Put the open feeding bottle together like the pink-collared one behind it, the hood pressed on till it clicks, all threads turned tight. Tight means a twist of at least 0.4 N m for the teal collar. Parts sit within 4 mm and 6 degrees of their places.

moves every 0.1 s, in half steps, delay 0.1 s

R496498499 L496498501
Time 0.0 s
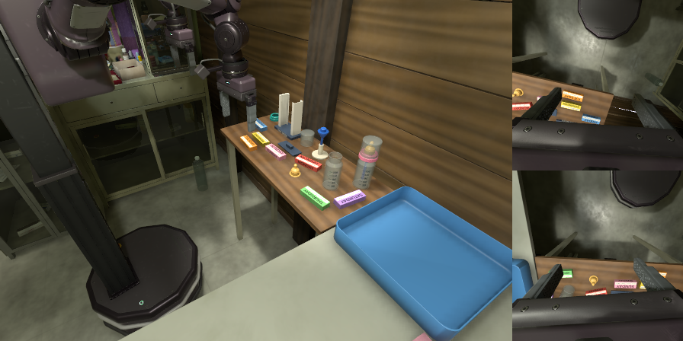C537 R485586418500600500439500579110e448495358 L437571488500600500438500579110e371461513

B501499497
B503496489
L498500499 B506491478
R501500498 B509486466
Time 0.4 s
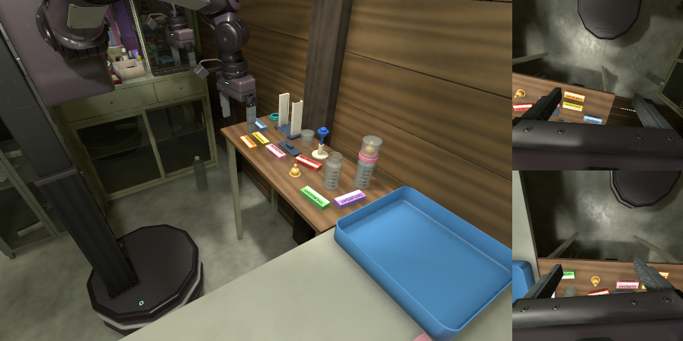C537 R486586415500600500441500581110e448495356 L439571486500600500440500580110e372461512

B511482456
B513479447
B515476440
B517473433
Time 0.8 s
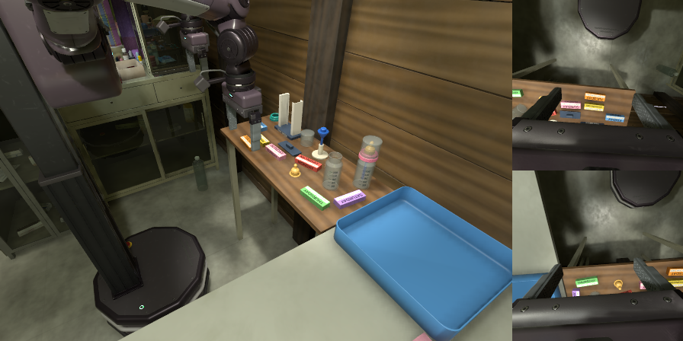C537 R490586392499600500453500588110e444495342 L454571469500600500452500588110e390461506

B518471428
B519470425
B519469423
B518469423
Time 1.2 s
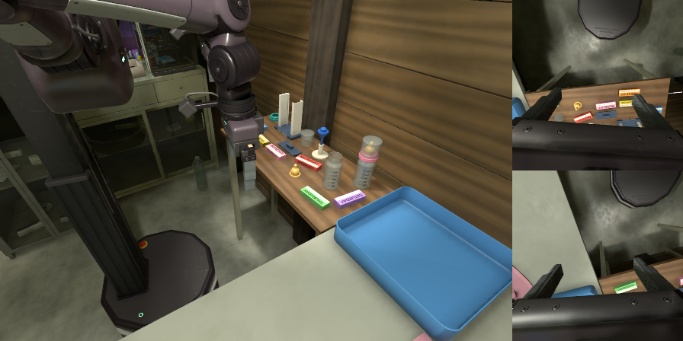C537 R489586358500600500474500597110e433495319 L471571441500600500473500596110e416461491

B518470424
B518471427
B517473432
B515476439
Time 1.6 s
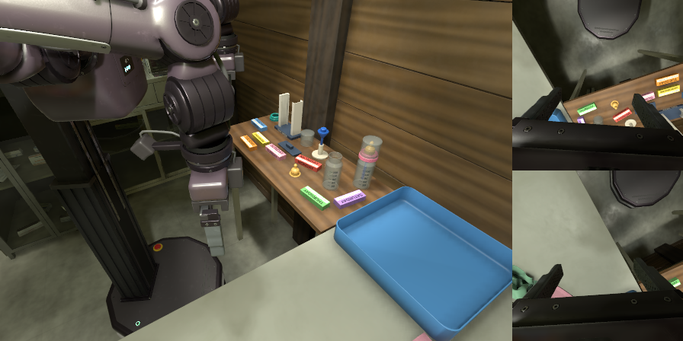C537 R480586323500600500497500600110e417495298 L481571407500600500496500600110e440461470

B513479447
B511482456
B509486465
B507491475
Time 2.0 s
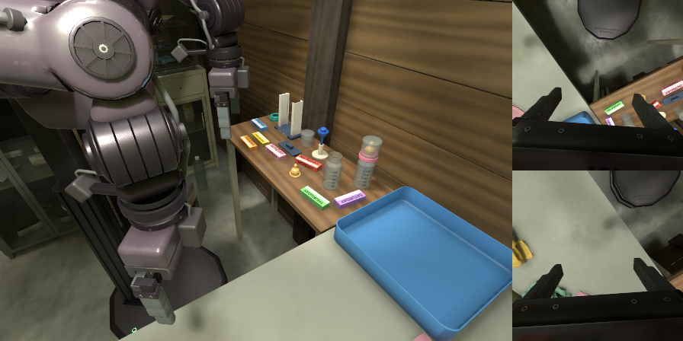C537 R470586301500600500512500599110e402495285 L484571384500600500511500599110e453461451

B504495486
hold
hold
hold
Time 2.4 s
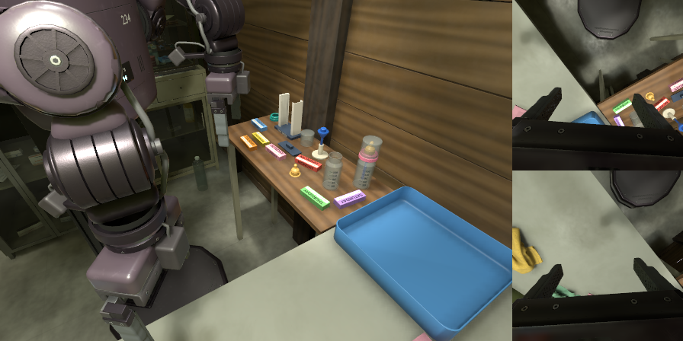C537 R467586296500600500516500599110e397495282 L484571379500600500515500599110e457461445

hold
hold
hold
hold
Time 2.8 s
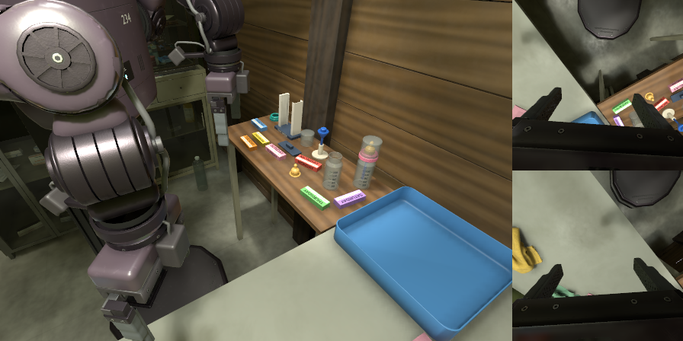C537 R467586296500600500516500599110e397495282 L484571379500600500515500599110e457461445

hold
hold
L509496518500500500460
L523498535500498500460
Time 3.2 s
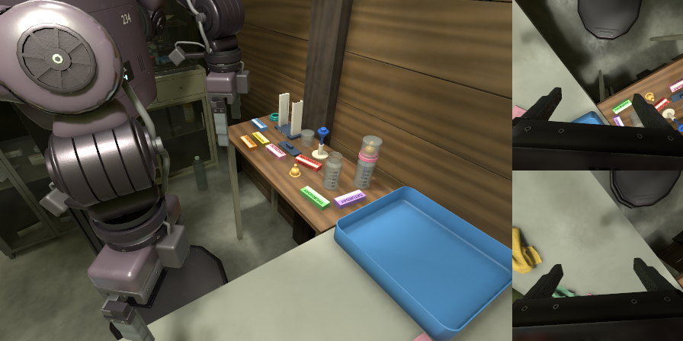C537 R467586296500600500516500599110e397495282 L484571380500600500515500599110e457461445

L539512555500484500460
L555528572500470500500
L560538580500462500460
L560538580500460500461e544524539
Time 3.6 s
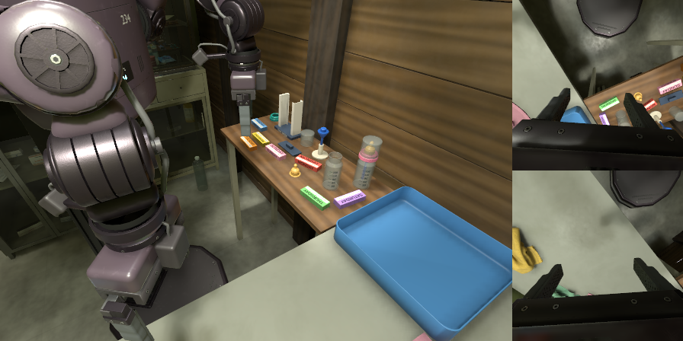C537 R467586296500600500516500599110e397495282 L495575392500600500500500600075e460462451

L560538580501460498500e550532548
L560538580501460498500e557542558
L560538580500460500500e558554567
L560538580500460500500e555562570
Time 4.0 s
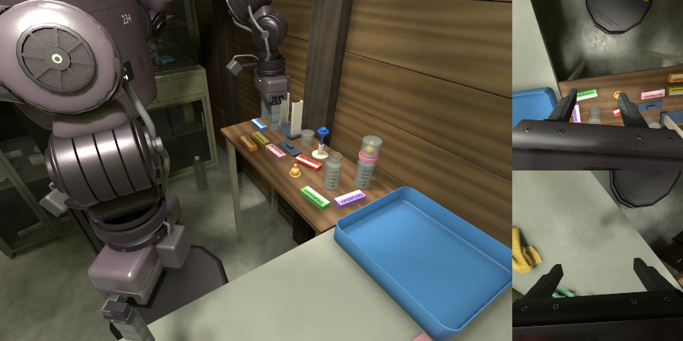C537 R467586296500600500516500599110e397495282 L508584409500600500469500595056e471469462

L560538580501460498500e549568570
L560536580501460498500e542570566
L560538580500462500500e533574561
L561538578500462500500e527574555
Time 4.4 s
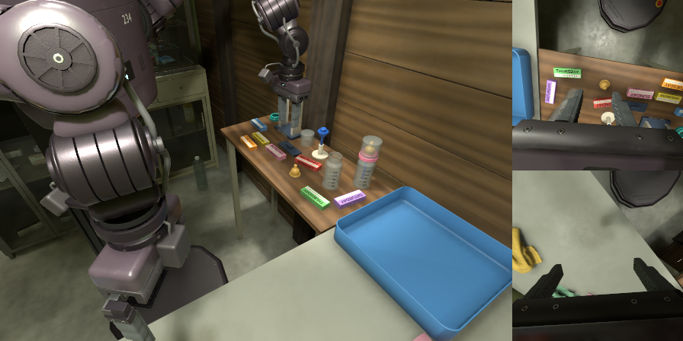C537 R467586296500600500516500599110e397495282 L522592427499600500442500581044e481483478

L560538580501460498500e521570545
L560538580501460498500e514558534
L560538580501460498500e514556523
L560538580501460498500e513556517
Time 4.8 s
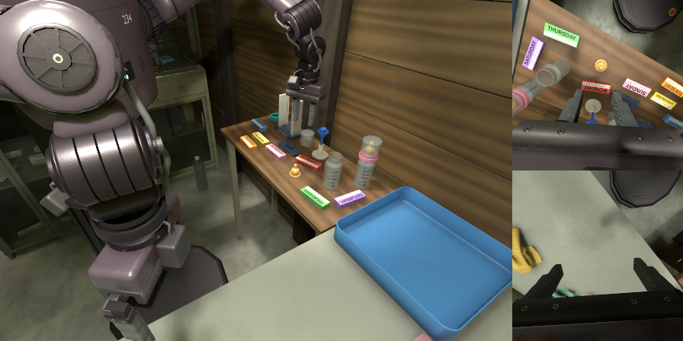C537 R467586296500600500516500599110e397495282 L536601444500600500420500560044e486498489

L561538578500460500500
L561538578500460500500
L560536576501464498500
L555534572501470498500
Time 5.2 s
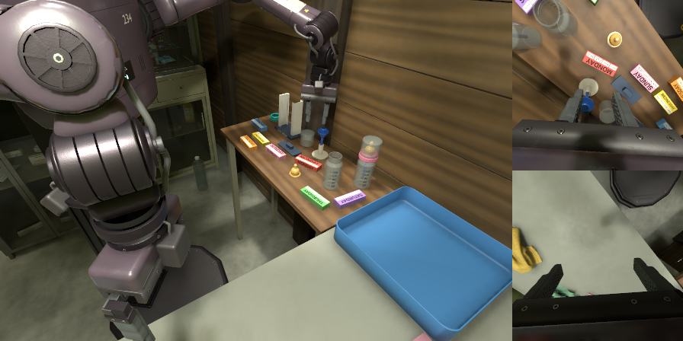C537 R467586297500600500516500599110e397495282 L550610462499600500405499533044e488508492

L543526556499482497500
L528516538
L512506521
hold
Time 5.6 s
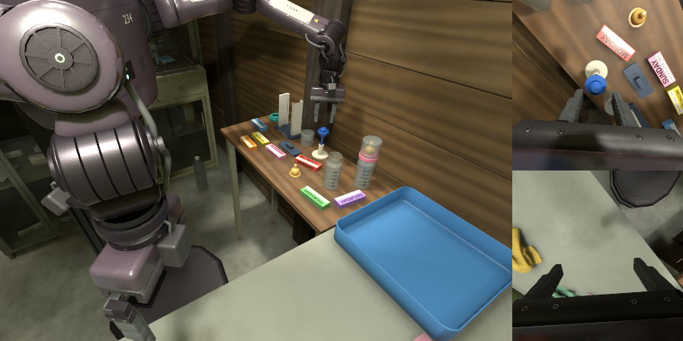C537 R467586297500600500516500599110e397495282 L559615472500600500402500522044e491515489

hold
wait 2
L497500501
hold
L495500503
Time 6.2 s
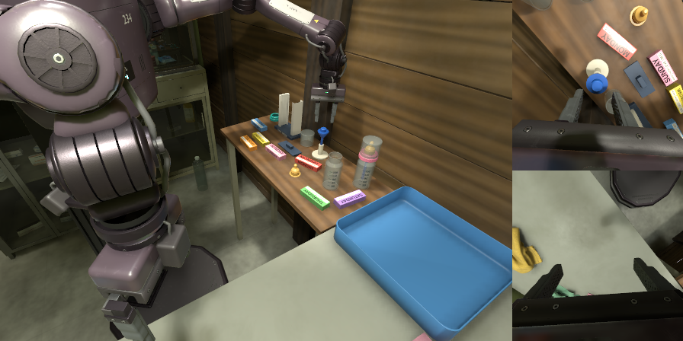C537 R467586297500600500516500599110e397495282 L559615473500600500402500522044e491515489

hold
hold
hold
L499520497
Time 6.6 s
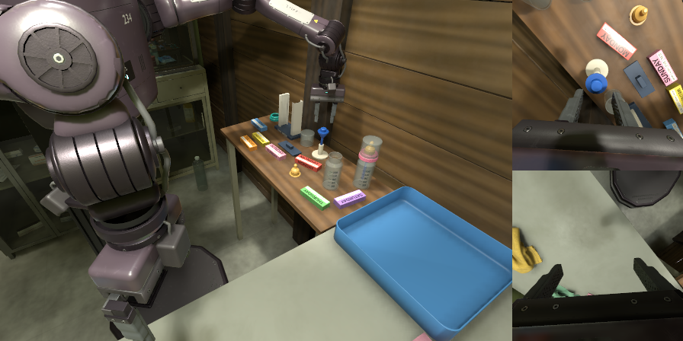C537 R467586297500600500516500599110e397495282 L559615473500600500402500522044e491515489

L500538494502500501500
L497540495
L499528497
L497514501
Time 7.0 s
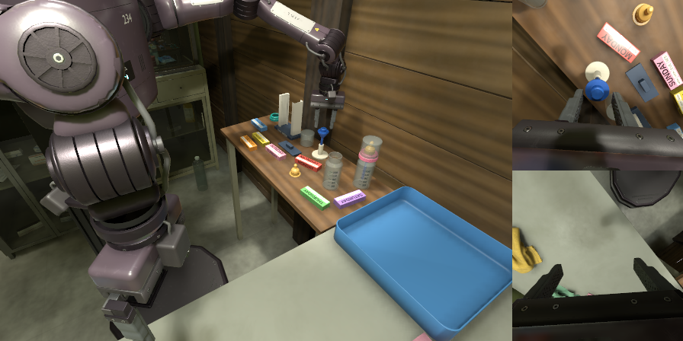C537 R467586297500600500516500599110e397495282 L559622472500600501403500522044e492519486

hold
hold
L497498501500500500473
hold
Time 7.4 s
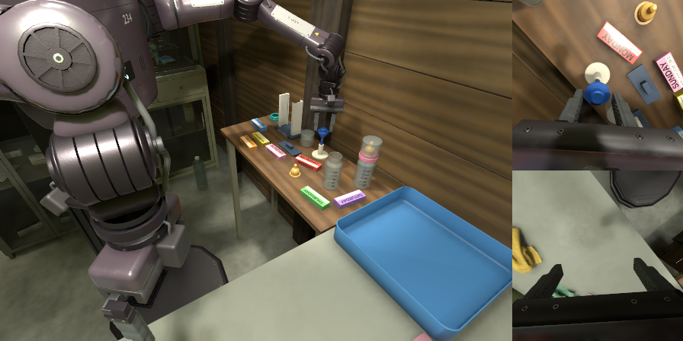C537 R467586297500600500516500599110e397495282 L559624472500600501402500522044e492520486

hold
hold
hold
hold
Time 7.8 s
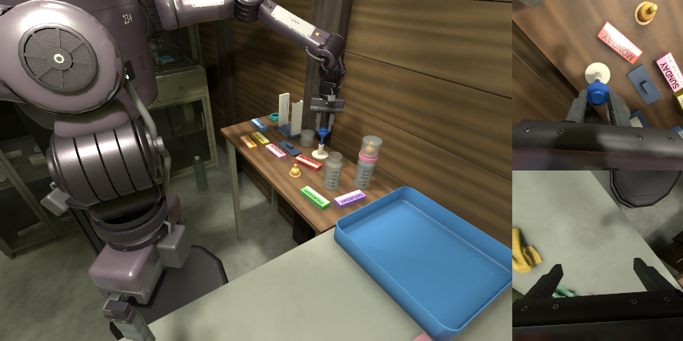C537 R467586296500600500516500599110e397495282 L560624471500600501403500522024e492520486

hold
hold
L497498501498500499495
L497496501
L497478501
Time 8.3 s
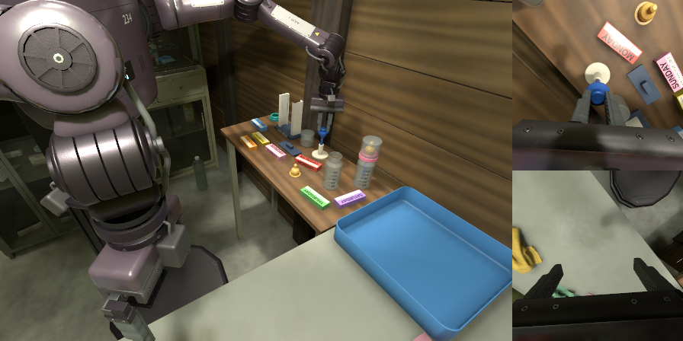C537 R467586297500600500516500599110e397495282 L560624472500600500402500522021e492520486

L497456501
L496430501
L496412494
L497410472
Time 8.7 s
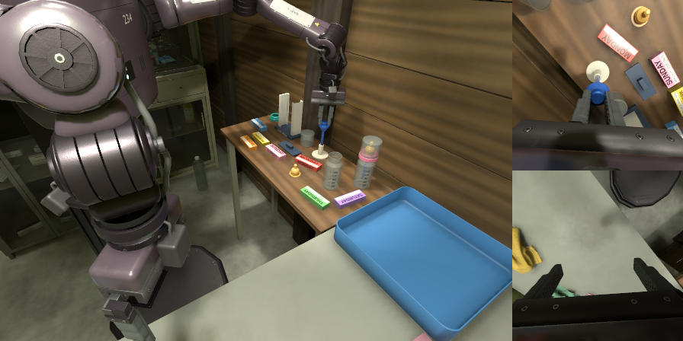C537 R467586297500600500516500599110e397495282 L560615471500600500403500522020e491515488

L497420444
L499438418502500501500
L500456403
L498464396
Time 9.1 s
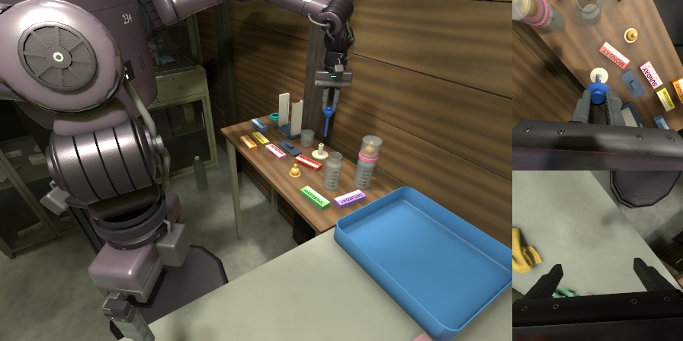C537 R467586297500600500516500599110e397495282 L560598460500600500402500522020e491506484

L498466396
L499470399
L498478407
L497494430
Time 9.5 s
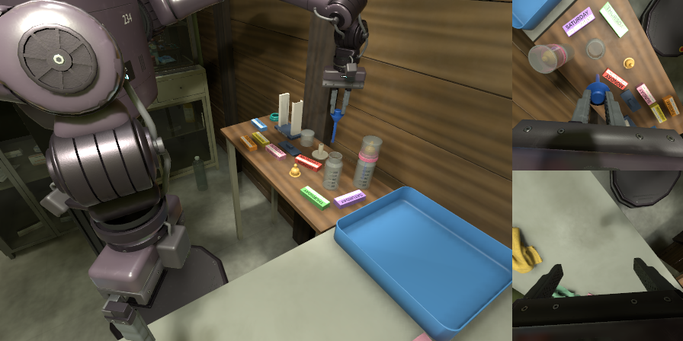C537 R467586296500600500516500599110e397495282 L560590437500600501402500522020e493504469

L496508455
L497510482
L498504499
hold
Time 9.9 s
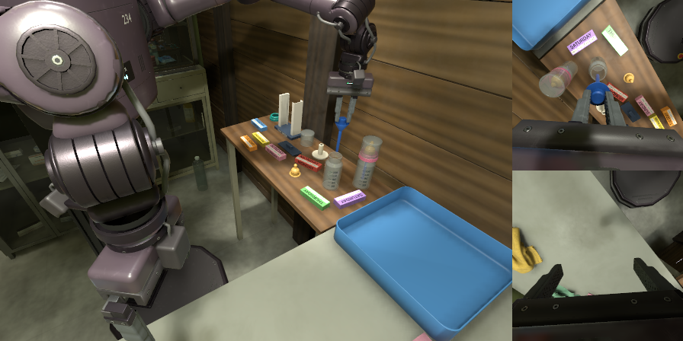C537 R467586296500600500516500599110e397495282 L560591425500600501402500522020e494506459

hold
hold
hold
L495498503
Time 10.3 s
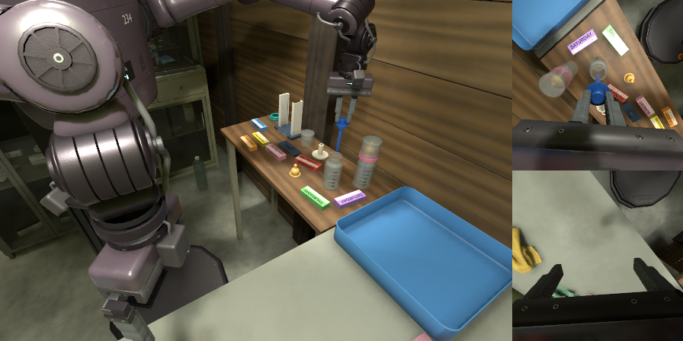C537 R467586296500600500516500599110e397495282 L560591425500600501402500522020e494506460

hold
L496496505
hold
hold
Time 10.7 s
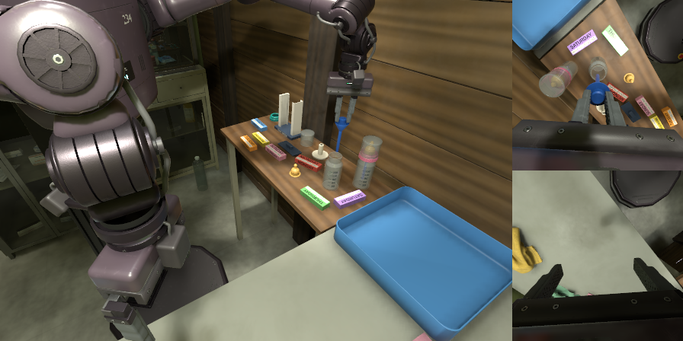C537 R467586296500600500516500599110e397495282 L560591425500600501402500522020e494505460

hold
L493524502
L491552501
L493572502
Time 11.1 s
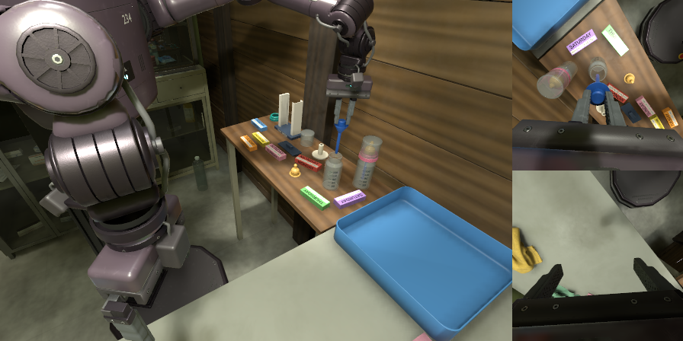C537 R467586296500600500516500599110e397495282 L559594425500600501403500522020e494506460

L497578503500500500500
L497576501
L497564501
L497546503
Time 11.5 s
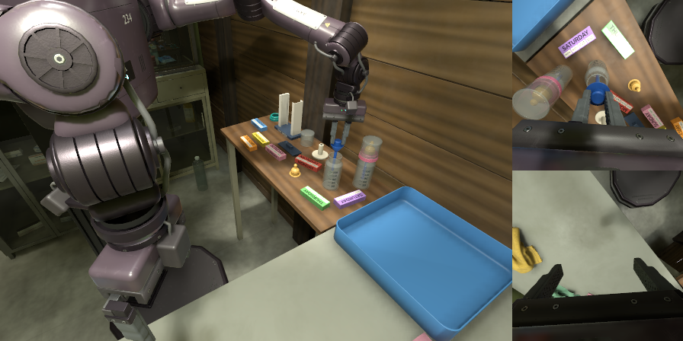C537 R467586296500600500516500599110e397495282 L559611425500600501403499522020e496515459

L495530503
L497524503
L497520503500500500515
L495512503
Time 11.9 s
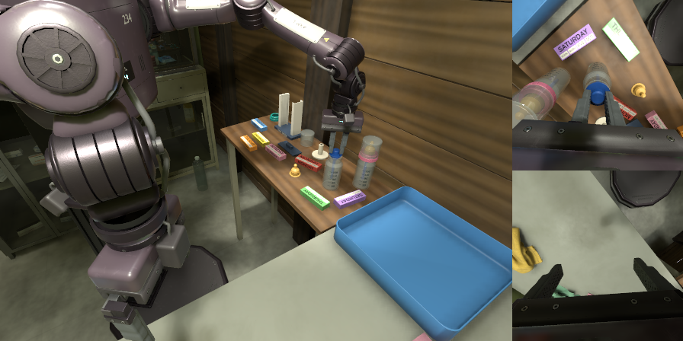C537 R467586296500600500516500599110e397495282 L559618425500600501403500522020e496521458

L497504503
hold
hold
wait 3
L492478506500500500518
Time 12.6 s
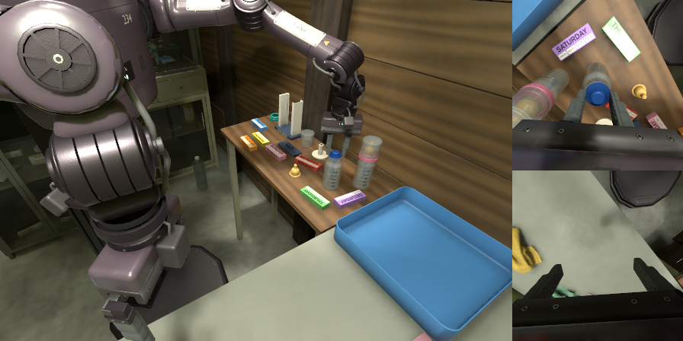C537 R467586296500600500516500599110e397495282 L559620425500600501403499522035e496522457

L482460511
L457462528
L432476541
L420490552498500499500
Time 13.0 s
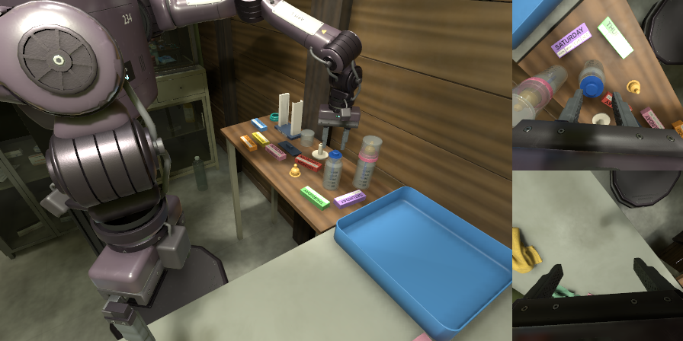C537 R467586296500600500516500599110e397495282 L555614428500600501403499522051e496516465

L416506553
L422530546
L436556536
L456574526
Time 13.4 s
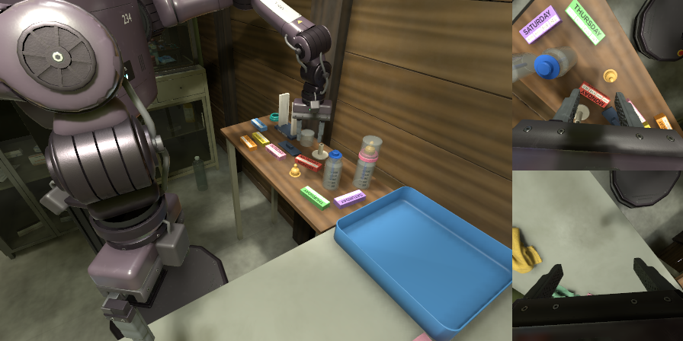C537 R467586297500600500516500599110e397495282 L538615439501600500403501522053e491512487

L474580515
L487566508498500499500
L494544504
L496522505
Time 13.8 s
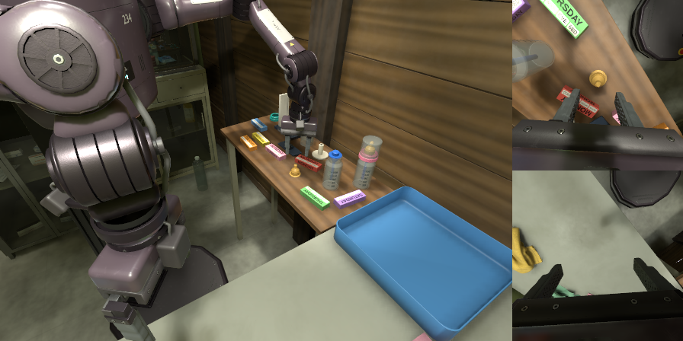C537 R467586296500600500516500599110e397495282 L532631442500600500403500522053e491520490

hold
hold
hold
hold
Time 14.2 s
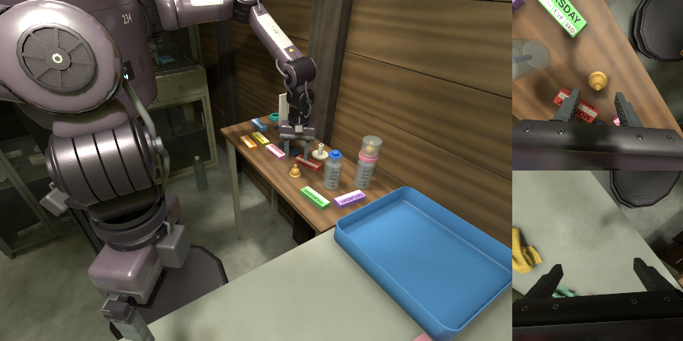C537 R467586296500600500516500599110e397495282 L531634442500600500403500522053e491522490

hold
L499498502
hold
L499498502
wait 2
L497524501
L497550501
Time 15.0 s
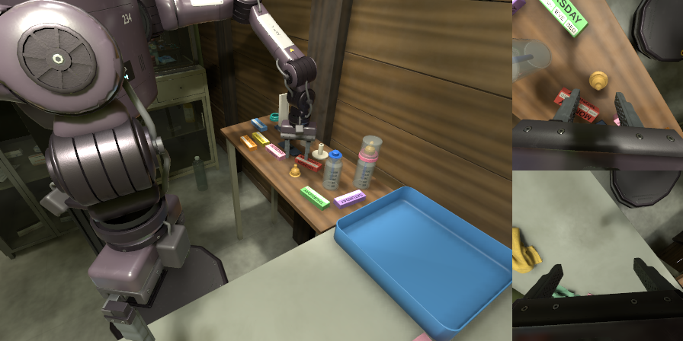C537 R467586296500600500516500599110e397495282 L532634442501600500402501522053e491522489

L497562501
L497558501500500500500
L497546501
L497530501500500500500
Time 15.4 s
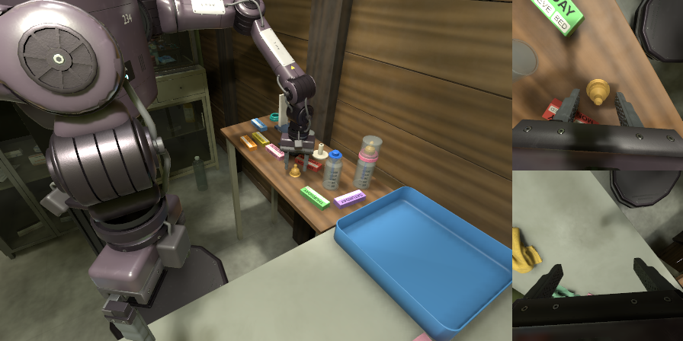C537 R467586296500600500516500599110e397495282 L531648442500600500402500522053e492529486

L497514503
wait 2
L497498501500500500472
hold
L499498502
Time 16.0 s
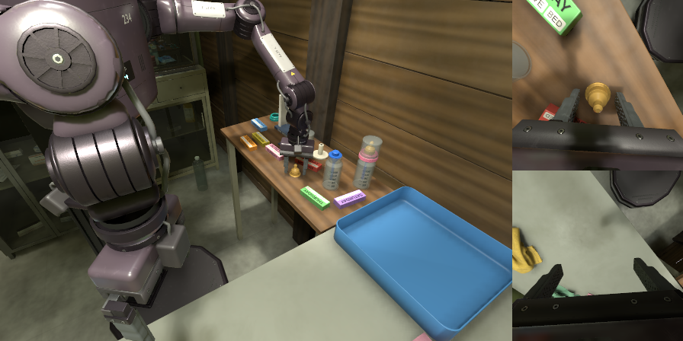C537 R467586296500600500516500599110e397495282 L531651442500600500402500522053e493532484

hold
hold
hold
hold
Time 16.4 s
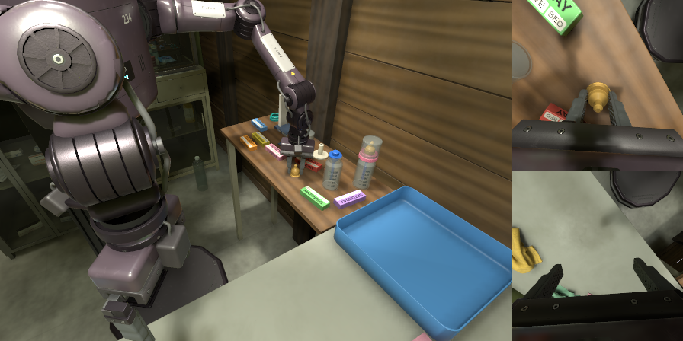C537 R467586296500600500516500599110e397495282 L531650442500600500402500522030e493532484

hold
L497500501500500500495
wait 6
L499478502
L499452502
L507424498
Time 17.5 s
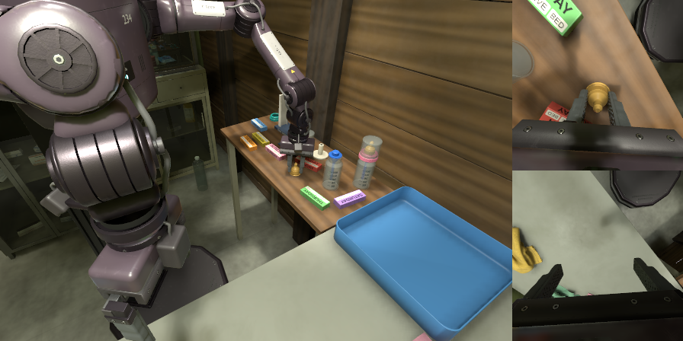C537 R467586296500600500516500599110e397495282 L532647442500600500402500522030e493531485

L513404494
L524396485
L537398476
L555408467
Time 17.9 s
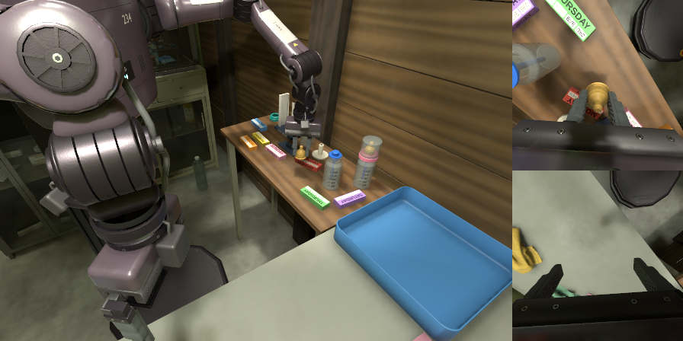C537 R467586297500600500516500599110e397495282 L536627440500600500402500522030e492520487

L568422459
L576436453
L578450454
L560476465
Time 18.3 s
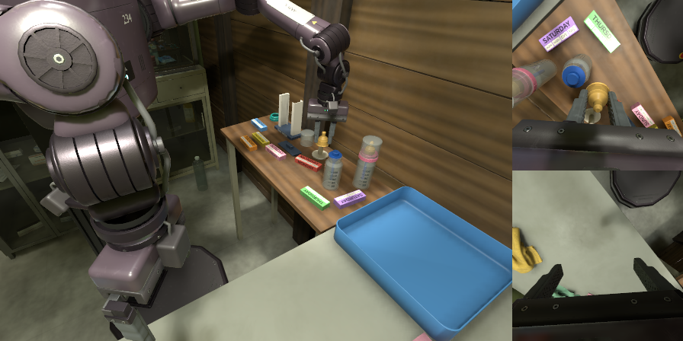C537 R467586296500600500516500599110e397495282 L552611430499600500402499522030e495514474

L539498477
L520504492
L504500501
hold
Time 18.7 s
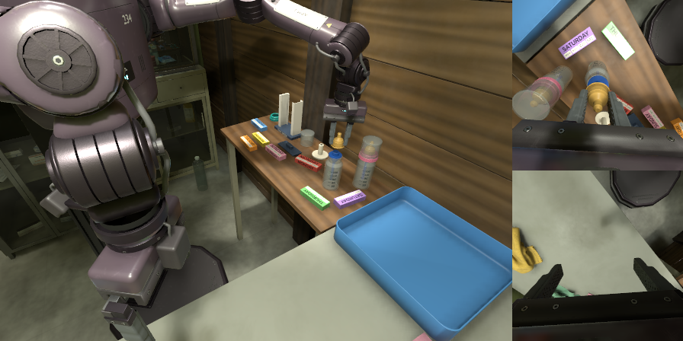C537 R467586296500600500516500599110e397495282 L560610425499600501402499522030e496517459

hold
hold
L497500501
L496508501
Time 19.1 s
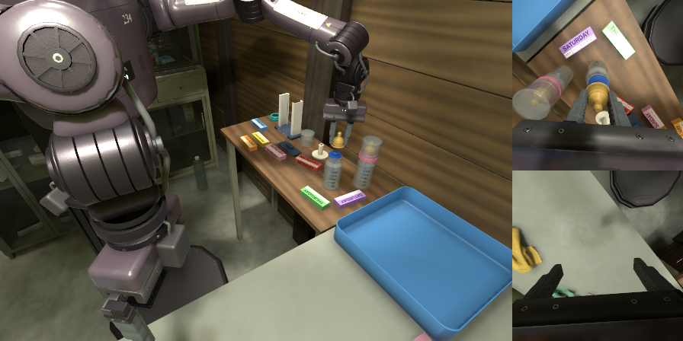C537 R467586296500600500516500599110e397495282 L560609425500600500402499522030e496517459

L495524503
L494532504
L494528504
L497522503
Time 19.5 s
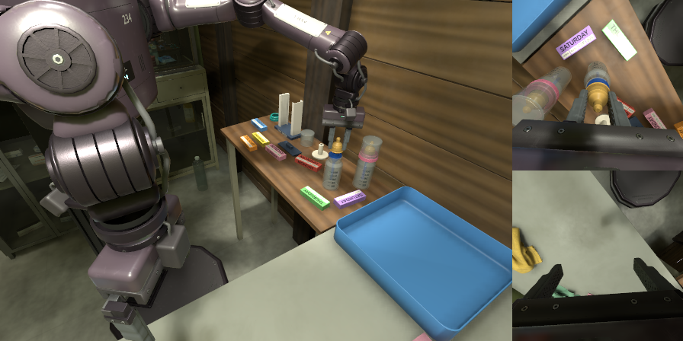C537 R467586296500600500516500599110e397495282 L559615425499600501402499522030e496519458

L497520501
L495516503500500500516
hold
hold
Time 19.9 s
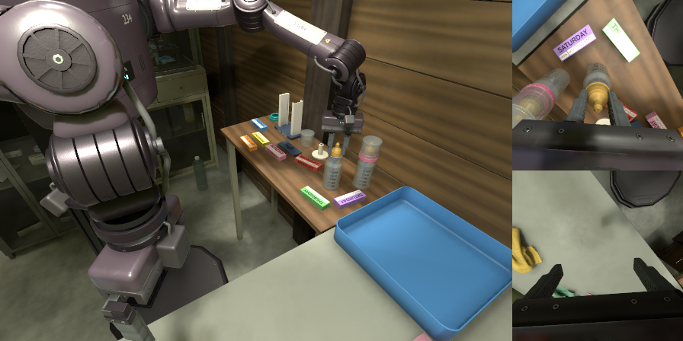C537 R467586296500600500516500599110e397495282 L559619425499600500403499522030e496522457

L497500503
hold
hold
hold
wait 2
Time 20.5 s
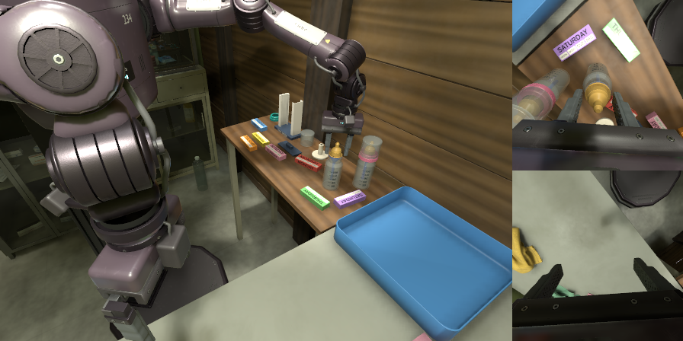C537 R467586296500600500516500599110e397495282 L559619425499600501402499522046e496522457

hold
L494498504
hold
hold
hold
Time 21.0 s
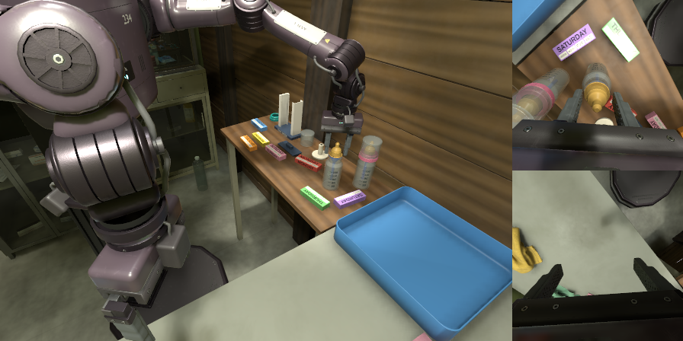C537 R467586296500600500516500599110e397495282 L559619425499600501402499522046e496522458

L496472505500500500527
L493444510500496500500
L488430519500474500500
L480430529500450500500
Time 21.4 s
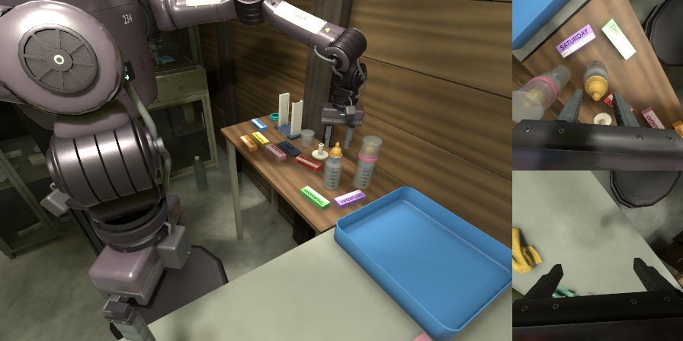C537 R467586296500600500516500599110e397495282 L558611426499600501402499518046e496518460

L474436542500434500500
L468448555500424500500e487470567
L463464562497422501500e481470572
L460478567499422502500e477476570
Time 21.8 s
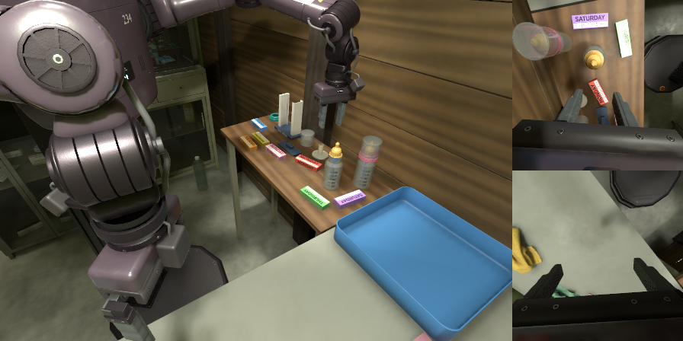C537 R467586296500600500516500599110e397495282 L553598436500600500406500467053e494510474

L456488570500422500500e477494572
L458494571500422500500e472492569
L458498571499422502500e469494564
L458500571499422502500e467504565
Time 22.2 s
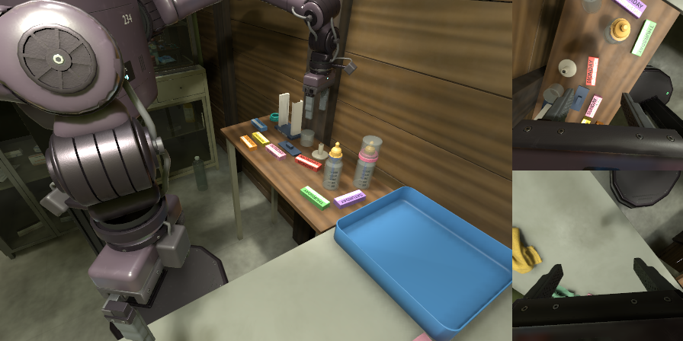C537 R467586297500600500516500599110e397495282 L544596451500600499440499420073e488506492

L460500571500422500500
L460500571500422500500e463508557
L462500572500424500500e458500554
L466498573500424500500e459508550
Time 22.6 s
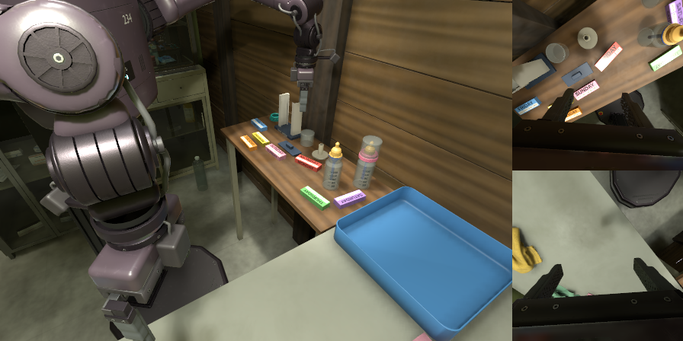C537 R467586297500600500516500599110e397495282 L536596466500600499496499400073e479508507

L468498574499422502500e457514547
L469500576499422502500e459516542
L471500577500422500500e458518539
L473500577500422500500e459518535
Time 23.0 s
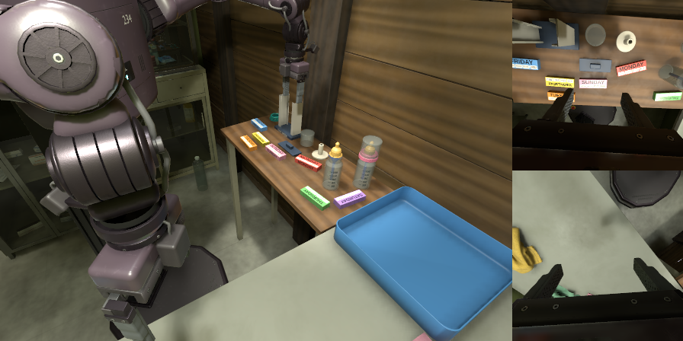C537 R467586297500600500516500599110e397495282 L529596483500600498552499415073e468510519

L476500576500422500500
L479498577500424500500
L481498578499424502500
L483498579499422502500
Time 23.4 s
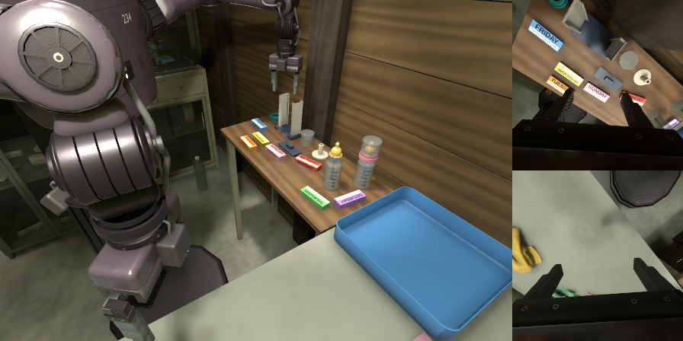C537 R467586297500600500516500599110e397495282 L525596500501600498591498459073e458515527

L486500577502422501500e475500511
L488500578502424501500e478496510
L489498579500424500500e483498507
L488502578500422500500e486500506
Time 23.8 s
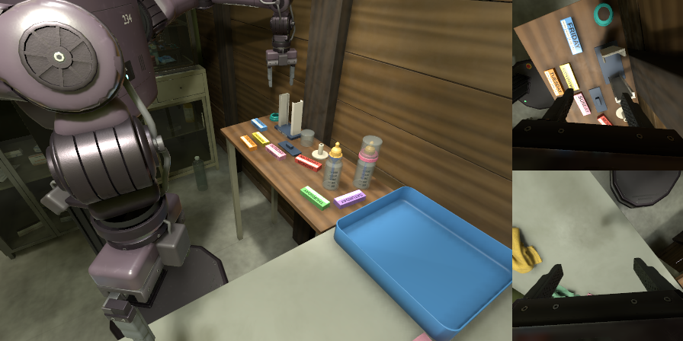C537 R467586297500600500516500599110e397495282 L522596517501600499598499517073e451517531

L490506577500422500500
L490514577499424502500
L493524575500424500500
L492532571502424501500
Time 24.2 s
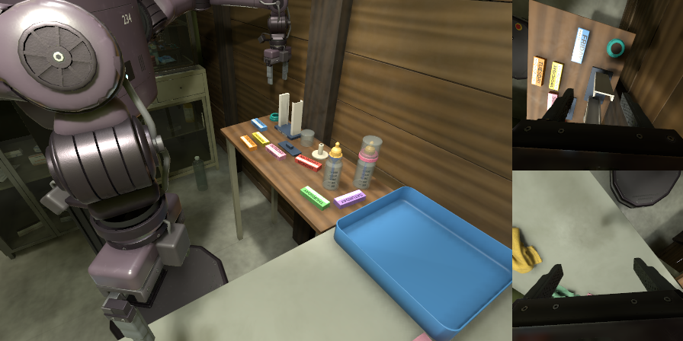C537 R467586297500600500516500599110e397495282 L521599535501600499572500570073e448518532

L492542563502424501500
L493550554500422500500
L494560544500422500500
L495566534500424500500
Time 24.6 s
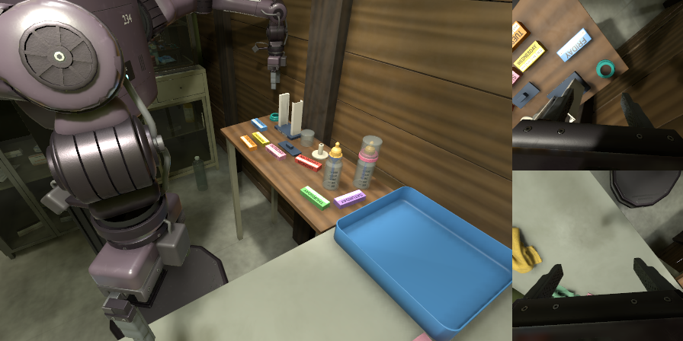C537 R467586297500600500516500599110e397495282 L520609548501600499520500598073e450520531

L496572524500424500500
Re503500499 L497574516500424500500e527530488
L495576509502432501500e525540487
L495576503500446500500e526536485
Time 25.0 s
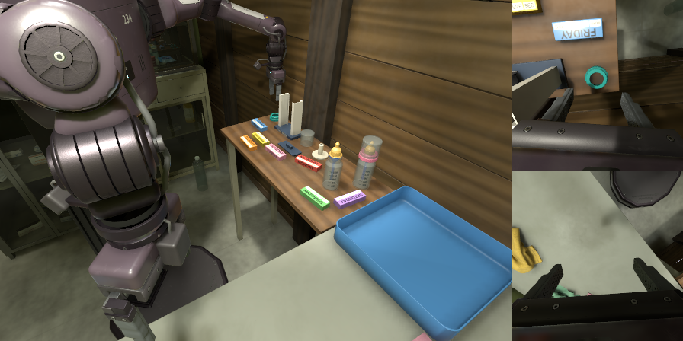C537 R467586297500600500516500599110e397495282 L519626553500600500464500593073e455525529

L496568501500470500500
L498552499501490498500
L496528499
L496506499
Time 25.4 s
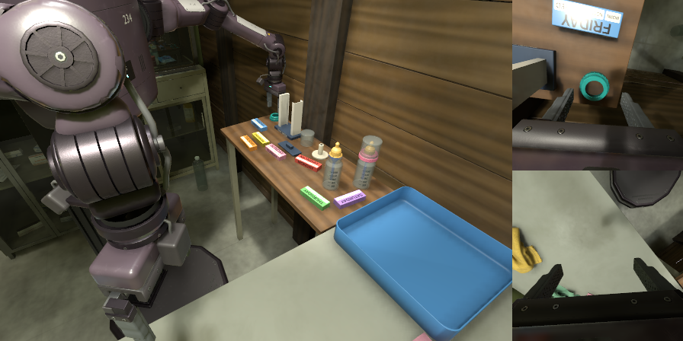C537 R467586297500600500516500599110e397495282 L519640554500600500446500584073e460532526

hold
hold
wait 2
L499498497
L499496496
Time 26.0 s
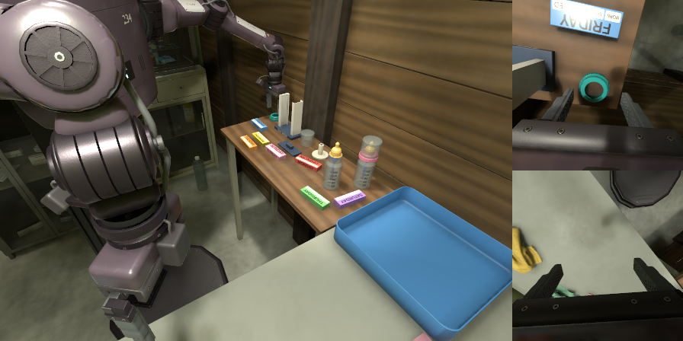C537 R467586297500600500516500599110e397495282 L519640554500600500446500584073e460532526

L499496496
hold
hold
L503516497
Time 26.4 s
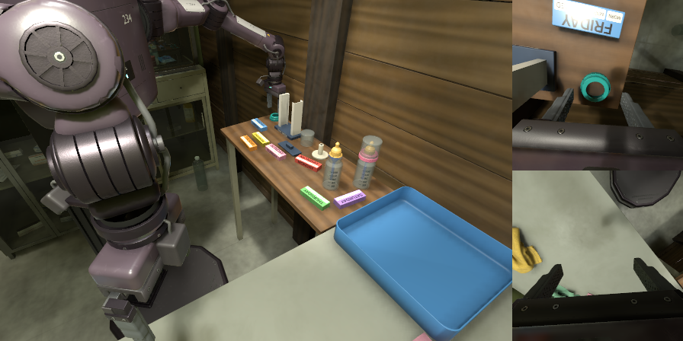C537 R467586297500600500516500599110e397495282 L519640553500600500446500584073e460532526

L508532496501500503500
L506538496
L501536496500500500500
L498528499
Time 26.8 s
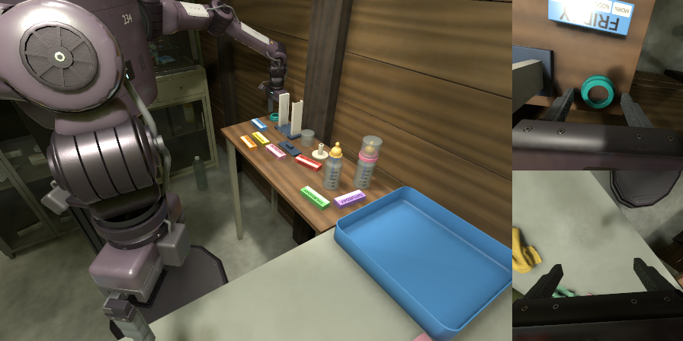C537 R467586297500600500516500599110e397495282 L521647553499600500446499584073e464536523

L498520499
hold
hold
L499498497
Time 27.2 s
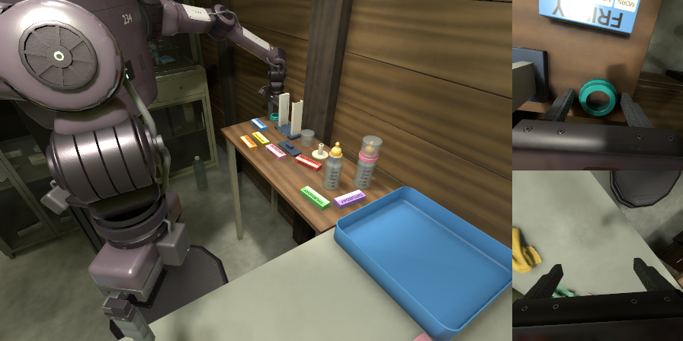C537 R467586297500600500516500599110e397495282 L521651553499600500446500584073e466539521

L498498499500500500460
L496498499500500500460
L496498499500500500460
hold
hold
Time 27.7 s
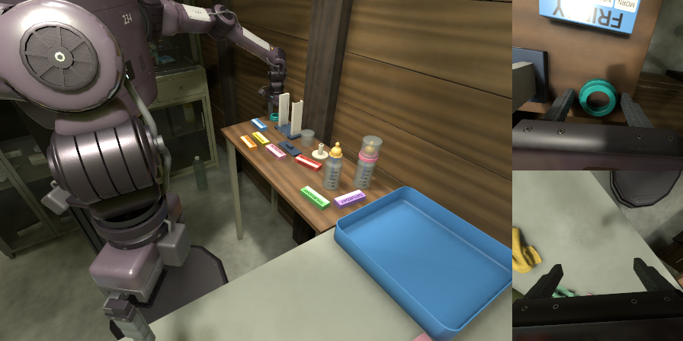C537 R467586297500600500516500599110e397495282 L521651553499600500446500584072e466539521

L499498497500500500460
L499498497500500500490
L498498499500500500490
L496498499501500498490
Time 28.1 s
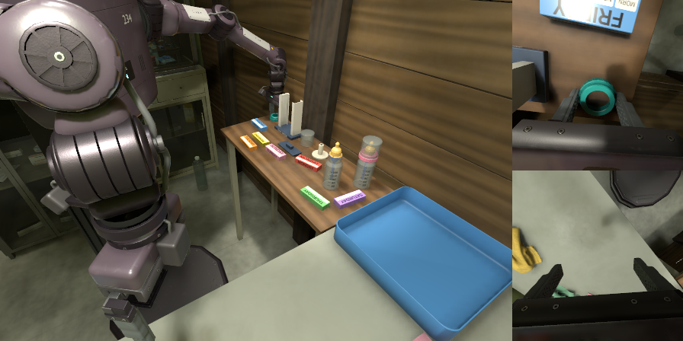C537 R467586297500600500516500599110e397495282 L521651553499600500446500584055e466540521

L496498499
L498498499500500500500
hold
hold
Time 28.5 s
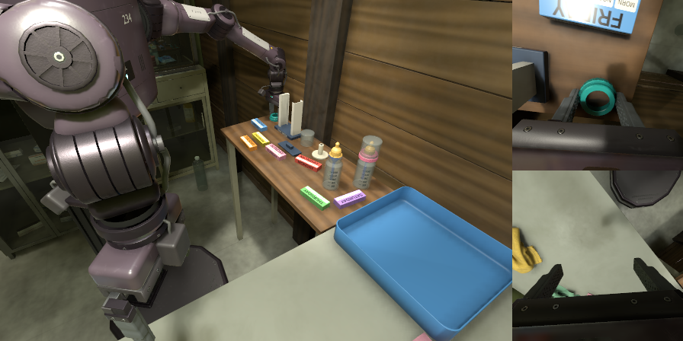C537 R467586297500600500516500599110e397495282 L521651553500600500446500584055e466539521

hold
hold
L498476499
L498450499
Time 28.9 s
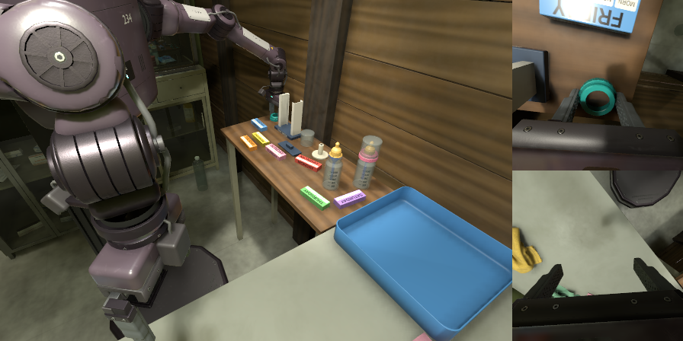C537 R467586297500600500516500599110e397495282 L521651553499600500446500584055e466539521

L496422499
L497400497
L498388493e470448520
L500386487
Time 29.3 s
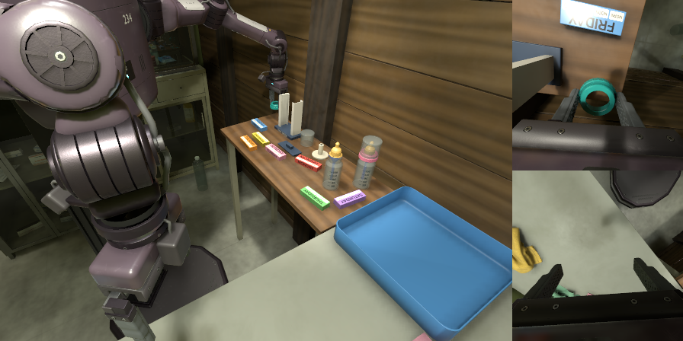C537 R467586297500600500516500599110e397495282 L521632553500600500446500584055e460531526

L506388475
L510394457
L516406436
L522422419
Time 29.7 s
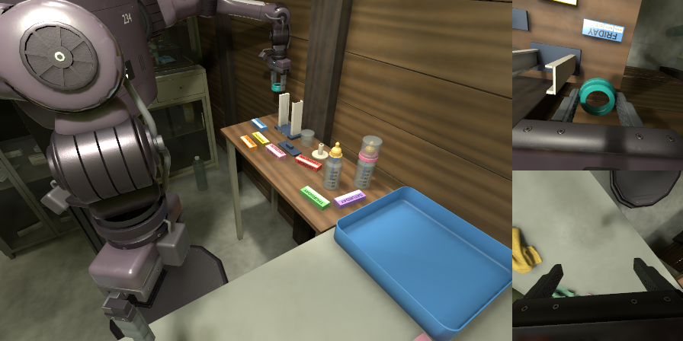C537 R467586297500600500516500599110e397495282 L523609546500600500446500584055e453523530

L526444405e526474485
L529464396e534468479
L533480391e542472474
L532492388
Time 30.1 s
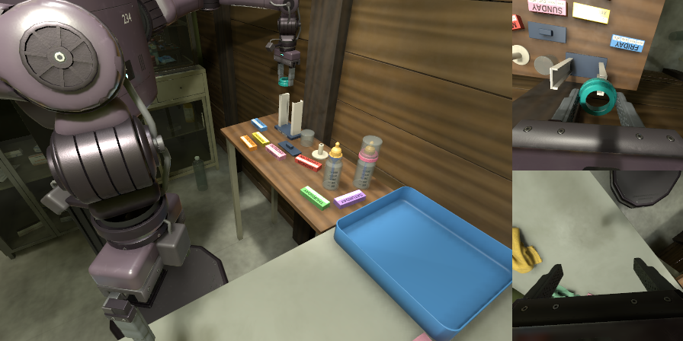C537 R467586297500600500516500599110e397495282 L530598524500600501446499584055e457518528

L530496388e552476462
L529498390
L531498390
L532500388
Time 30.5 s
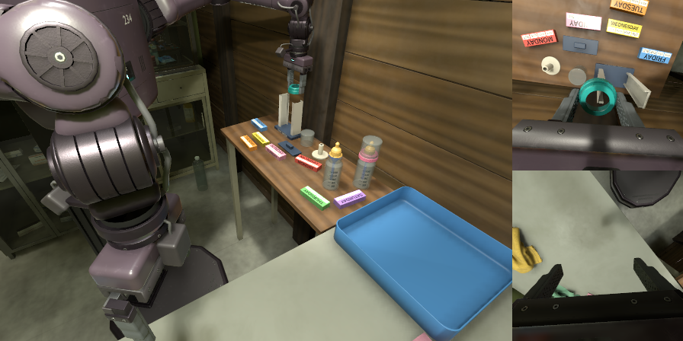C537 R467586297500600500516500599110e397496282 L537598500499600501446499584055e467513521

L532498388
L532498388
L531500390e557492426
L531500390500500500500
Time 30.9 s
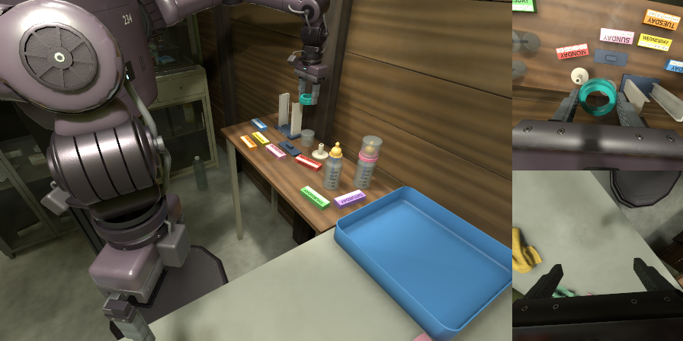C537 R467586297500600500516500599110e397496282 L544598475499600500446499584055e479512509

L531498390
L530500392
L530502392
L530506392
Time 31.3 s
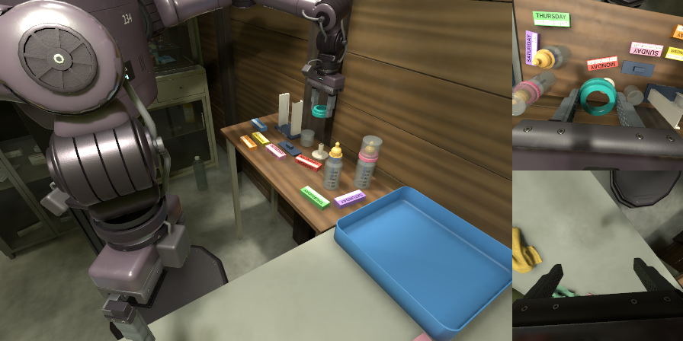C537 R467586296500600500516500599110e397495282 L552598451499600501446499584055e490512490

L530512394e528514381
L527520402
L520526431
L510530461
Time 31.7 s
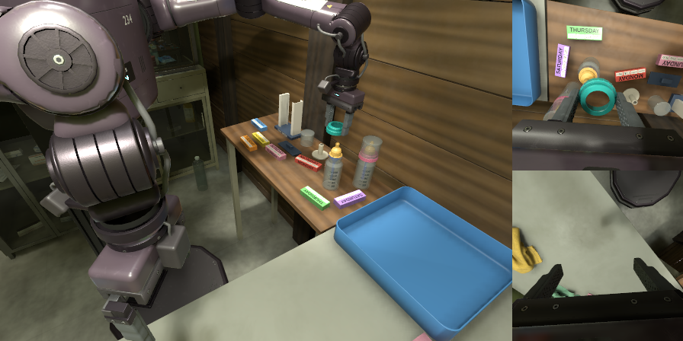C537 R467586296500600500516500599110e397496282 L559602428499600501446499584055e496515466

L502520486
hold
hold
hold
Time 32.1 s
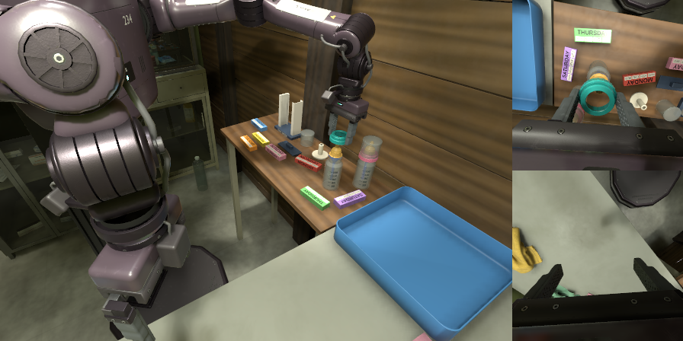C537 R467586297500600500516500599110e397496282 L560606424499600500446499584055e496519459

hold
hold
L496500505
L493500508
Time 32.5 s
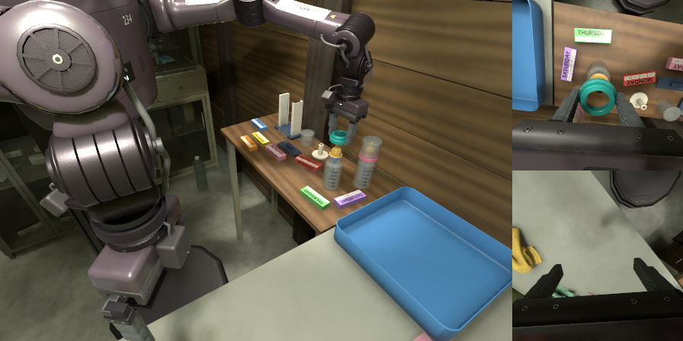C537 R467586296500600500516500599110e397496282 L560605424499600500446499584055e496519459

hold
hold
hold
hold
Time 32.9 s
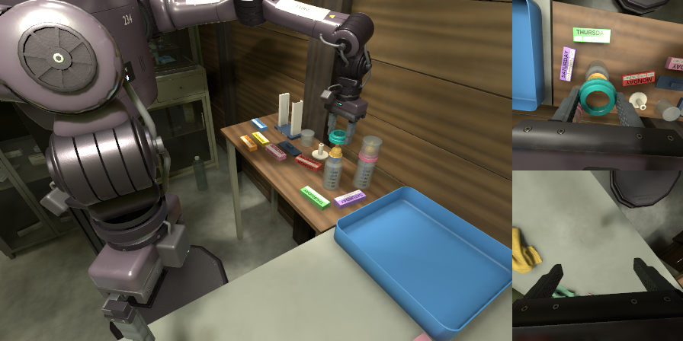C537 R467586297500600500516500599110e397496282 L559606425499600500446499584055e496519460

L497524503
L497550503
L497560503
L497552501
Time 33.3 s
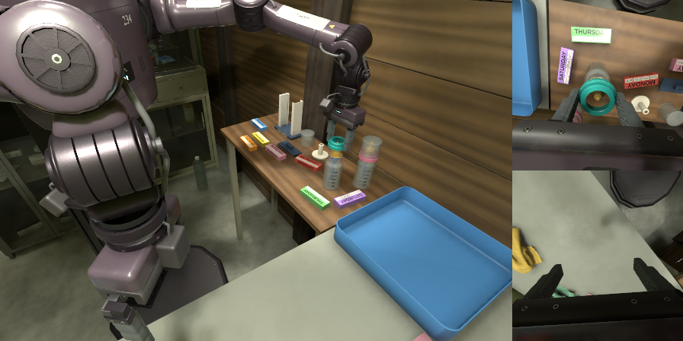C537 R467586296500600500516500599110e397496282 L559613425499600500446499584055e496522458

L496540501
L495530503
L494524504
L497530503498508499500
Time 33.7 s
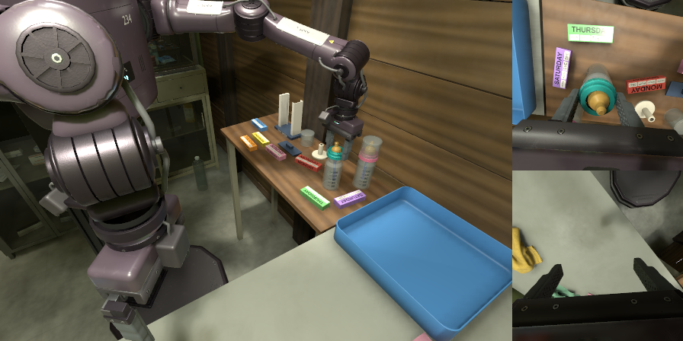C537 R467586296500600500516500599110e397496282 L559621425499600501446499584055e496528456

L501520504498544499500
L499520502500584500500
L501520503500604500500
L501520504500606500500
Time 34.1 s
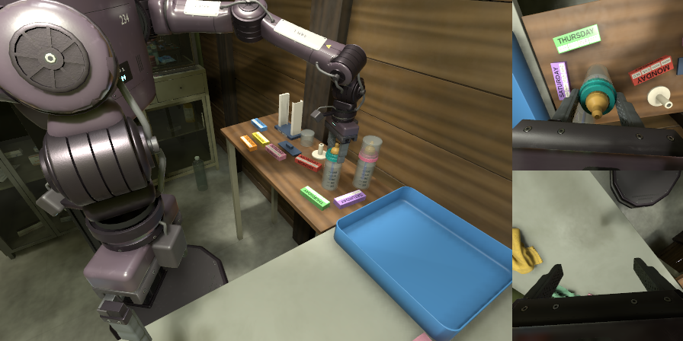C537 R466586296500600500516500599110e397495282 L559622425499600501485499599055e496528454

L499520504498606499500e499504502
L499520504499608497500e501510504
L499520504501608498500e500510500
L501520504500606500500e497510495
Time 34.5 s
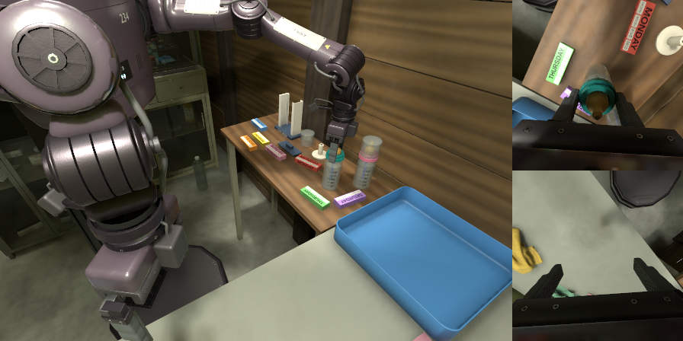C537 R466586296500600500516500599110e398495282 L559622425500600500561500579055e496526455

L501520504500606500500e499510496
L499520504501608498500e499510504
L499520504499608497500e501512504
L496520501500608500500e503510499
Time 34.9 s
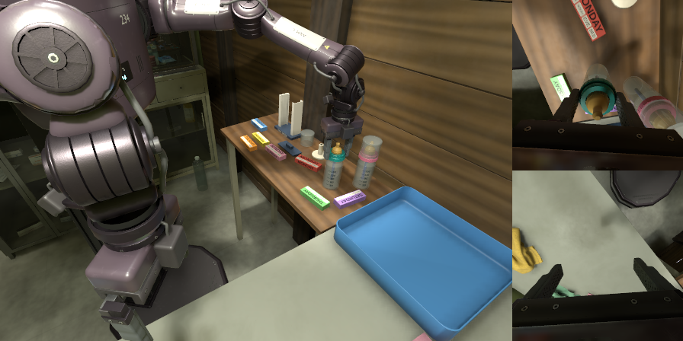C537 R467586296500600500516500599110e398495282 L560622425501600500599499512055e496526455

L493520502500608500500e501510498
L493520502500606500500e500514500
L493520502500606500500e501512498
L494520500500608500500e499512496
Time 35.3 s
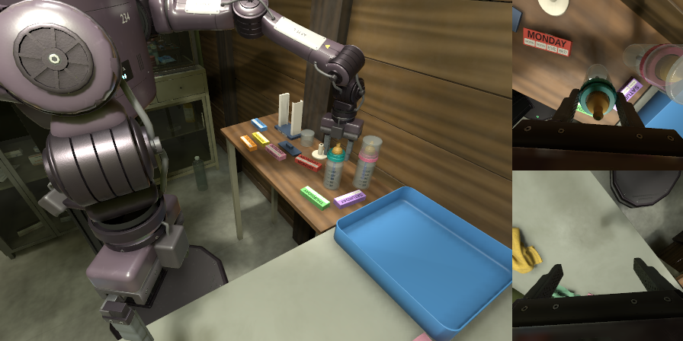C537 R467586296500600500516500599110e398495282 L560622425501600500578499437055e496526456

L496520501500608500500e498508493
L496520501500608500500e500512494
L494520500500608500500e501516496
L494520500499608502500e499516491
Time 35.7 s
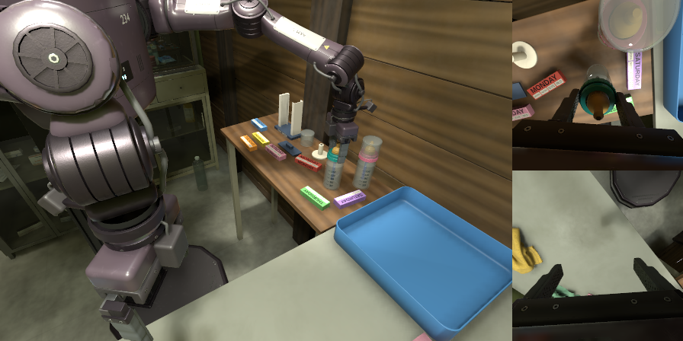C537 R466586296500600500516500599110e398495282 L560622425501600500509500400055e496526456

L494520500499608502500e497512489
L494522500500608500500e501512492
L494522500499606502500e497516489
L492522499499606502500e499518489
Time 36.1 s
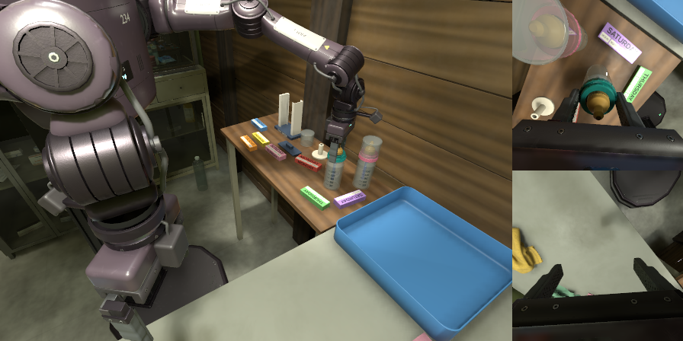C537 R466586296500600500516500599110e398495282 L560622425500600499435500424055e496526456

L492522499499608502500e497514489
L492522499499608502500e497514489
L490522499499608502500e499514489
L490522499499600502500e497506491
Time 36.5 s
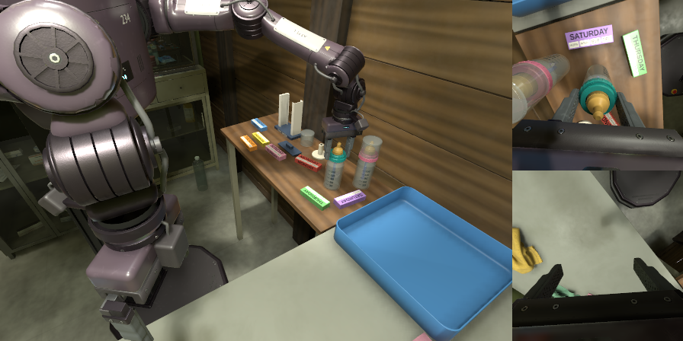C537 R467586296500600500516500599110e398495282 L560622425500600500400500494055e496526455

L489522501499564502500
hold
hold
hold
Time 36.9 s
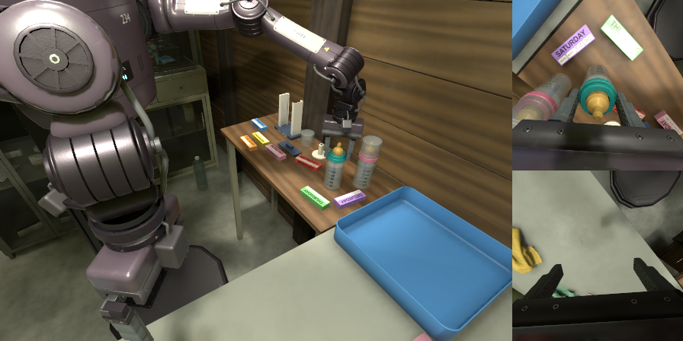C537 R467586296500600500516500599110e398495282 L560622425500600500405500531055e496525455

R511498518506470494474e500488506
R523498535511440487500
R524498541511430485500
R526498544510428482500
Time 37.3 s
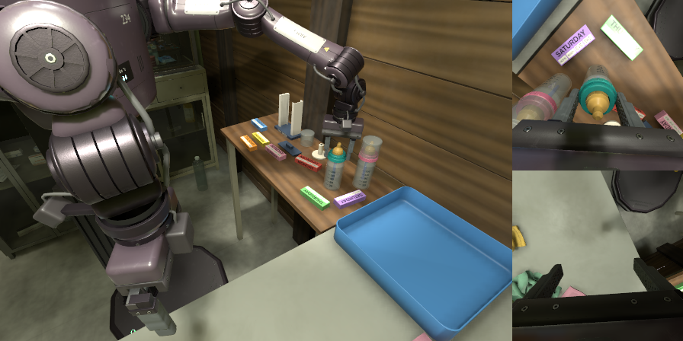C537 R470586301505600506486495599103e397494283 L560622425500600500405500531055e496525455

R528498543509428480500
R526498542507428477500
R526498542506428475500e497506497
R528496543505428472500e499504497
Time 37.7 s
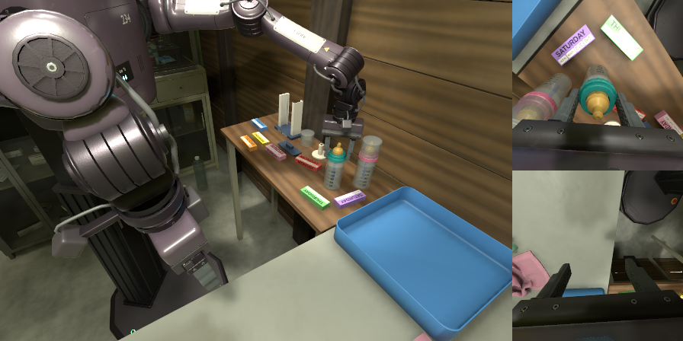C537 R476586310514597518435495576084e396496282 L560622425500600500405500531055e496525455

R526496542502430469500
R526498542500432468500
R526496542498432466500
R526496542497432463500
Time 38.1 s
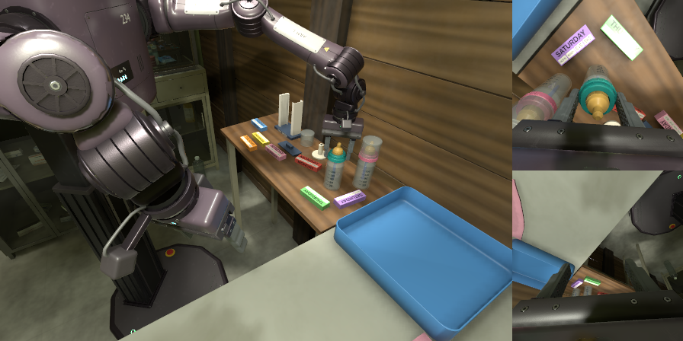C537 R482585319524593529406514533084e395498281 L560622425500600500405500531055e496525455

R526496542495434463500
R526496542494436460500e506510496
R526496542493436458500e508508496
R526498542491438457500e510512495
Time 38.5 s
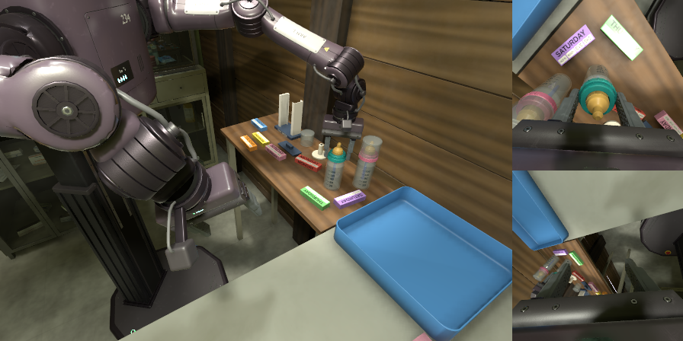C537 R488585328533585540411542484084e396500280 L560622425500600500405500531055e496525455

R526498542489440455500e511516493
R526498542488442452500e511518493
R526498542487444450500
R524500541485446449500
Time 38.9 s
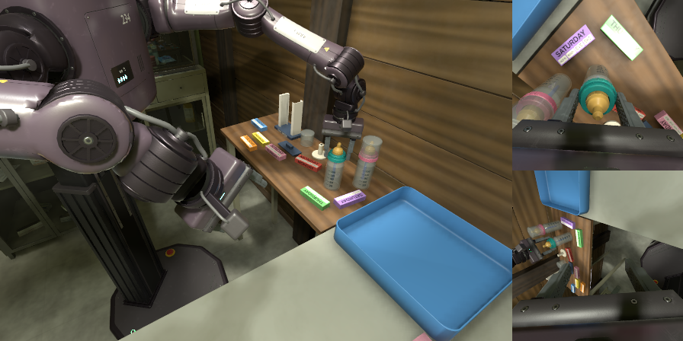C537 R494585337540576550447564445084e398503279 L560622425500600500405500531055e496525455

R525500540483448448500
R527502540482448446500
R525504540480452443500
R523506539480454443500e535504501
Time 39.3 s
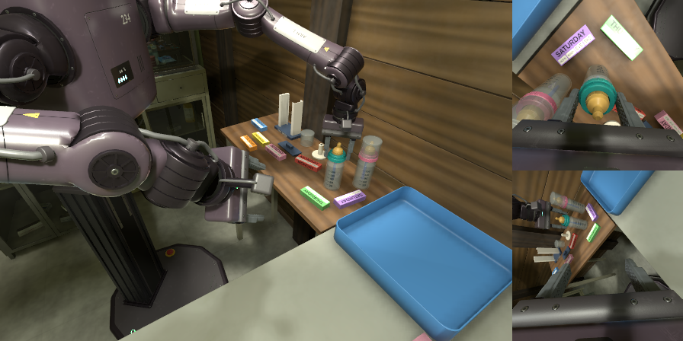C537 R500585345547566559501566425084e402508278 L560622425500600500405500531055e496525455

R523508539479456441500
R523510539477458440500
R524512537475460440500
R523516535476462438500e570490512
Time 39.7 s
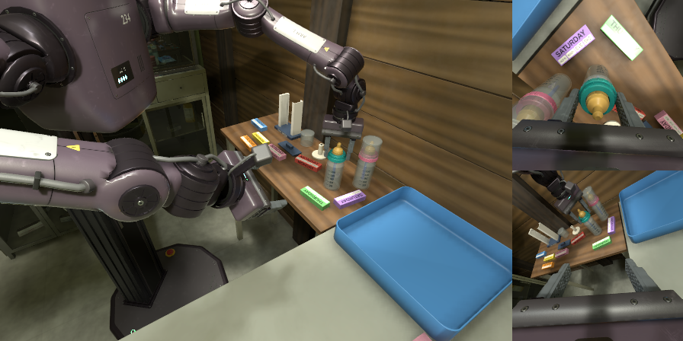C537 R505587353553554565551541425084e410508278 L560622425500600500405500531055e496525455

R519518531477466440500
R516516528479472447500
R509510518488484467500
R502504507495494488500
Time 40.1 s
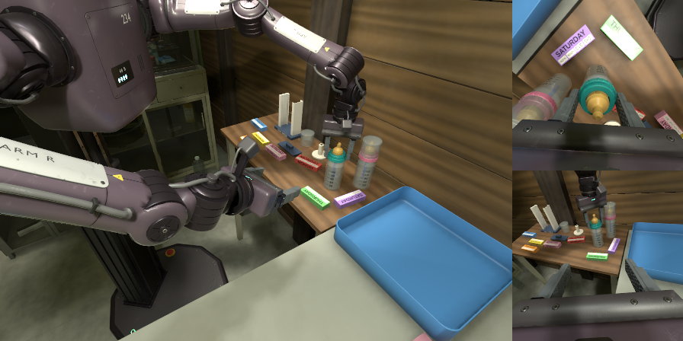C537 R509591359557542571577502436084e423508280 L560622425499600500405500531055e496525455

hold
hold
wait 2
R499498504
hold
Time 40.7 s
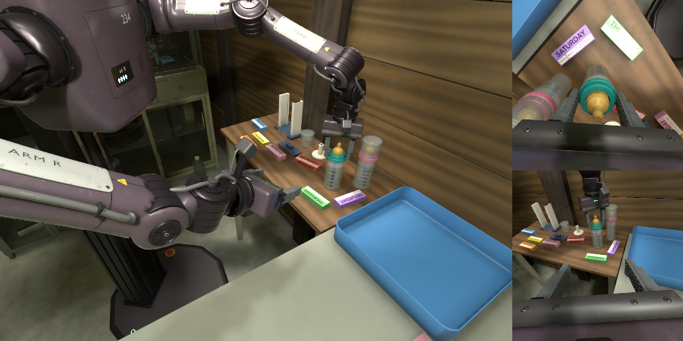C537 R510591360557541571578500437084e425509281 L560622425500600500405500531055e496525455

hold
hold
L489512501
L489504501
L489496501
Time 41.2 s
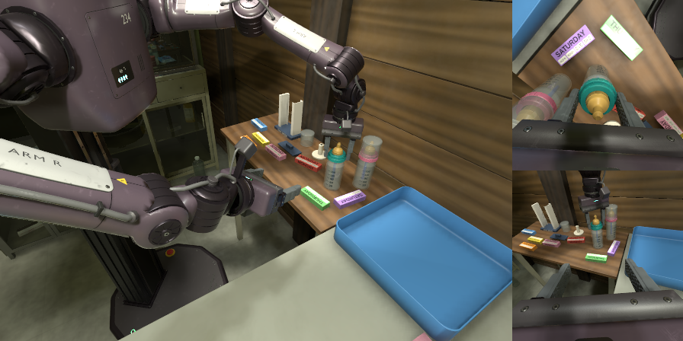C537 R510591360557541571578500437084e425509281 L560622425500600500405500531055e496525455

L489486501
L487470496500492500500
L482458486500478500500
L475458473500446500500
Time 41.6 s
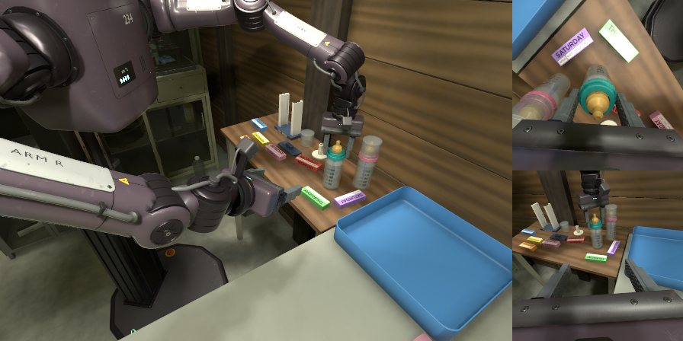C537 R510591360557541571578500437084e424509280 L559618423499600500404499527055e496522457

L471460467500418500500
L467464464500406500500
L467464464500402500500
L469464465499402502500e498484493
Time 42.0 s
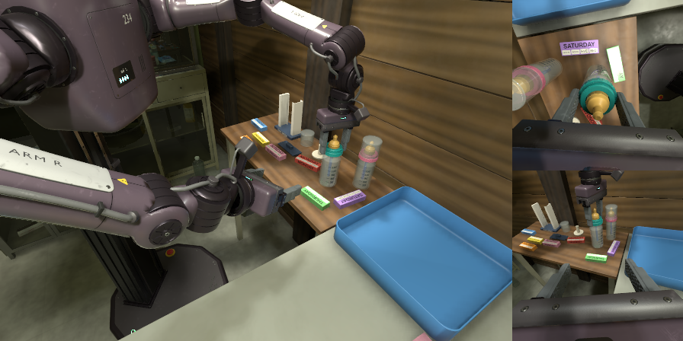C537 R510591360557541571578500437084e424509280 L553610415500600499406499466055e496519460

L468462462499404502500e496472486
R497498501 L468462462500404500500e495470482
L467464464500402500500e494466479
L469464465500402500500e493468477
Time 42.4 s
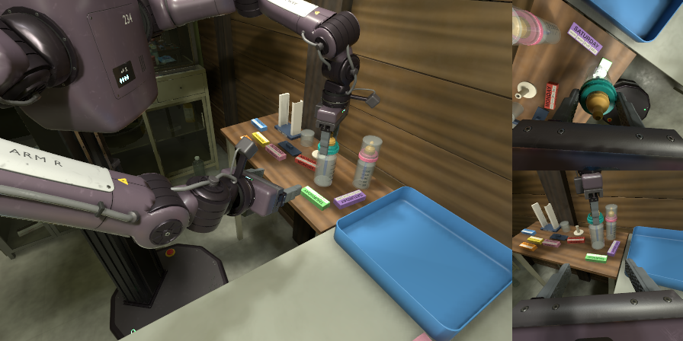C537 R510591360557541571578500437084e424509280 L546602407500600499453499412055e495513459

L469462465500402500500e493472477
L469464465499402502500e492474472
L469464465499402502500e491474470
L467464464502404501500e489476469
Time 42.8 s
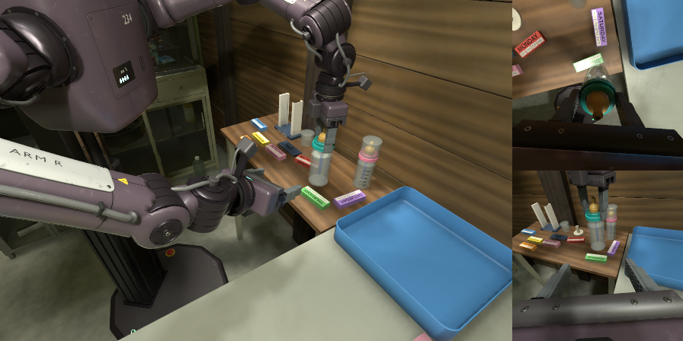C537 R510591360557541571578500437084e424509280 L540594398500600499525499403055e494506456

L467462464502402501500e489478469
L468462462500402500500e487476469
R499496504 L470462463500402500500e483472467
R502478507 L469464465500402500500e482472465
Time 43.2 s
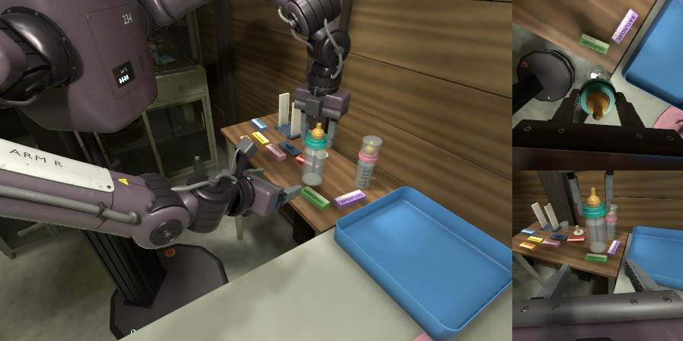C537 R510591360557541571578500437084e424509280 L534586389500600500584500446055e491500450

R509462511 L469464465500402500500e482476465
R515468519 L469464465500402500500e482480465
R519484527 L469464465500402500500e480480464
R513494519 L469464465500404500500e478480464
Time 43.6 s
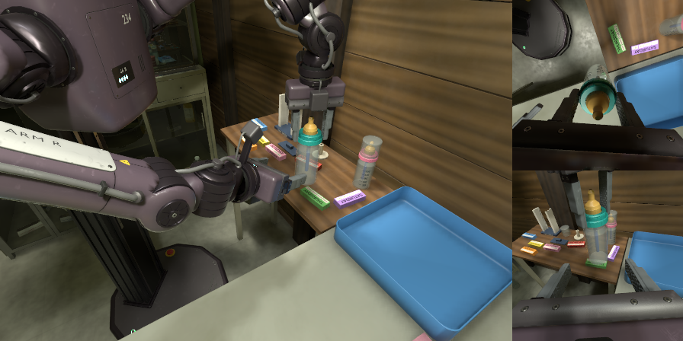C537 R513585363557541571578500437084e425506281 L527578381500600501599499517055e487493444

L469464465499410502500e476480463
L471466467499438502500e479486468
L475470473500470500500e484494472
L483484486e491498482
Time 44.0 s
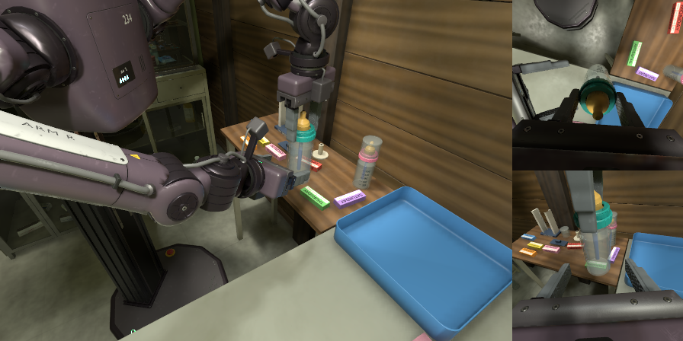C537 R514585364557541571578500437084e427506282 L521571373499600501575500566055e482488437

L494494500
hold
hold
hold
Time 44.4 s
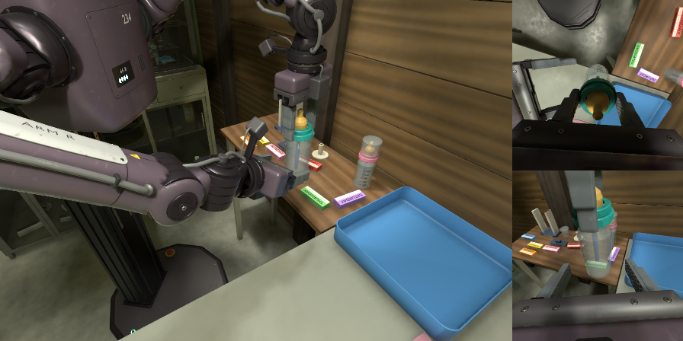C537 R514585364557541571578500437084e427505282 L520570372499600501574500568055e481488436

hold
R494498500 L496498501500498500500
R494498500
hold
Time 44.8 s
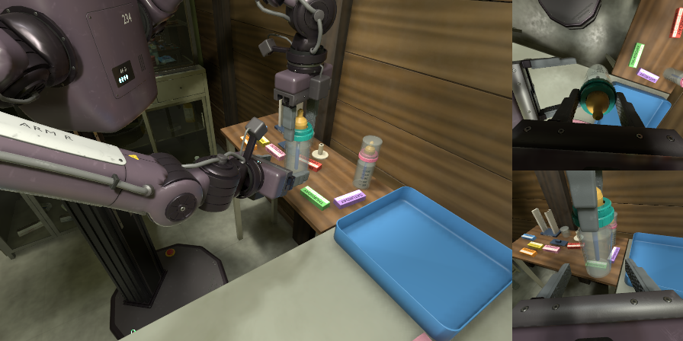C537 R514585364557541571578500437084e427506282 L520570372499600501573500568055e481488436

hold
R512506516
R523514533
R531522541
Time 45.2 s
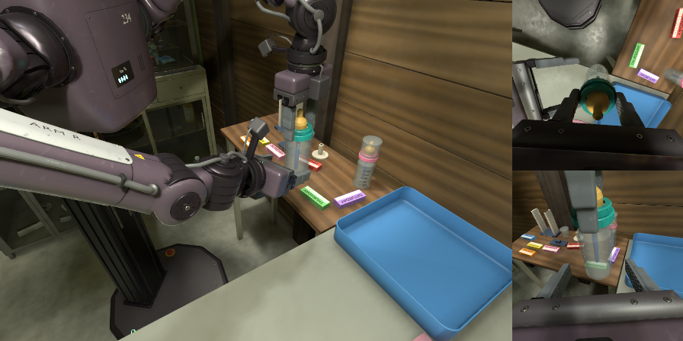C537 R515586366557541571578500437084e429506283 L520570372499600501573500568055e481488436

R532522544
R524518537
R515510526501502498492
R506504514
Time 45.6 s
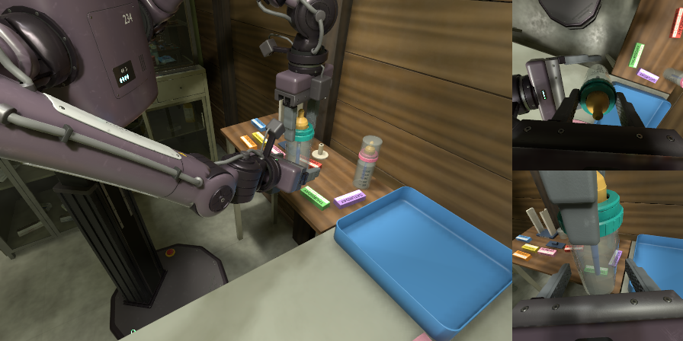C537 R522591374557541571578500437084e442508288 L521570372499600501573500568055e481488436

hold
R497498501
R497498501500500500492
hold
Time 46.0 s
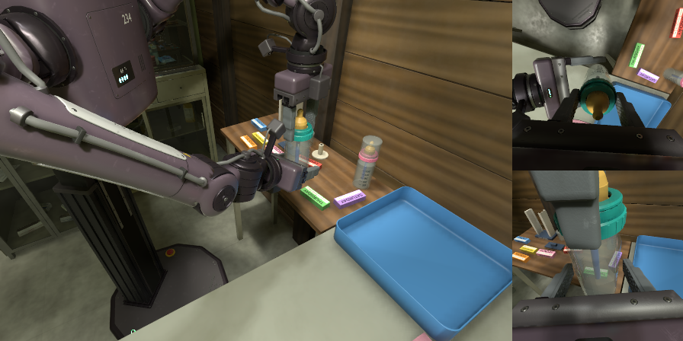C537 R523591375558540571577500437070e444509289 L520570372499600501573500568055e481488436

R499498502500500500492
hold
R497498501500500500492
hold
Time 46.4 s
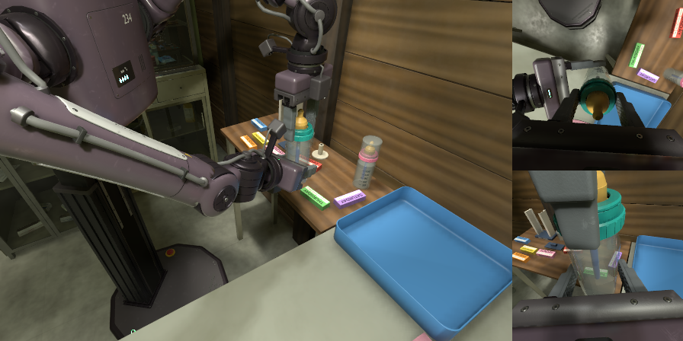C537 R523591375558540571578500437055e444509289 L520570372499600501573500568055e481488436

R497498501498500499492
hold
R497498503500500500500 L498500506500508500500
L498500506501542498500
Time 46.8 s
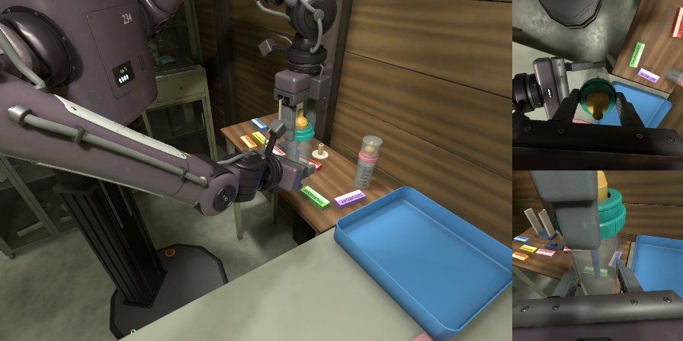C537 R523591375558541571578500437055e444508289 L520570371499600500574500568055e481488436

R497498503 L498498506501580498500
L497500503501598498500
L499498504500600500500e480480489
L499498504500600500500
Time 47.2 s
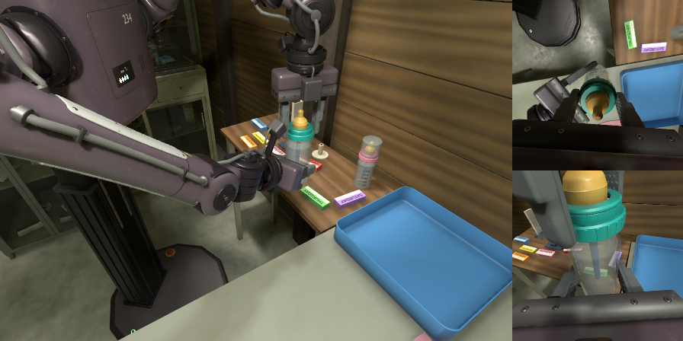C537 R523591375558541571577500437055e444508289 L520570372500600500599500515055e479485436

L499498504499600497500
L499500504499600497500
L499498504501600498500e492496493
L499498504501600498500
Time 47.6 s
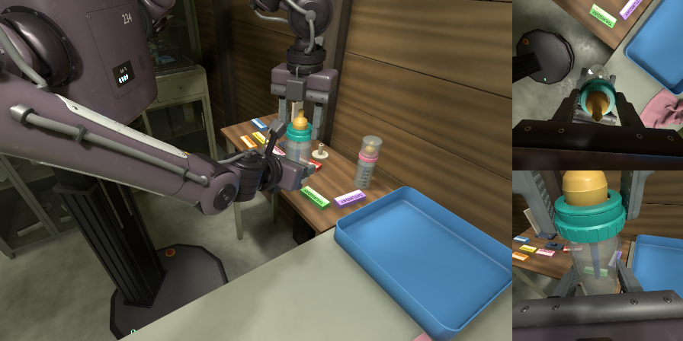C537 R523591375558541571577500437055e444508289 L520570372500600500582500442055e475480435

L499498502500600500500e500506494
L499498502500600500500
L499500502498600499500e501506496
R497498503 L499498504498600499500e507508498
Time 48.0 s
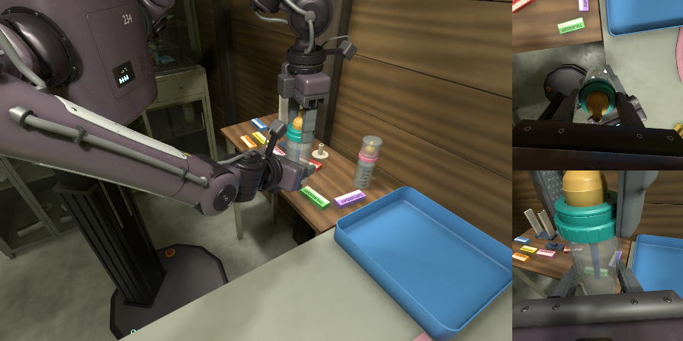C537 R523591375558541571577501436055e444509289 L520570372500600500519500402055e474479435

L499498504498600499500e503506497
L499498502498600499500e502506494
L499498502500600500500e501506492
L497498501500602500500e501506492
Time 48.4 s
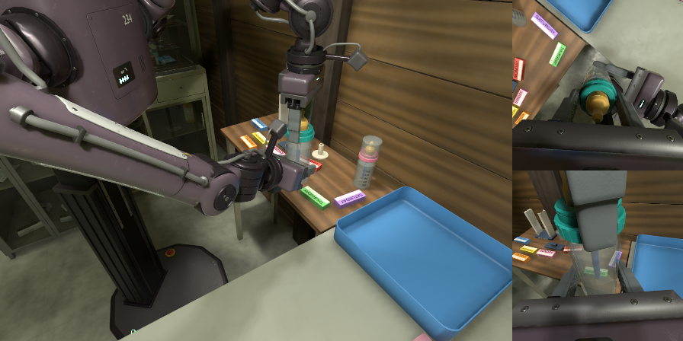C537 R523591375558541571577501436055e444509289 L520570372499600499446499416055e475480435

L497498501498602499500e502506494
L497498501498600499500e500504494
L499498504500596500500e500506494
L497498503500582500500e502508492
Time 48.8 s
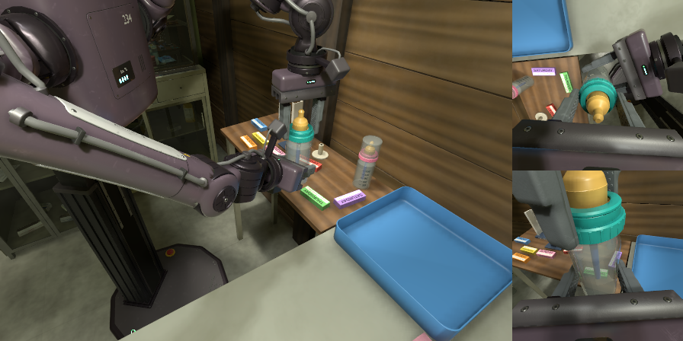C537 R523591375558540571577501437055e444509289 L520570372499600500403499477055e475479435

L497498501500566500500
L497498501500558500500e499506491
L497498501500556500500
L497498501500556500500e502508494
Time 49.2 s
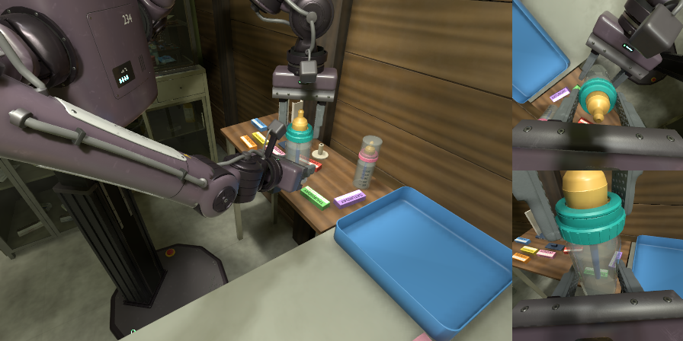C537 R523591375558540571577501437055e444509289 L520570372499600500404499527055e474480435

L497496503500554500500
L497498503500536500500
hold
hold
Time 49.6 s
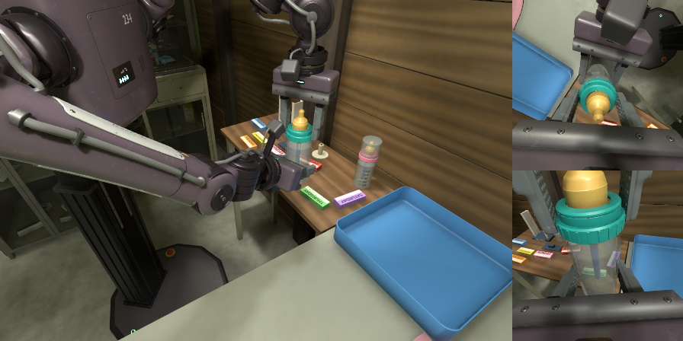C537 R523591374560540569575500434055e443509289 L521570372499600500415499552055e474479434

hold
R496500505498492499529
hold
R496498505
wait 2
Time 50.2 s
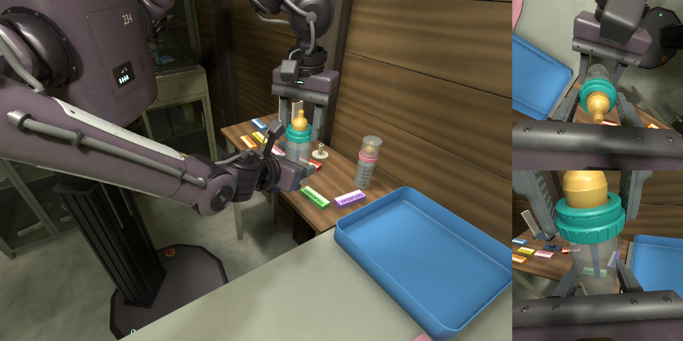C537 R523591374560540570576500435059e443509289 L520570372499600500415499553055e474479434

hold
R496498499 L500500506
R486490485 L508504520500498500500
R471482467 L519512533498494499500e524518518
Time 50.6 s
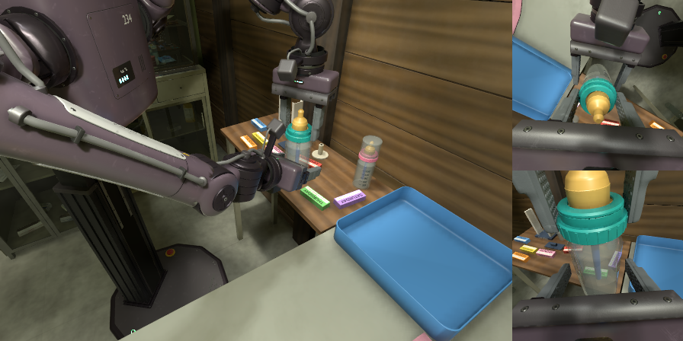C537 R522591374558541571578500437084e443509289 L520570372499600500417499555055e474479434

R455482450 L532534550498488499500e539532529
R448492441 L542558566500484500500e544542533
R458508453 L546568572500480500500e546550534
R472520468 L550570573500478500500e547560538
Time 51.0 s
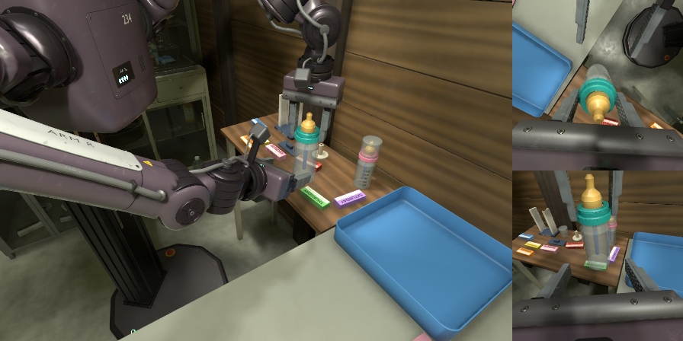C537 R514588364558540571578500437084e429507282 L528578381499600500413499548055e481484441

R488516486 L552570573500478500500e547572538
R496506499 L550572575501480498500e539570536
L546570572501480498500e532570531
L546568572500480500500e526570525
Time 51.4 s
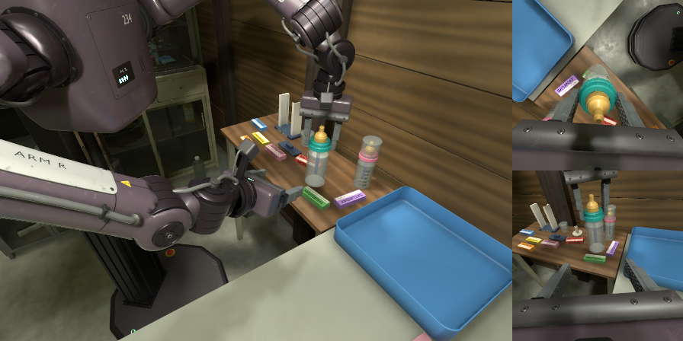C537 R511592359558540571578500437084e425509281 L539594397499600500406499534055e490498451

L546568572500480500500e520568517
L547568570501480498500e516572516
L546566567501480498500e512570508
L542562564500482500500e508564494
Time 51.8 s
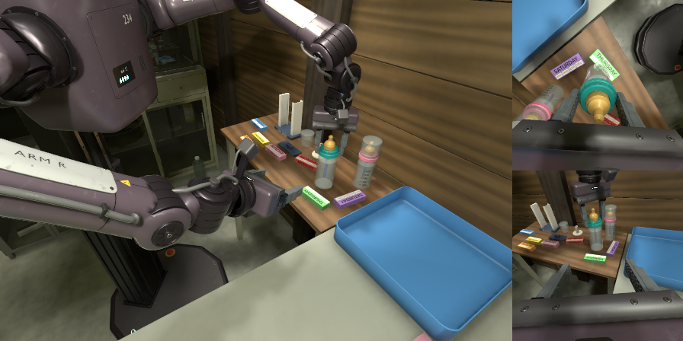C537 R510592360558541571578500437084e425509281 L550610412499600500402499519055e495513457

L533544548500488500500
L519528533501494498500
L510518522501496498500
L505512516498498499516e501530490
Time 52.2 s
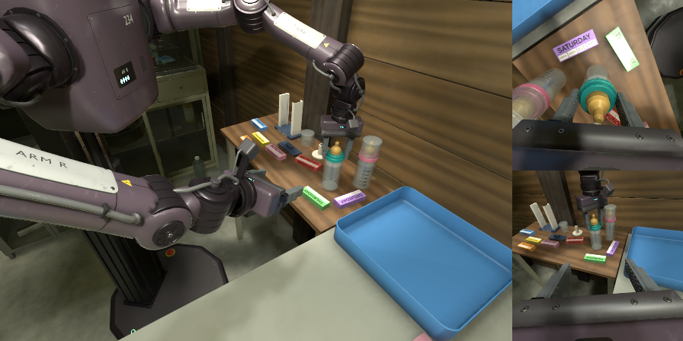C537 R511592360558541571578500437084e425509281 L558621423499600500400499509055e496523456

L501506509
L498502506500500500500
hold
hold
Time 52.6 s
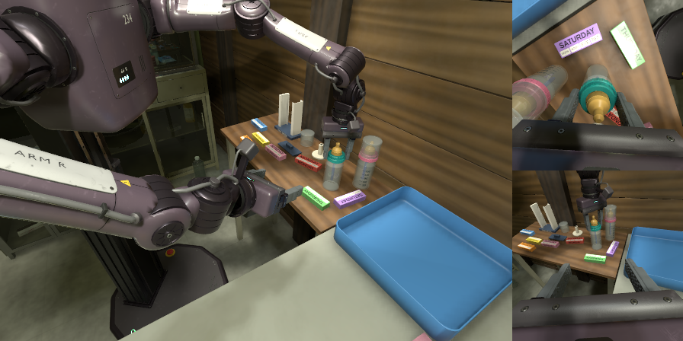C537 R511592360558540571578500437084e425509281 L560623425499600499400499508061e496526456

hold
hold
hold
hold
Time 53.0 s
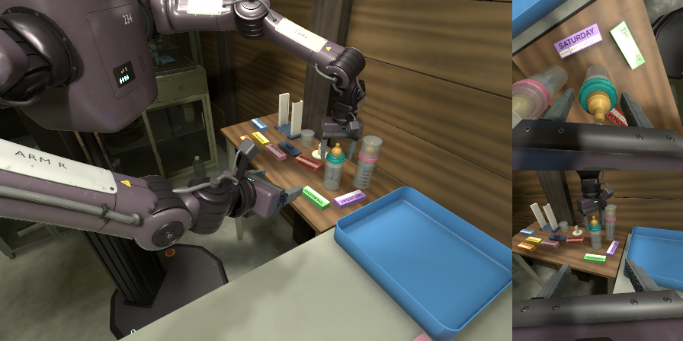C537 R510592360558541571578500437084e425509281 L560623425499600500400499508071e496526456

hold
R499498502
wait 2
R497498503
hold
L494494504500500500503
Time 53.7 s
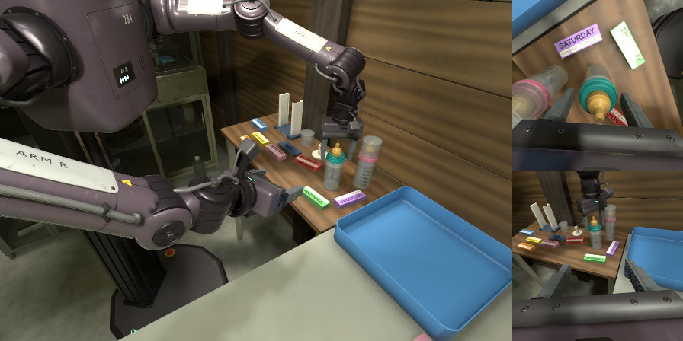C537 R511592360558541571578500437084e425509281 L560623425499600499400499508071e496526456

L496476507
L496454511500496500500
L492434531500488500500
L488430557500482500500
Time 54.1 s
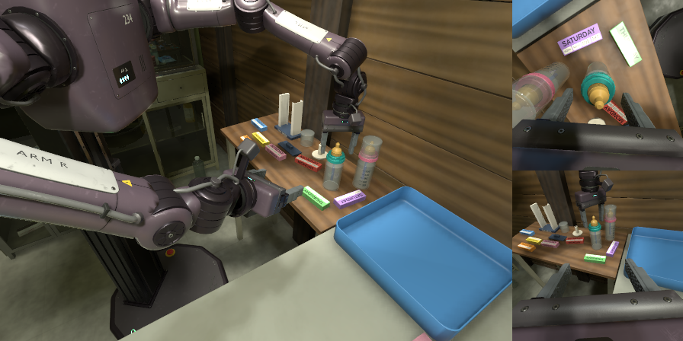C537 R511592360558540571578500437084e425509281 L560616426499600500400499506074e496523458

L484450583500480500500
L483476599500478500500
L483496606500478500500
L483506606500478500500
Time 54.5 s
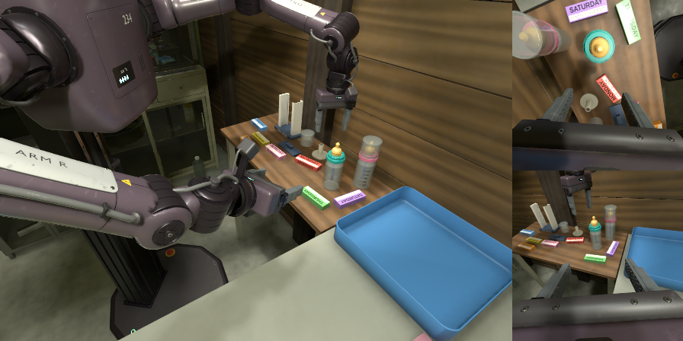C537 R511591360558540571578500437084e425509281 L557607444500600500401500490074e494514476

L481510605500478500500
L483510604500478500500
L483514604502478501500
L482522601502478501500
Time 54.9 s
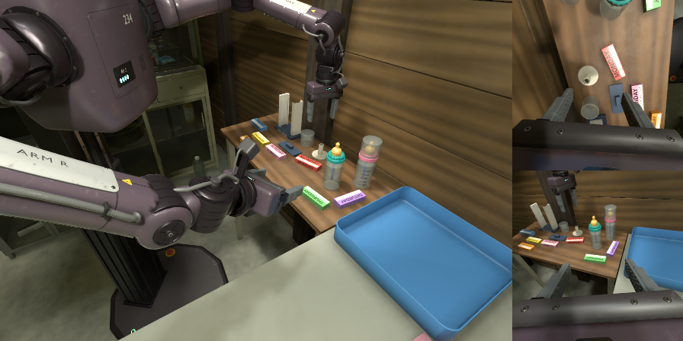C537 R511592360558541571578500437084e425509281 L554610467500600499404500473074e489515493

L483534598500478500500
L485546592500478500500
L486562575500478500500
L489572555500480500500
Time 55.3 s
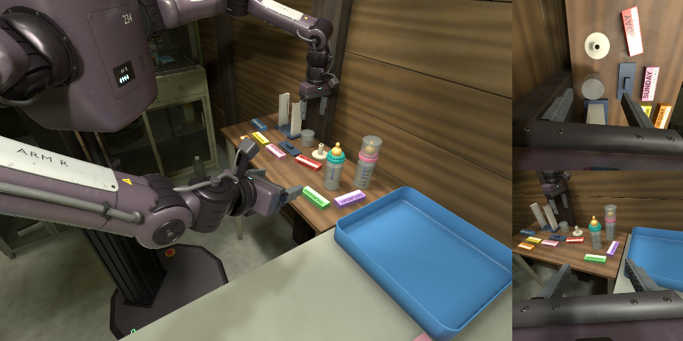C537 R511591360558541571578500437084e425509281 L551619488499600500410499457074e484519503

L493564529
L496546511501496498500
L497522501
hold
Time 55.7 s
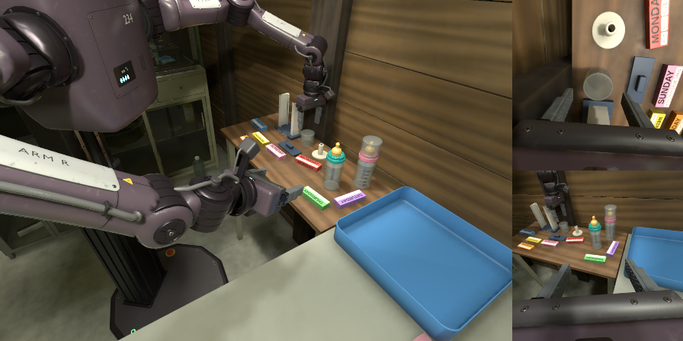C537 R511592360558541571578500437084e426509281 L550632494499600500413499450074e484526503

hold
L498498499
hold
L498502499
L496518499
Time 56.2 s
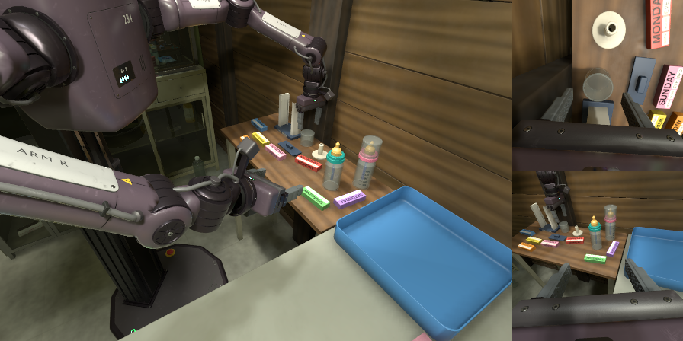C537 R511591360558541571578500437084e425509281 L550632494500600500413500450074e484527503

L496536501
L496546501
L498544499
L498536499503500499500
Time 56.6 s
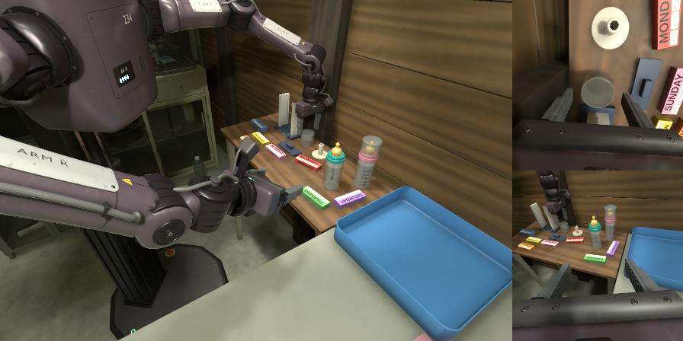C537 R511592360558541571578500437084e426509281 L550639494500600500413499451074e485531501

L497524501
L496510501
hold
hold
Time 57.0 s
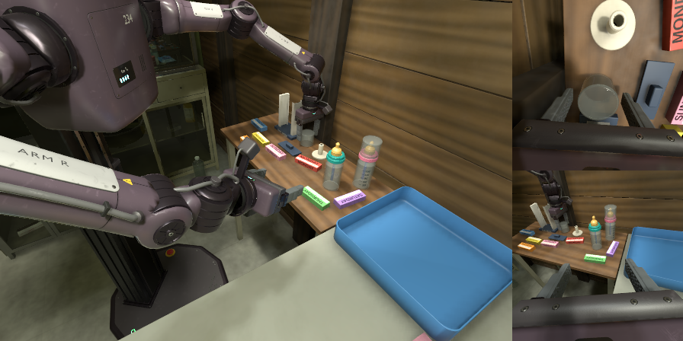C537 R511592360558541571578500437084e425509281 L550645494500600501413500451074e486534499

L498498499500500500460
L498498499500500500460
L496498501500500500460
L496498501
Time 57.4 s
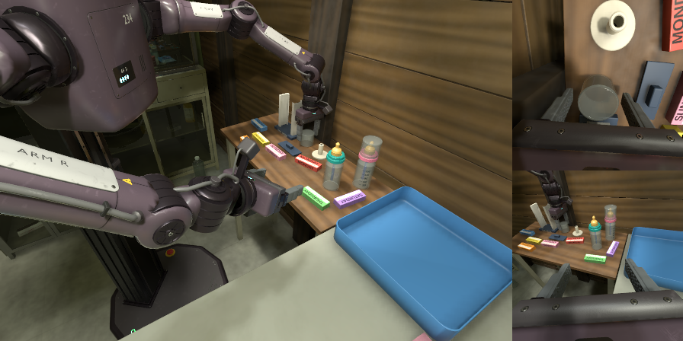C537 R511592360558541571578500437084e425509281 L550645494500600501413500451073e486534499

L498498499500500500460
L498498499500500500460
L496498501500500500490
L496498501500500500490
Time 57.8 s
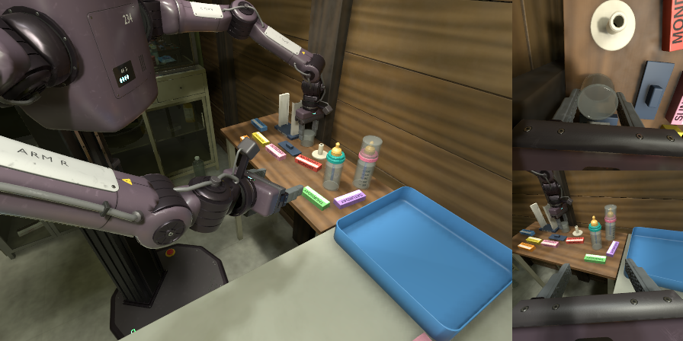C537 R511592360558541571578500437084e425509281 L550645494500600501413500451055e486535499

L498498499500500500490
L498498499
hold
hold
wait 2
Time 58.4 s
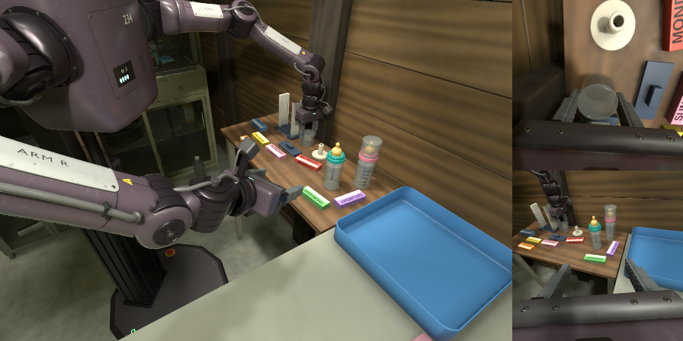C537 R511592360558541571578500437084e425509281 L550645494500600501413500451055e486535499

hold
L498496499
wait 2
L496498499
hold
L498496499
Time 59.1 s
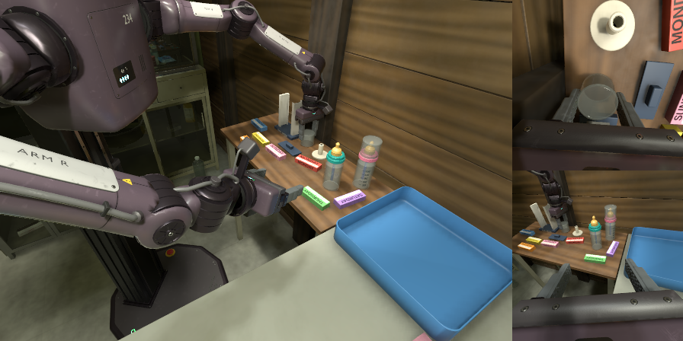C537 R511592360558541571578500437084e425509281 L550645494500600501413500451055e486534499

L499480496
L499462485
L502446461
L506440437
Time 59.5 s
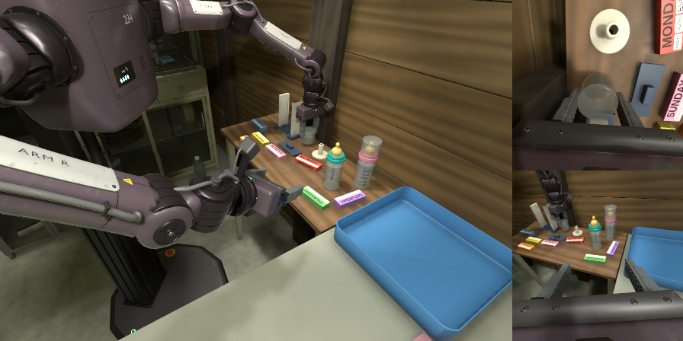C537 R511592360558541571578500437084e425509281 L550639492500600501413500451055e486532500

L506436422
L506434416
L509432415
L509432415
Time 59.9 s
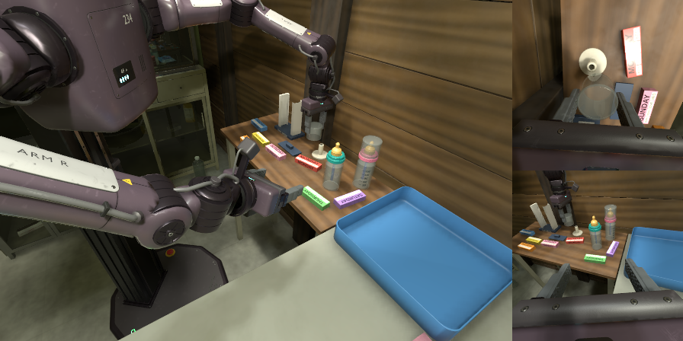C537 R511592360558541571578500437084e426509281 L553625474500600501413500451055e488525497

L509432415
L508434416
L508434416e520472437
L510434417e518468430
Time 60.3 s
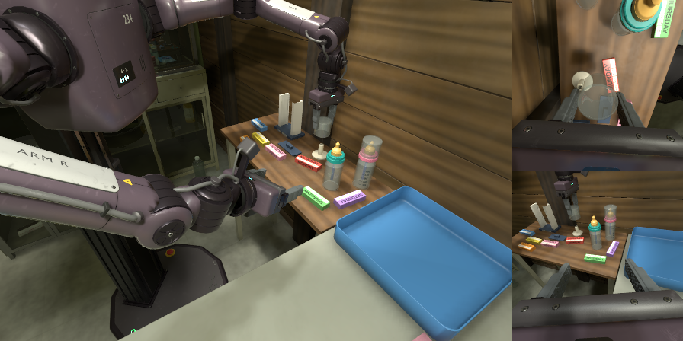C537 R511592360558541571578500437084e425509281 L555611455500600501413500451055e491519488

L509436415e514462423
L509442413e513470414
L510454411e510478404
L509472415e507492401
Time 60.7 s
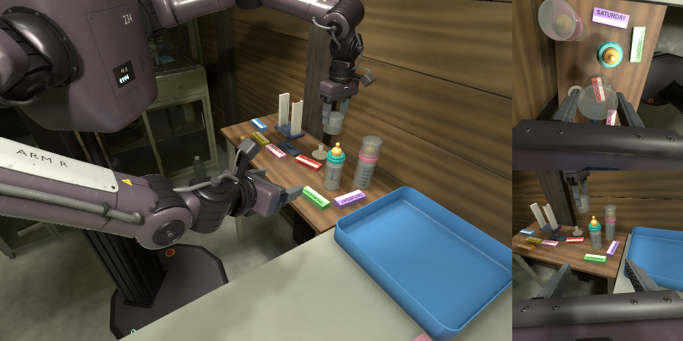C537 R511591360558541571578500437084e425509281 L558597436500600501413500450055e494511473

L505498439
L499524470
L498522493
hold
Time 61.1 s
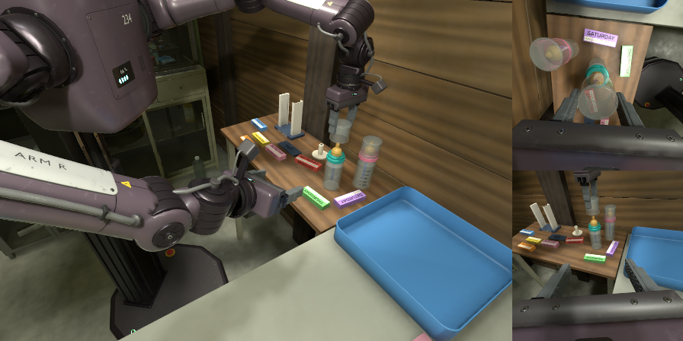C537 R511592359558540571578500437084e425509281 L559598424499600501413500451055e495511460

L496500505
hold
hold
hold
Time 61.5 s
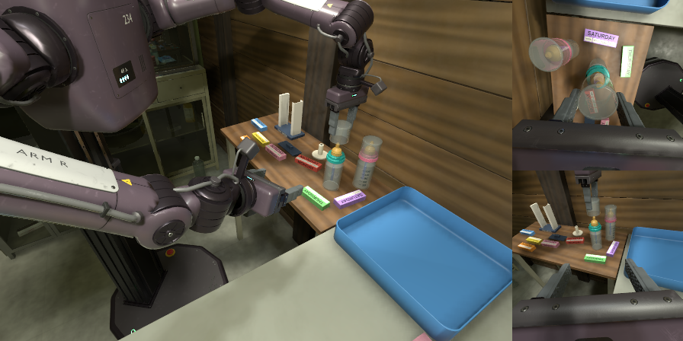C537 R511592360558541571578500437084e425509281 L559599424500600501413500451055e495511460

hold
L496500505
hold
hold
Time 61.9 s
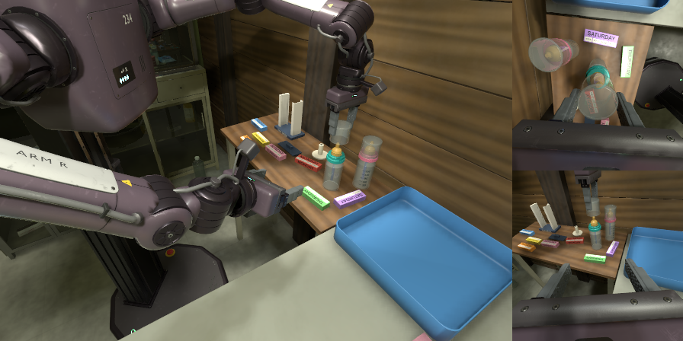C537 R511592360558541571578500437084e425509281 L559599424500600501413500451055e495512459

hold
L494522504
L494546506
L496554507
L498548506500500500500
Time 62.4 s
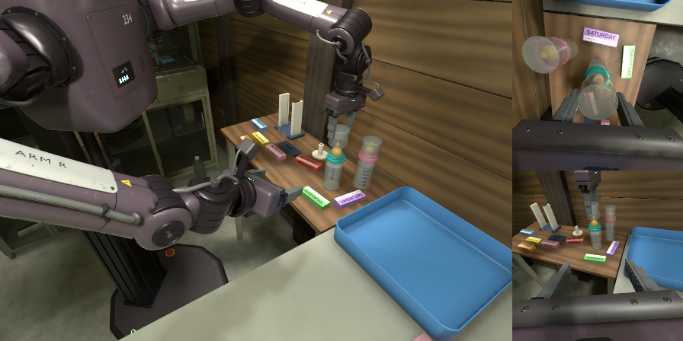C537 R511592360558540571578500437084e425509281 L559604425500600501413500451055e495514460

L497538503
L496530501
L495528503
L497528503
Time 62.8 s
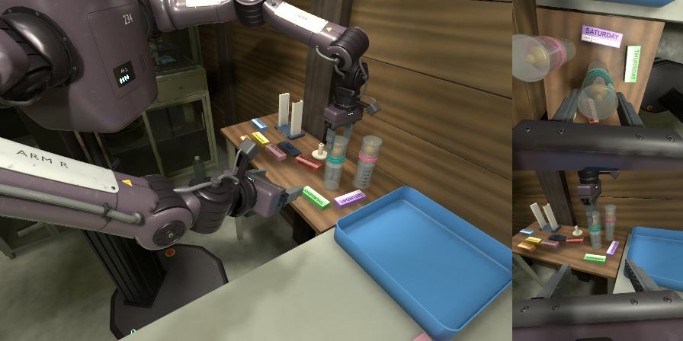C537 R511592360558541571578500437084e425509281 L559613425499600501413500451055e496520459

L494538504
L494548504
L494550504
L494548506
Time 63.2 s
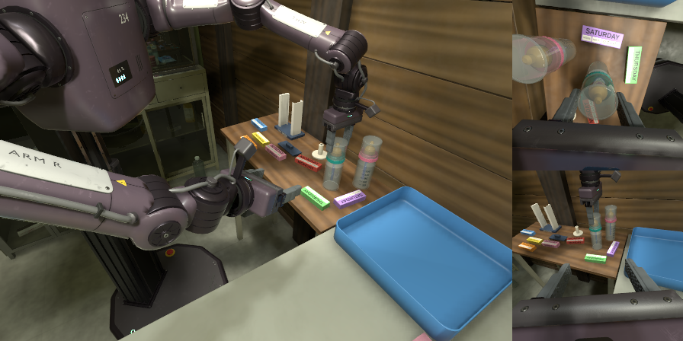C537 R510591360558540571578499437084e426509281 L559613424500600501413501450055e496521456

L494536506
L494520506
L494504506
L494488506
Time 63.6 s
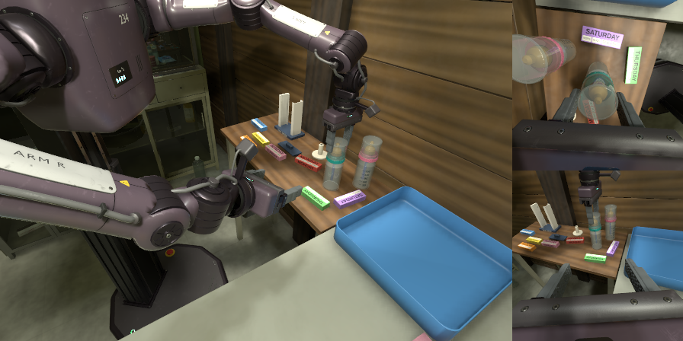C537 R510592360558541571578500437084e427509281 L559614424500600501413500450055e496521457

L492474506
L493464502
L493474502
hold
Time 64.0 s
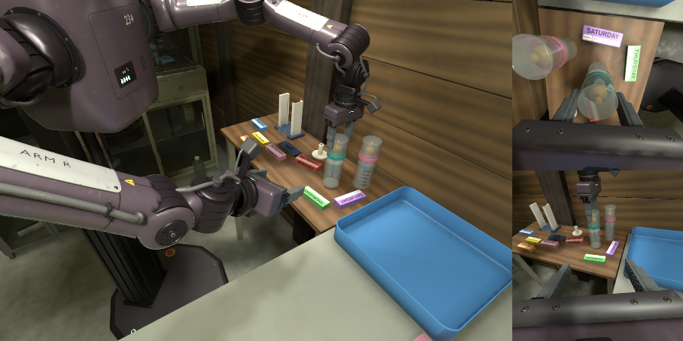C537 R511592360558541571578500437084e425509281 L559610425499600501413500451055e496517459

hold
hold
hold
hold
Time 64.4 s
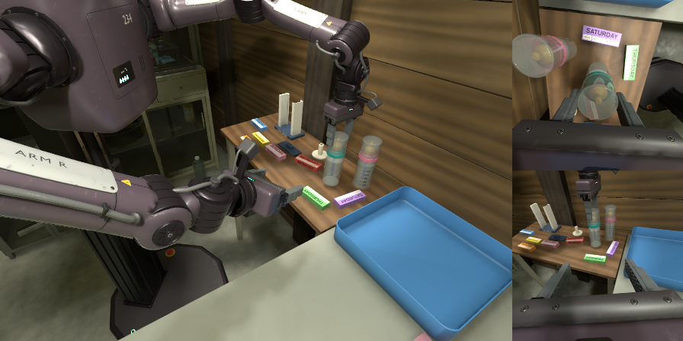C537 R511591360558541571578500437084e425509281 L559609425499600501413500451055e496517459

hold
L495506503
L495518503
L497520503
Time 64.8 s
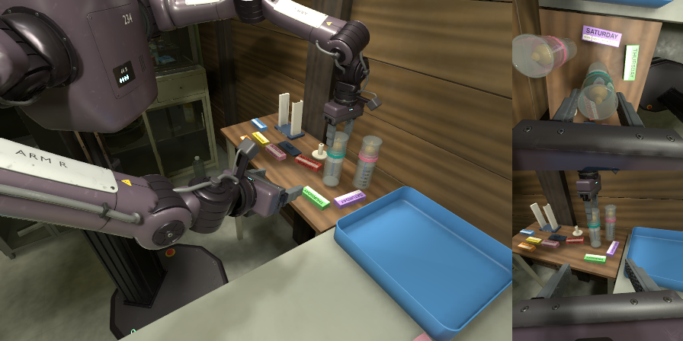C537 R511591360558540571578500437084e425509281 L559609425500600501413500451055e496517459

L497516503500500500518
L495508503
hold
hold
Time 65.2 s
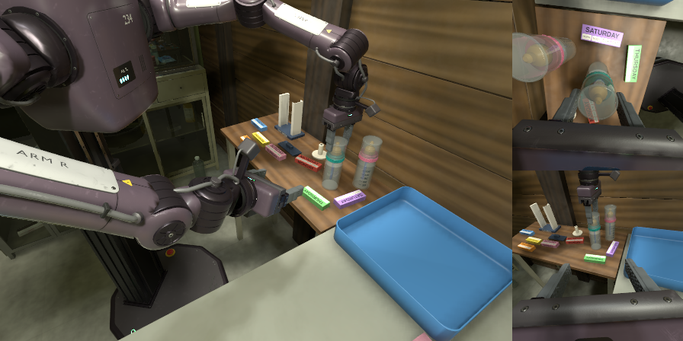C537 R511592360558541571578500437084e425509281 L559613425499600501413500451055e496519459

hold
hold
L497496501
L497480503
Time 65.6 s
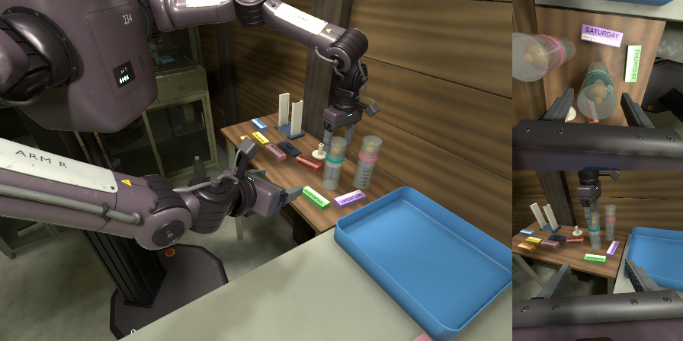C537 R511591360558540571578500437084e425509281 L559613425500600501413500451073e496519459

L494456504
L484434505
L469426511
L441440519
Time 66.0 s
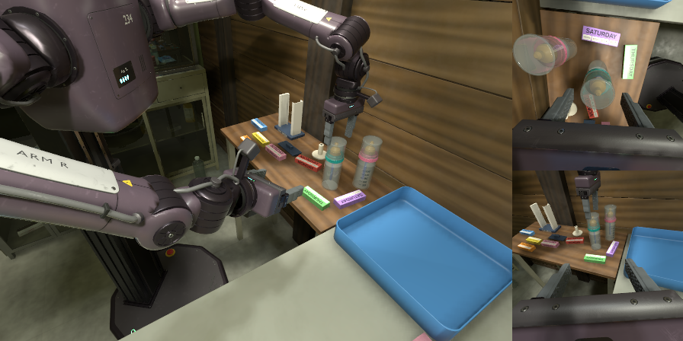C537 R511592360558541571578500437084e425509281 L558604425500600501413500451073e495514461

L418462526
L412478526e476460574
L414486525
L429490517
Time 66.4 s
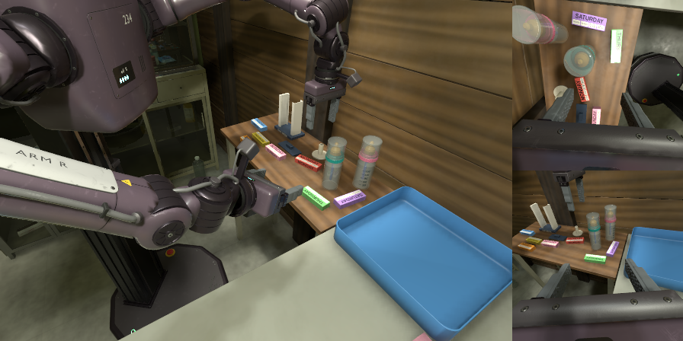C537 R511591360558541571578500437084e425509281 L543595429500600501413501451073e491504479

L452492512
L477496507
L492500504
hold
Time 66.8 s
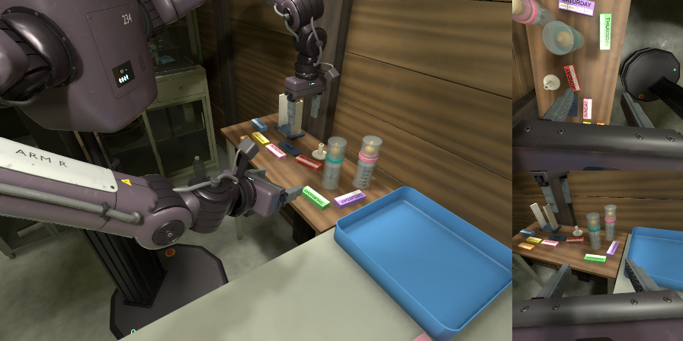C537 R511591360558541571578500437084e426509281 L532593432500600501413500451073e488502487

hold
hold
hold
hold
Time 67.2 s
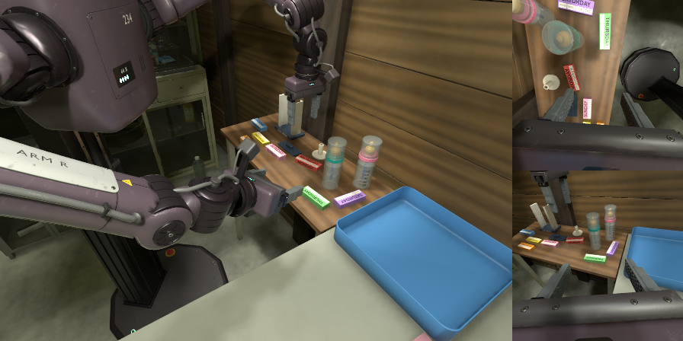C537 R511592360558541571578500437084e425509281 L532593432499600501413500451073e488502487

hold
hold
hold
hold
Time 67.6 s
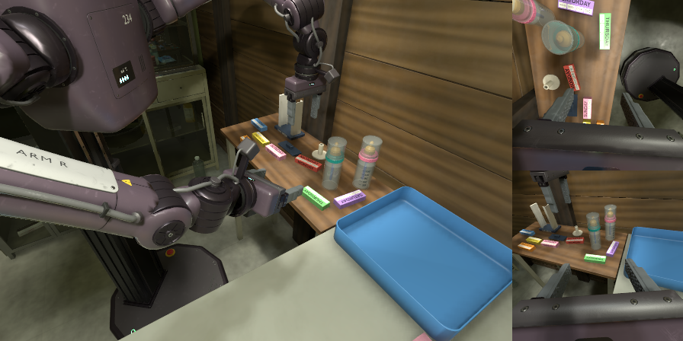C537 R511592360558541571578500437084e425509281 L532593432499600501413500451073e488502487

done
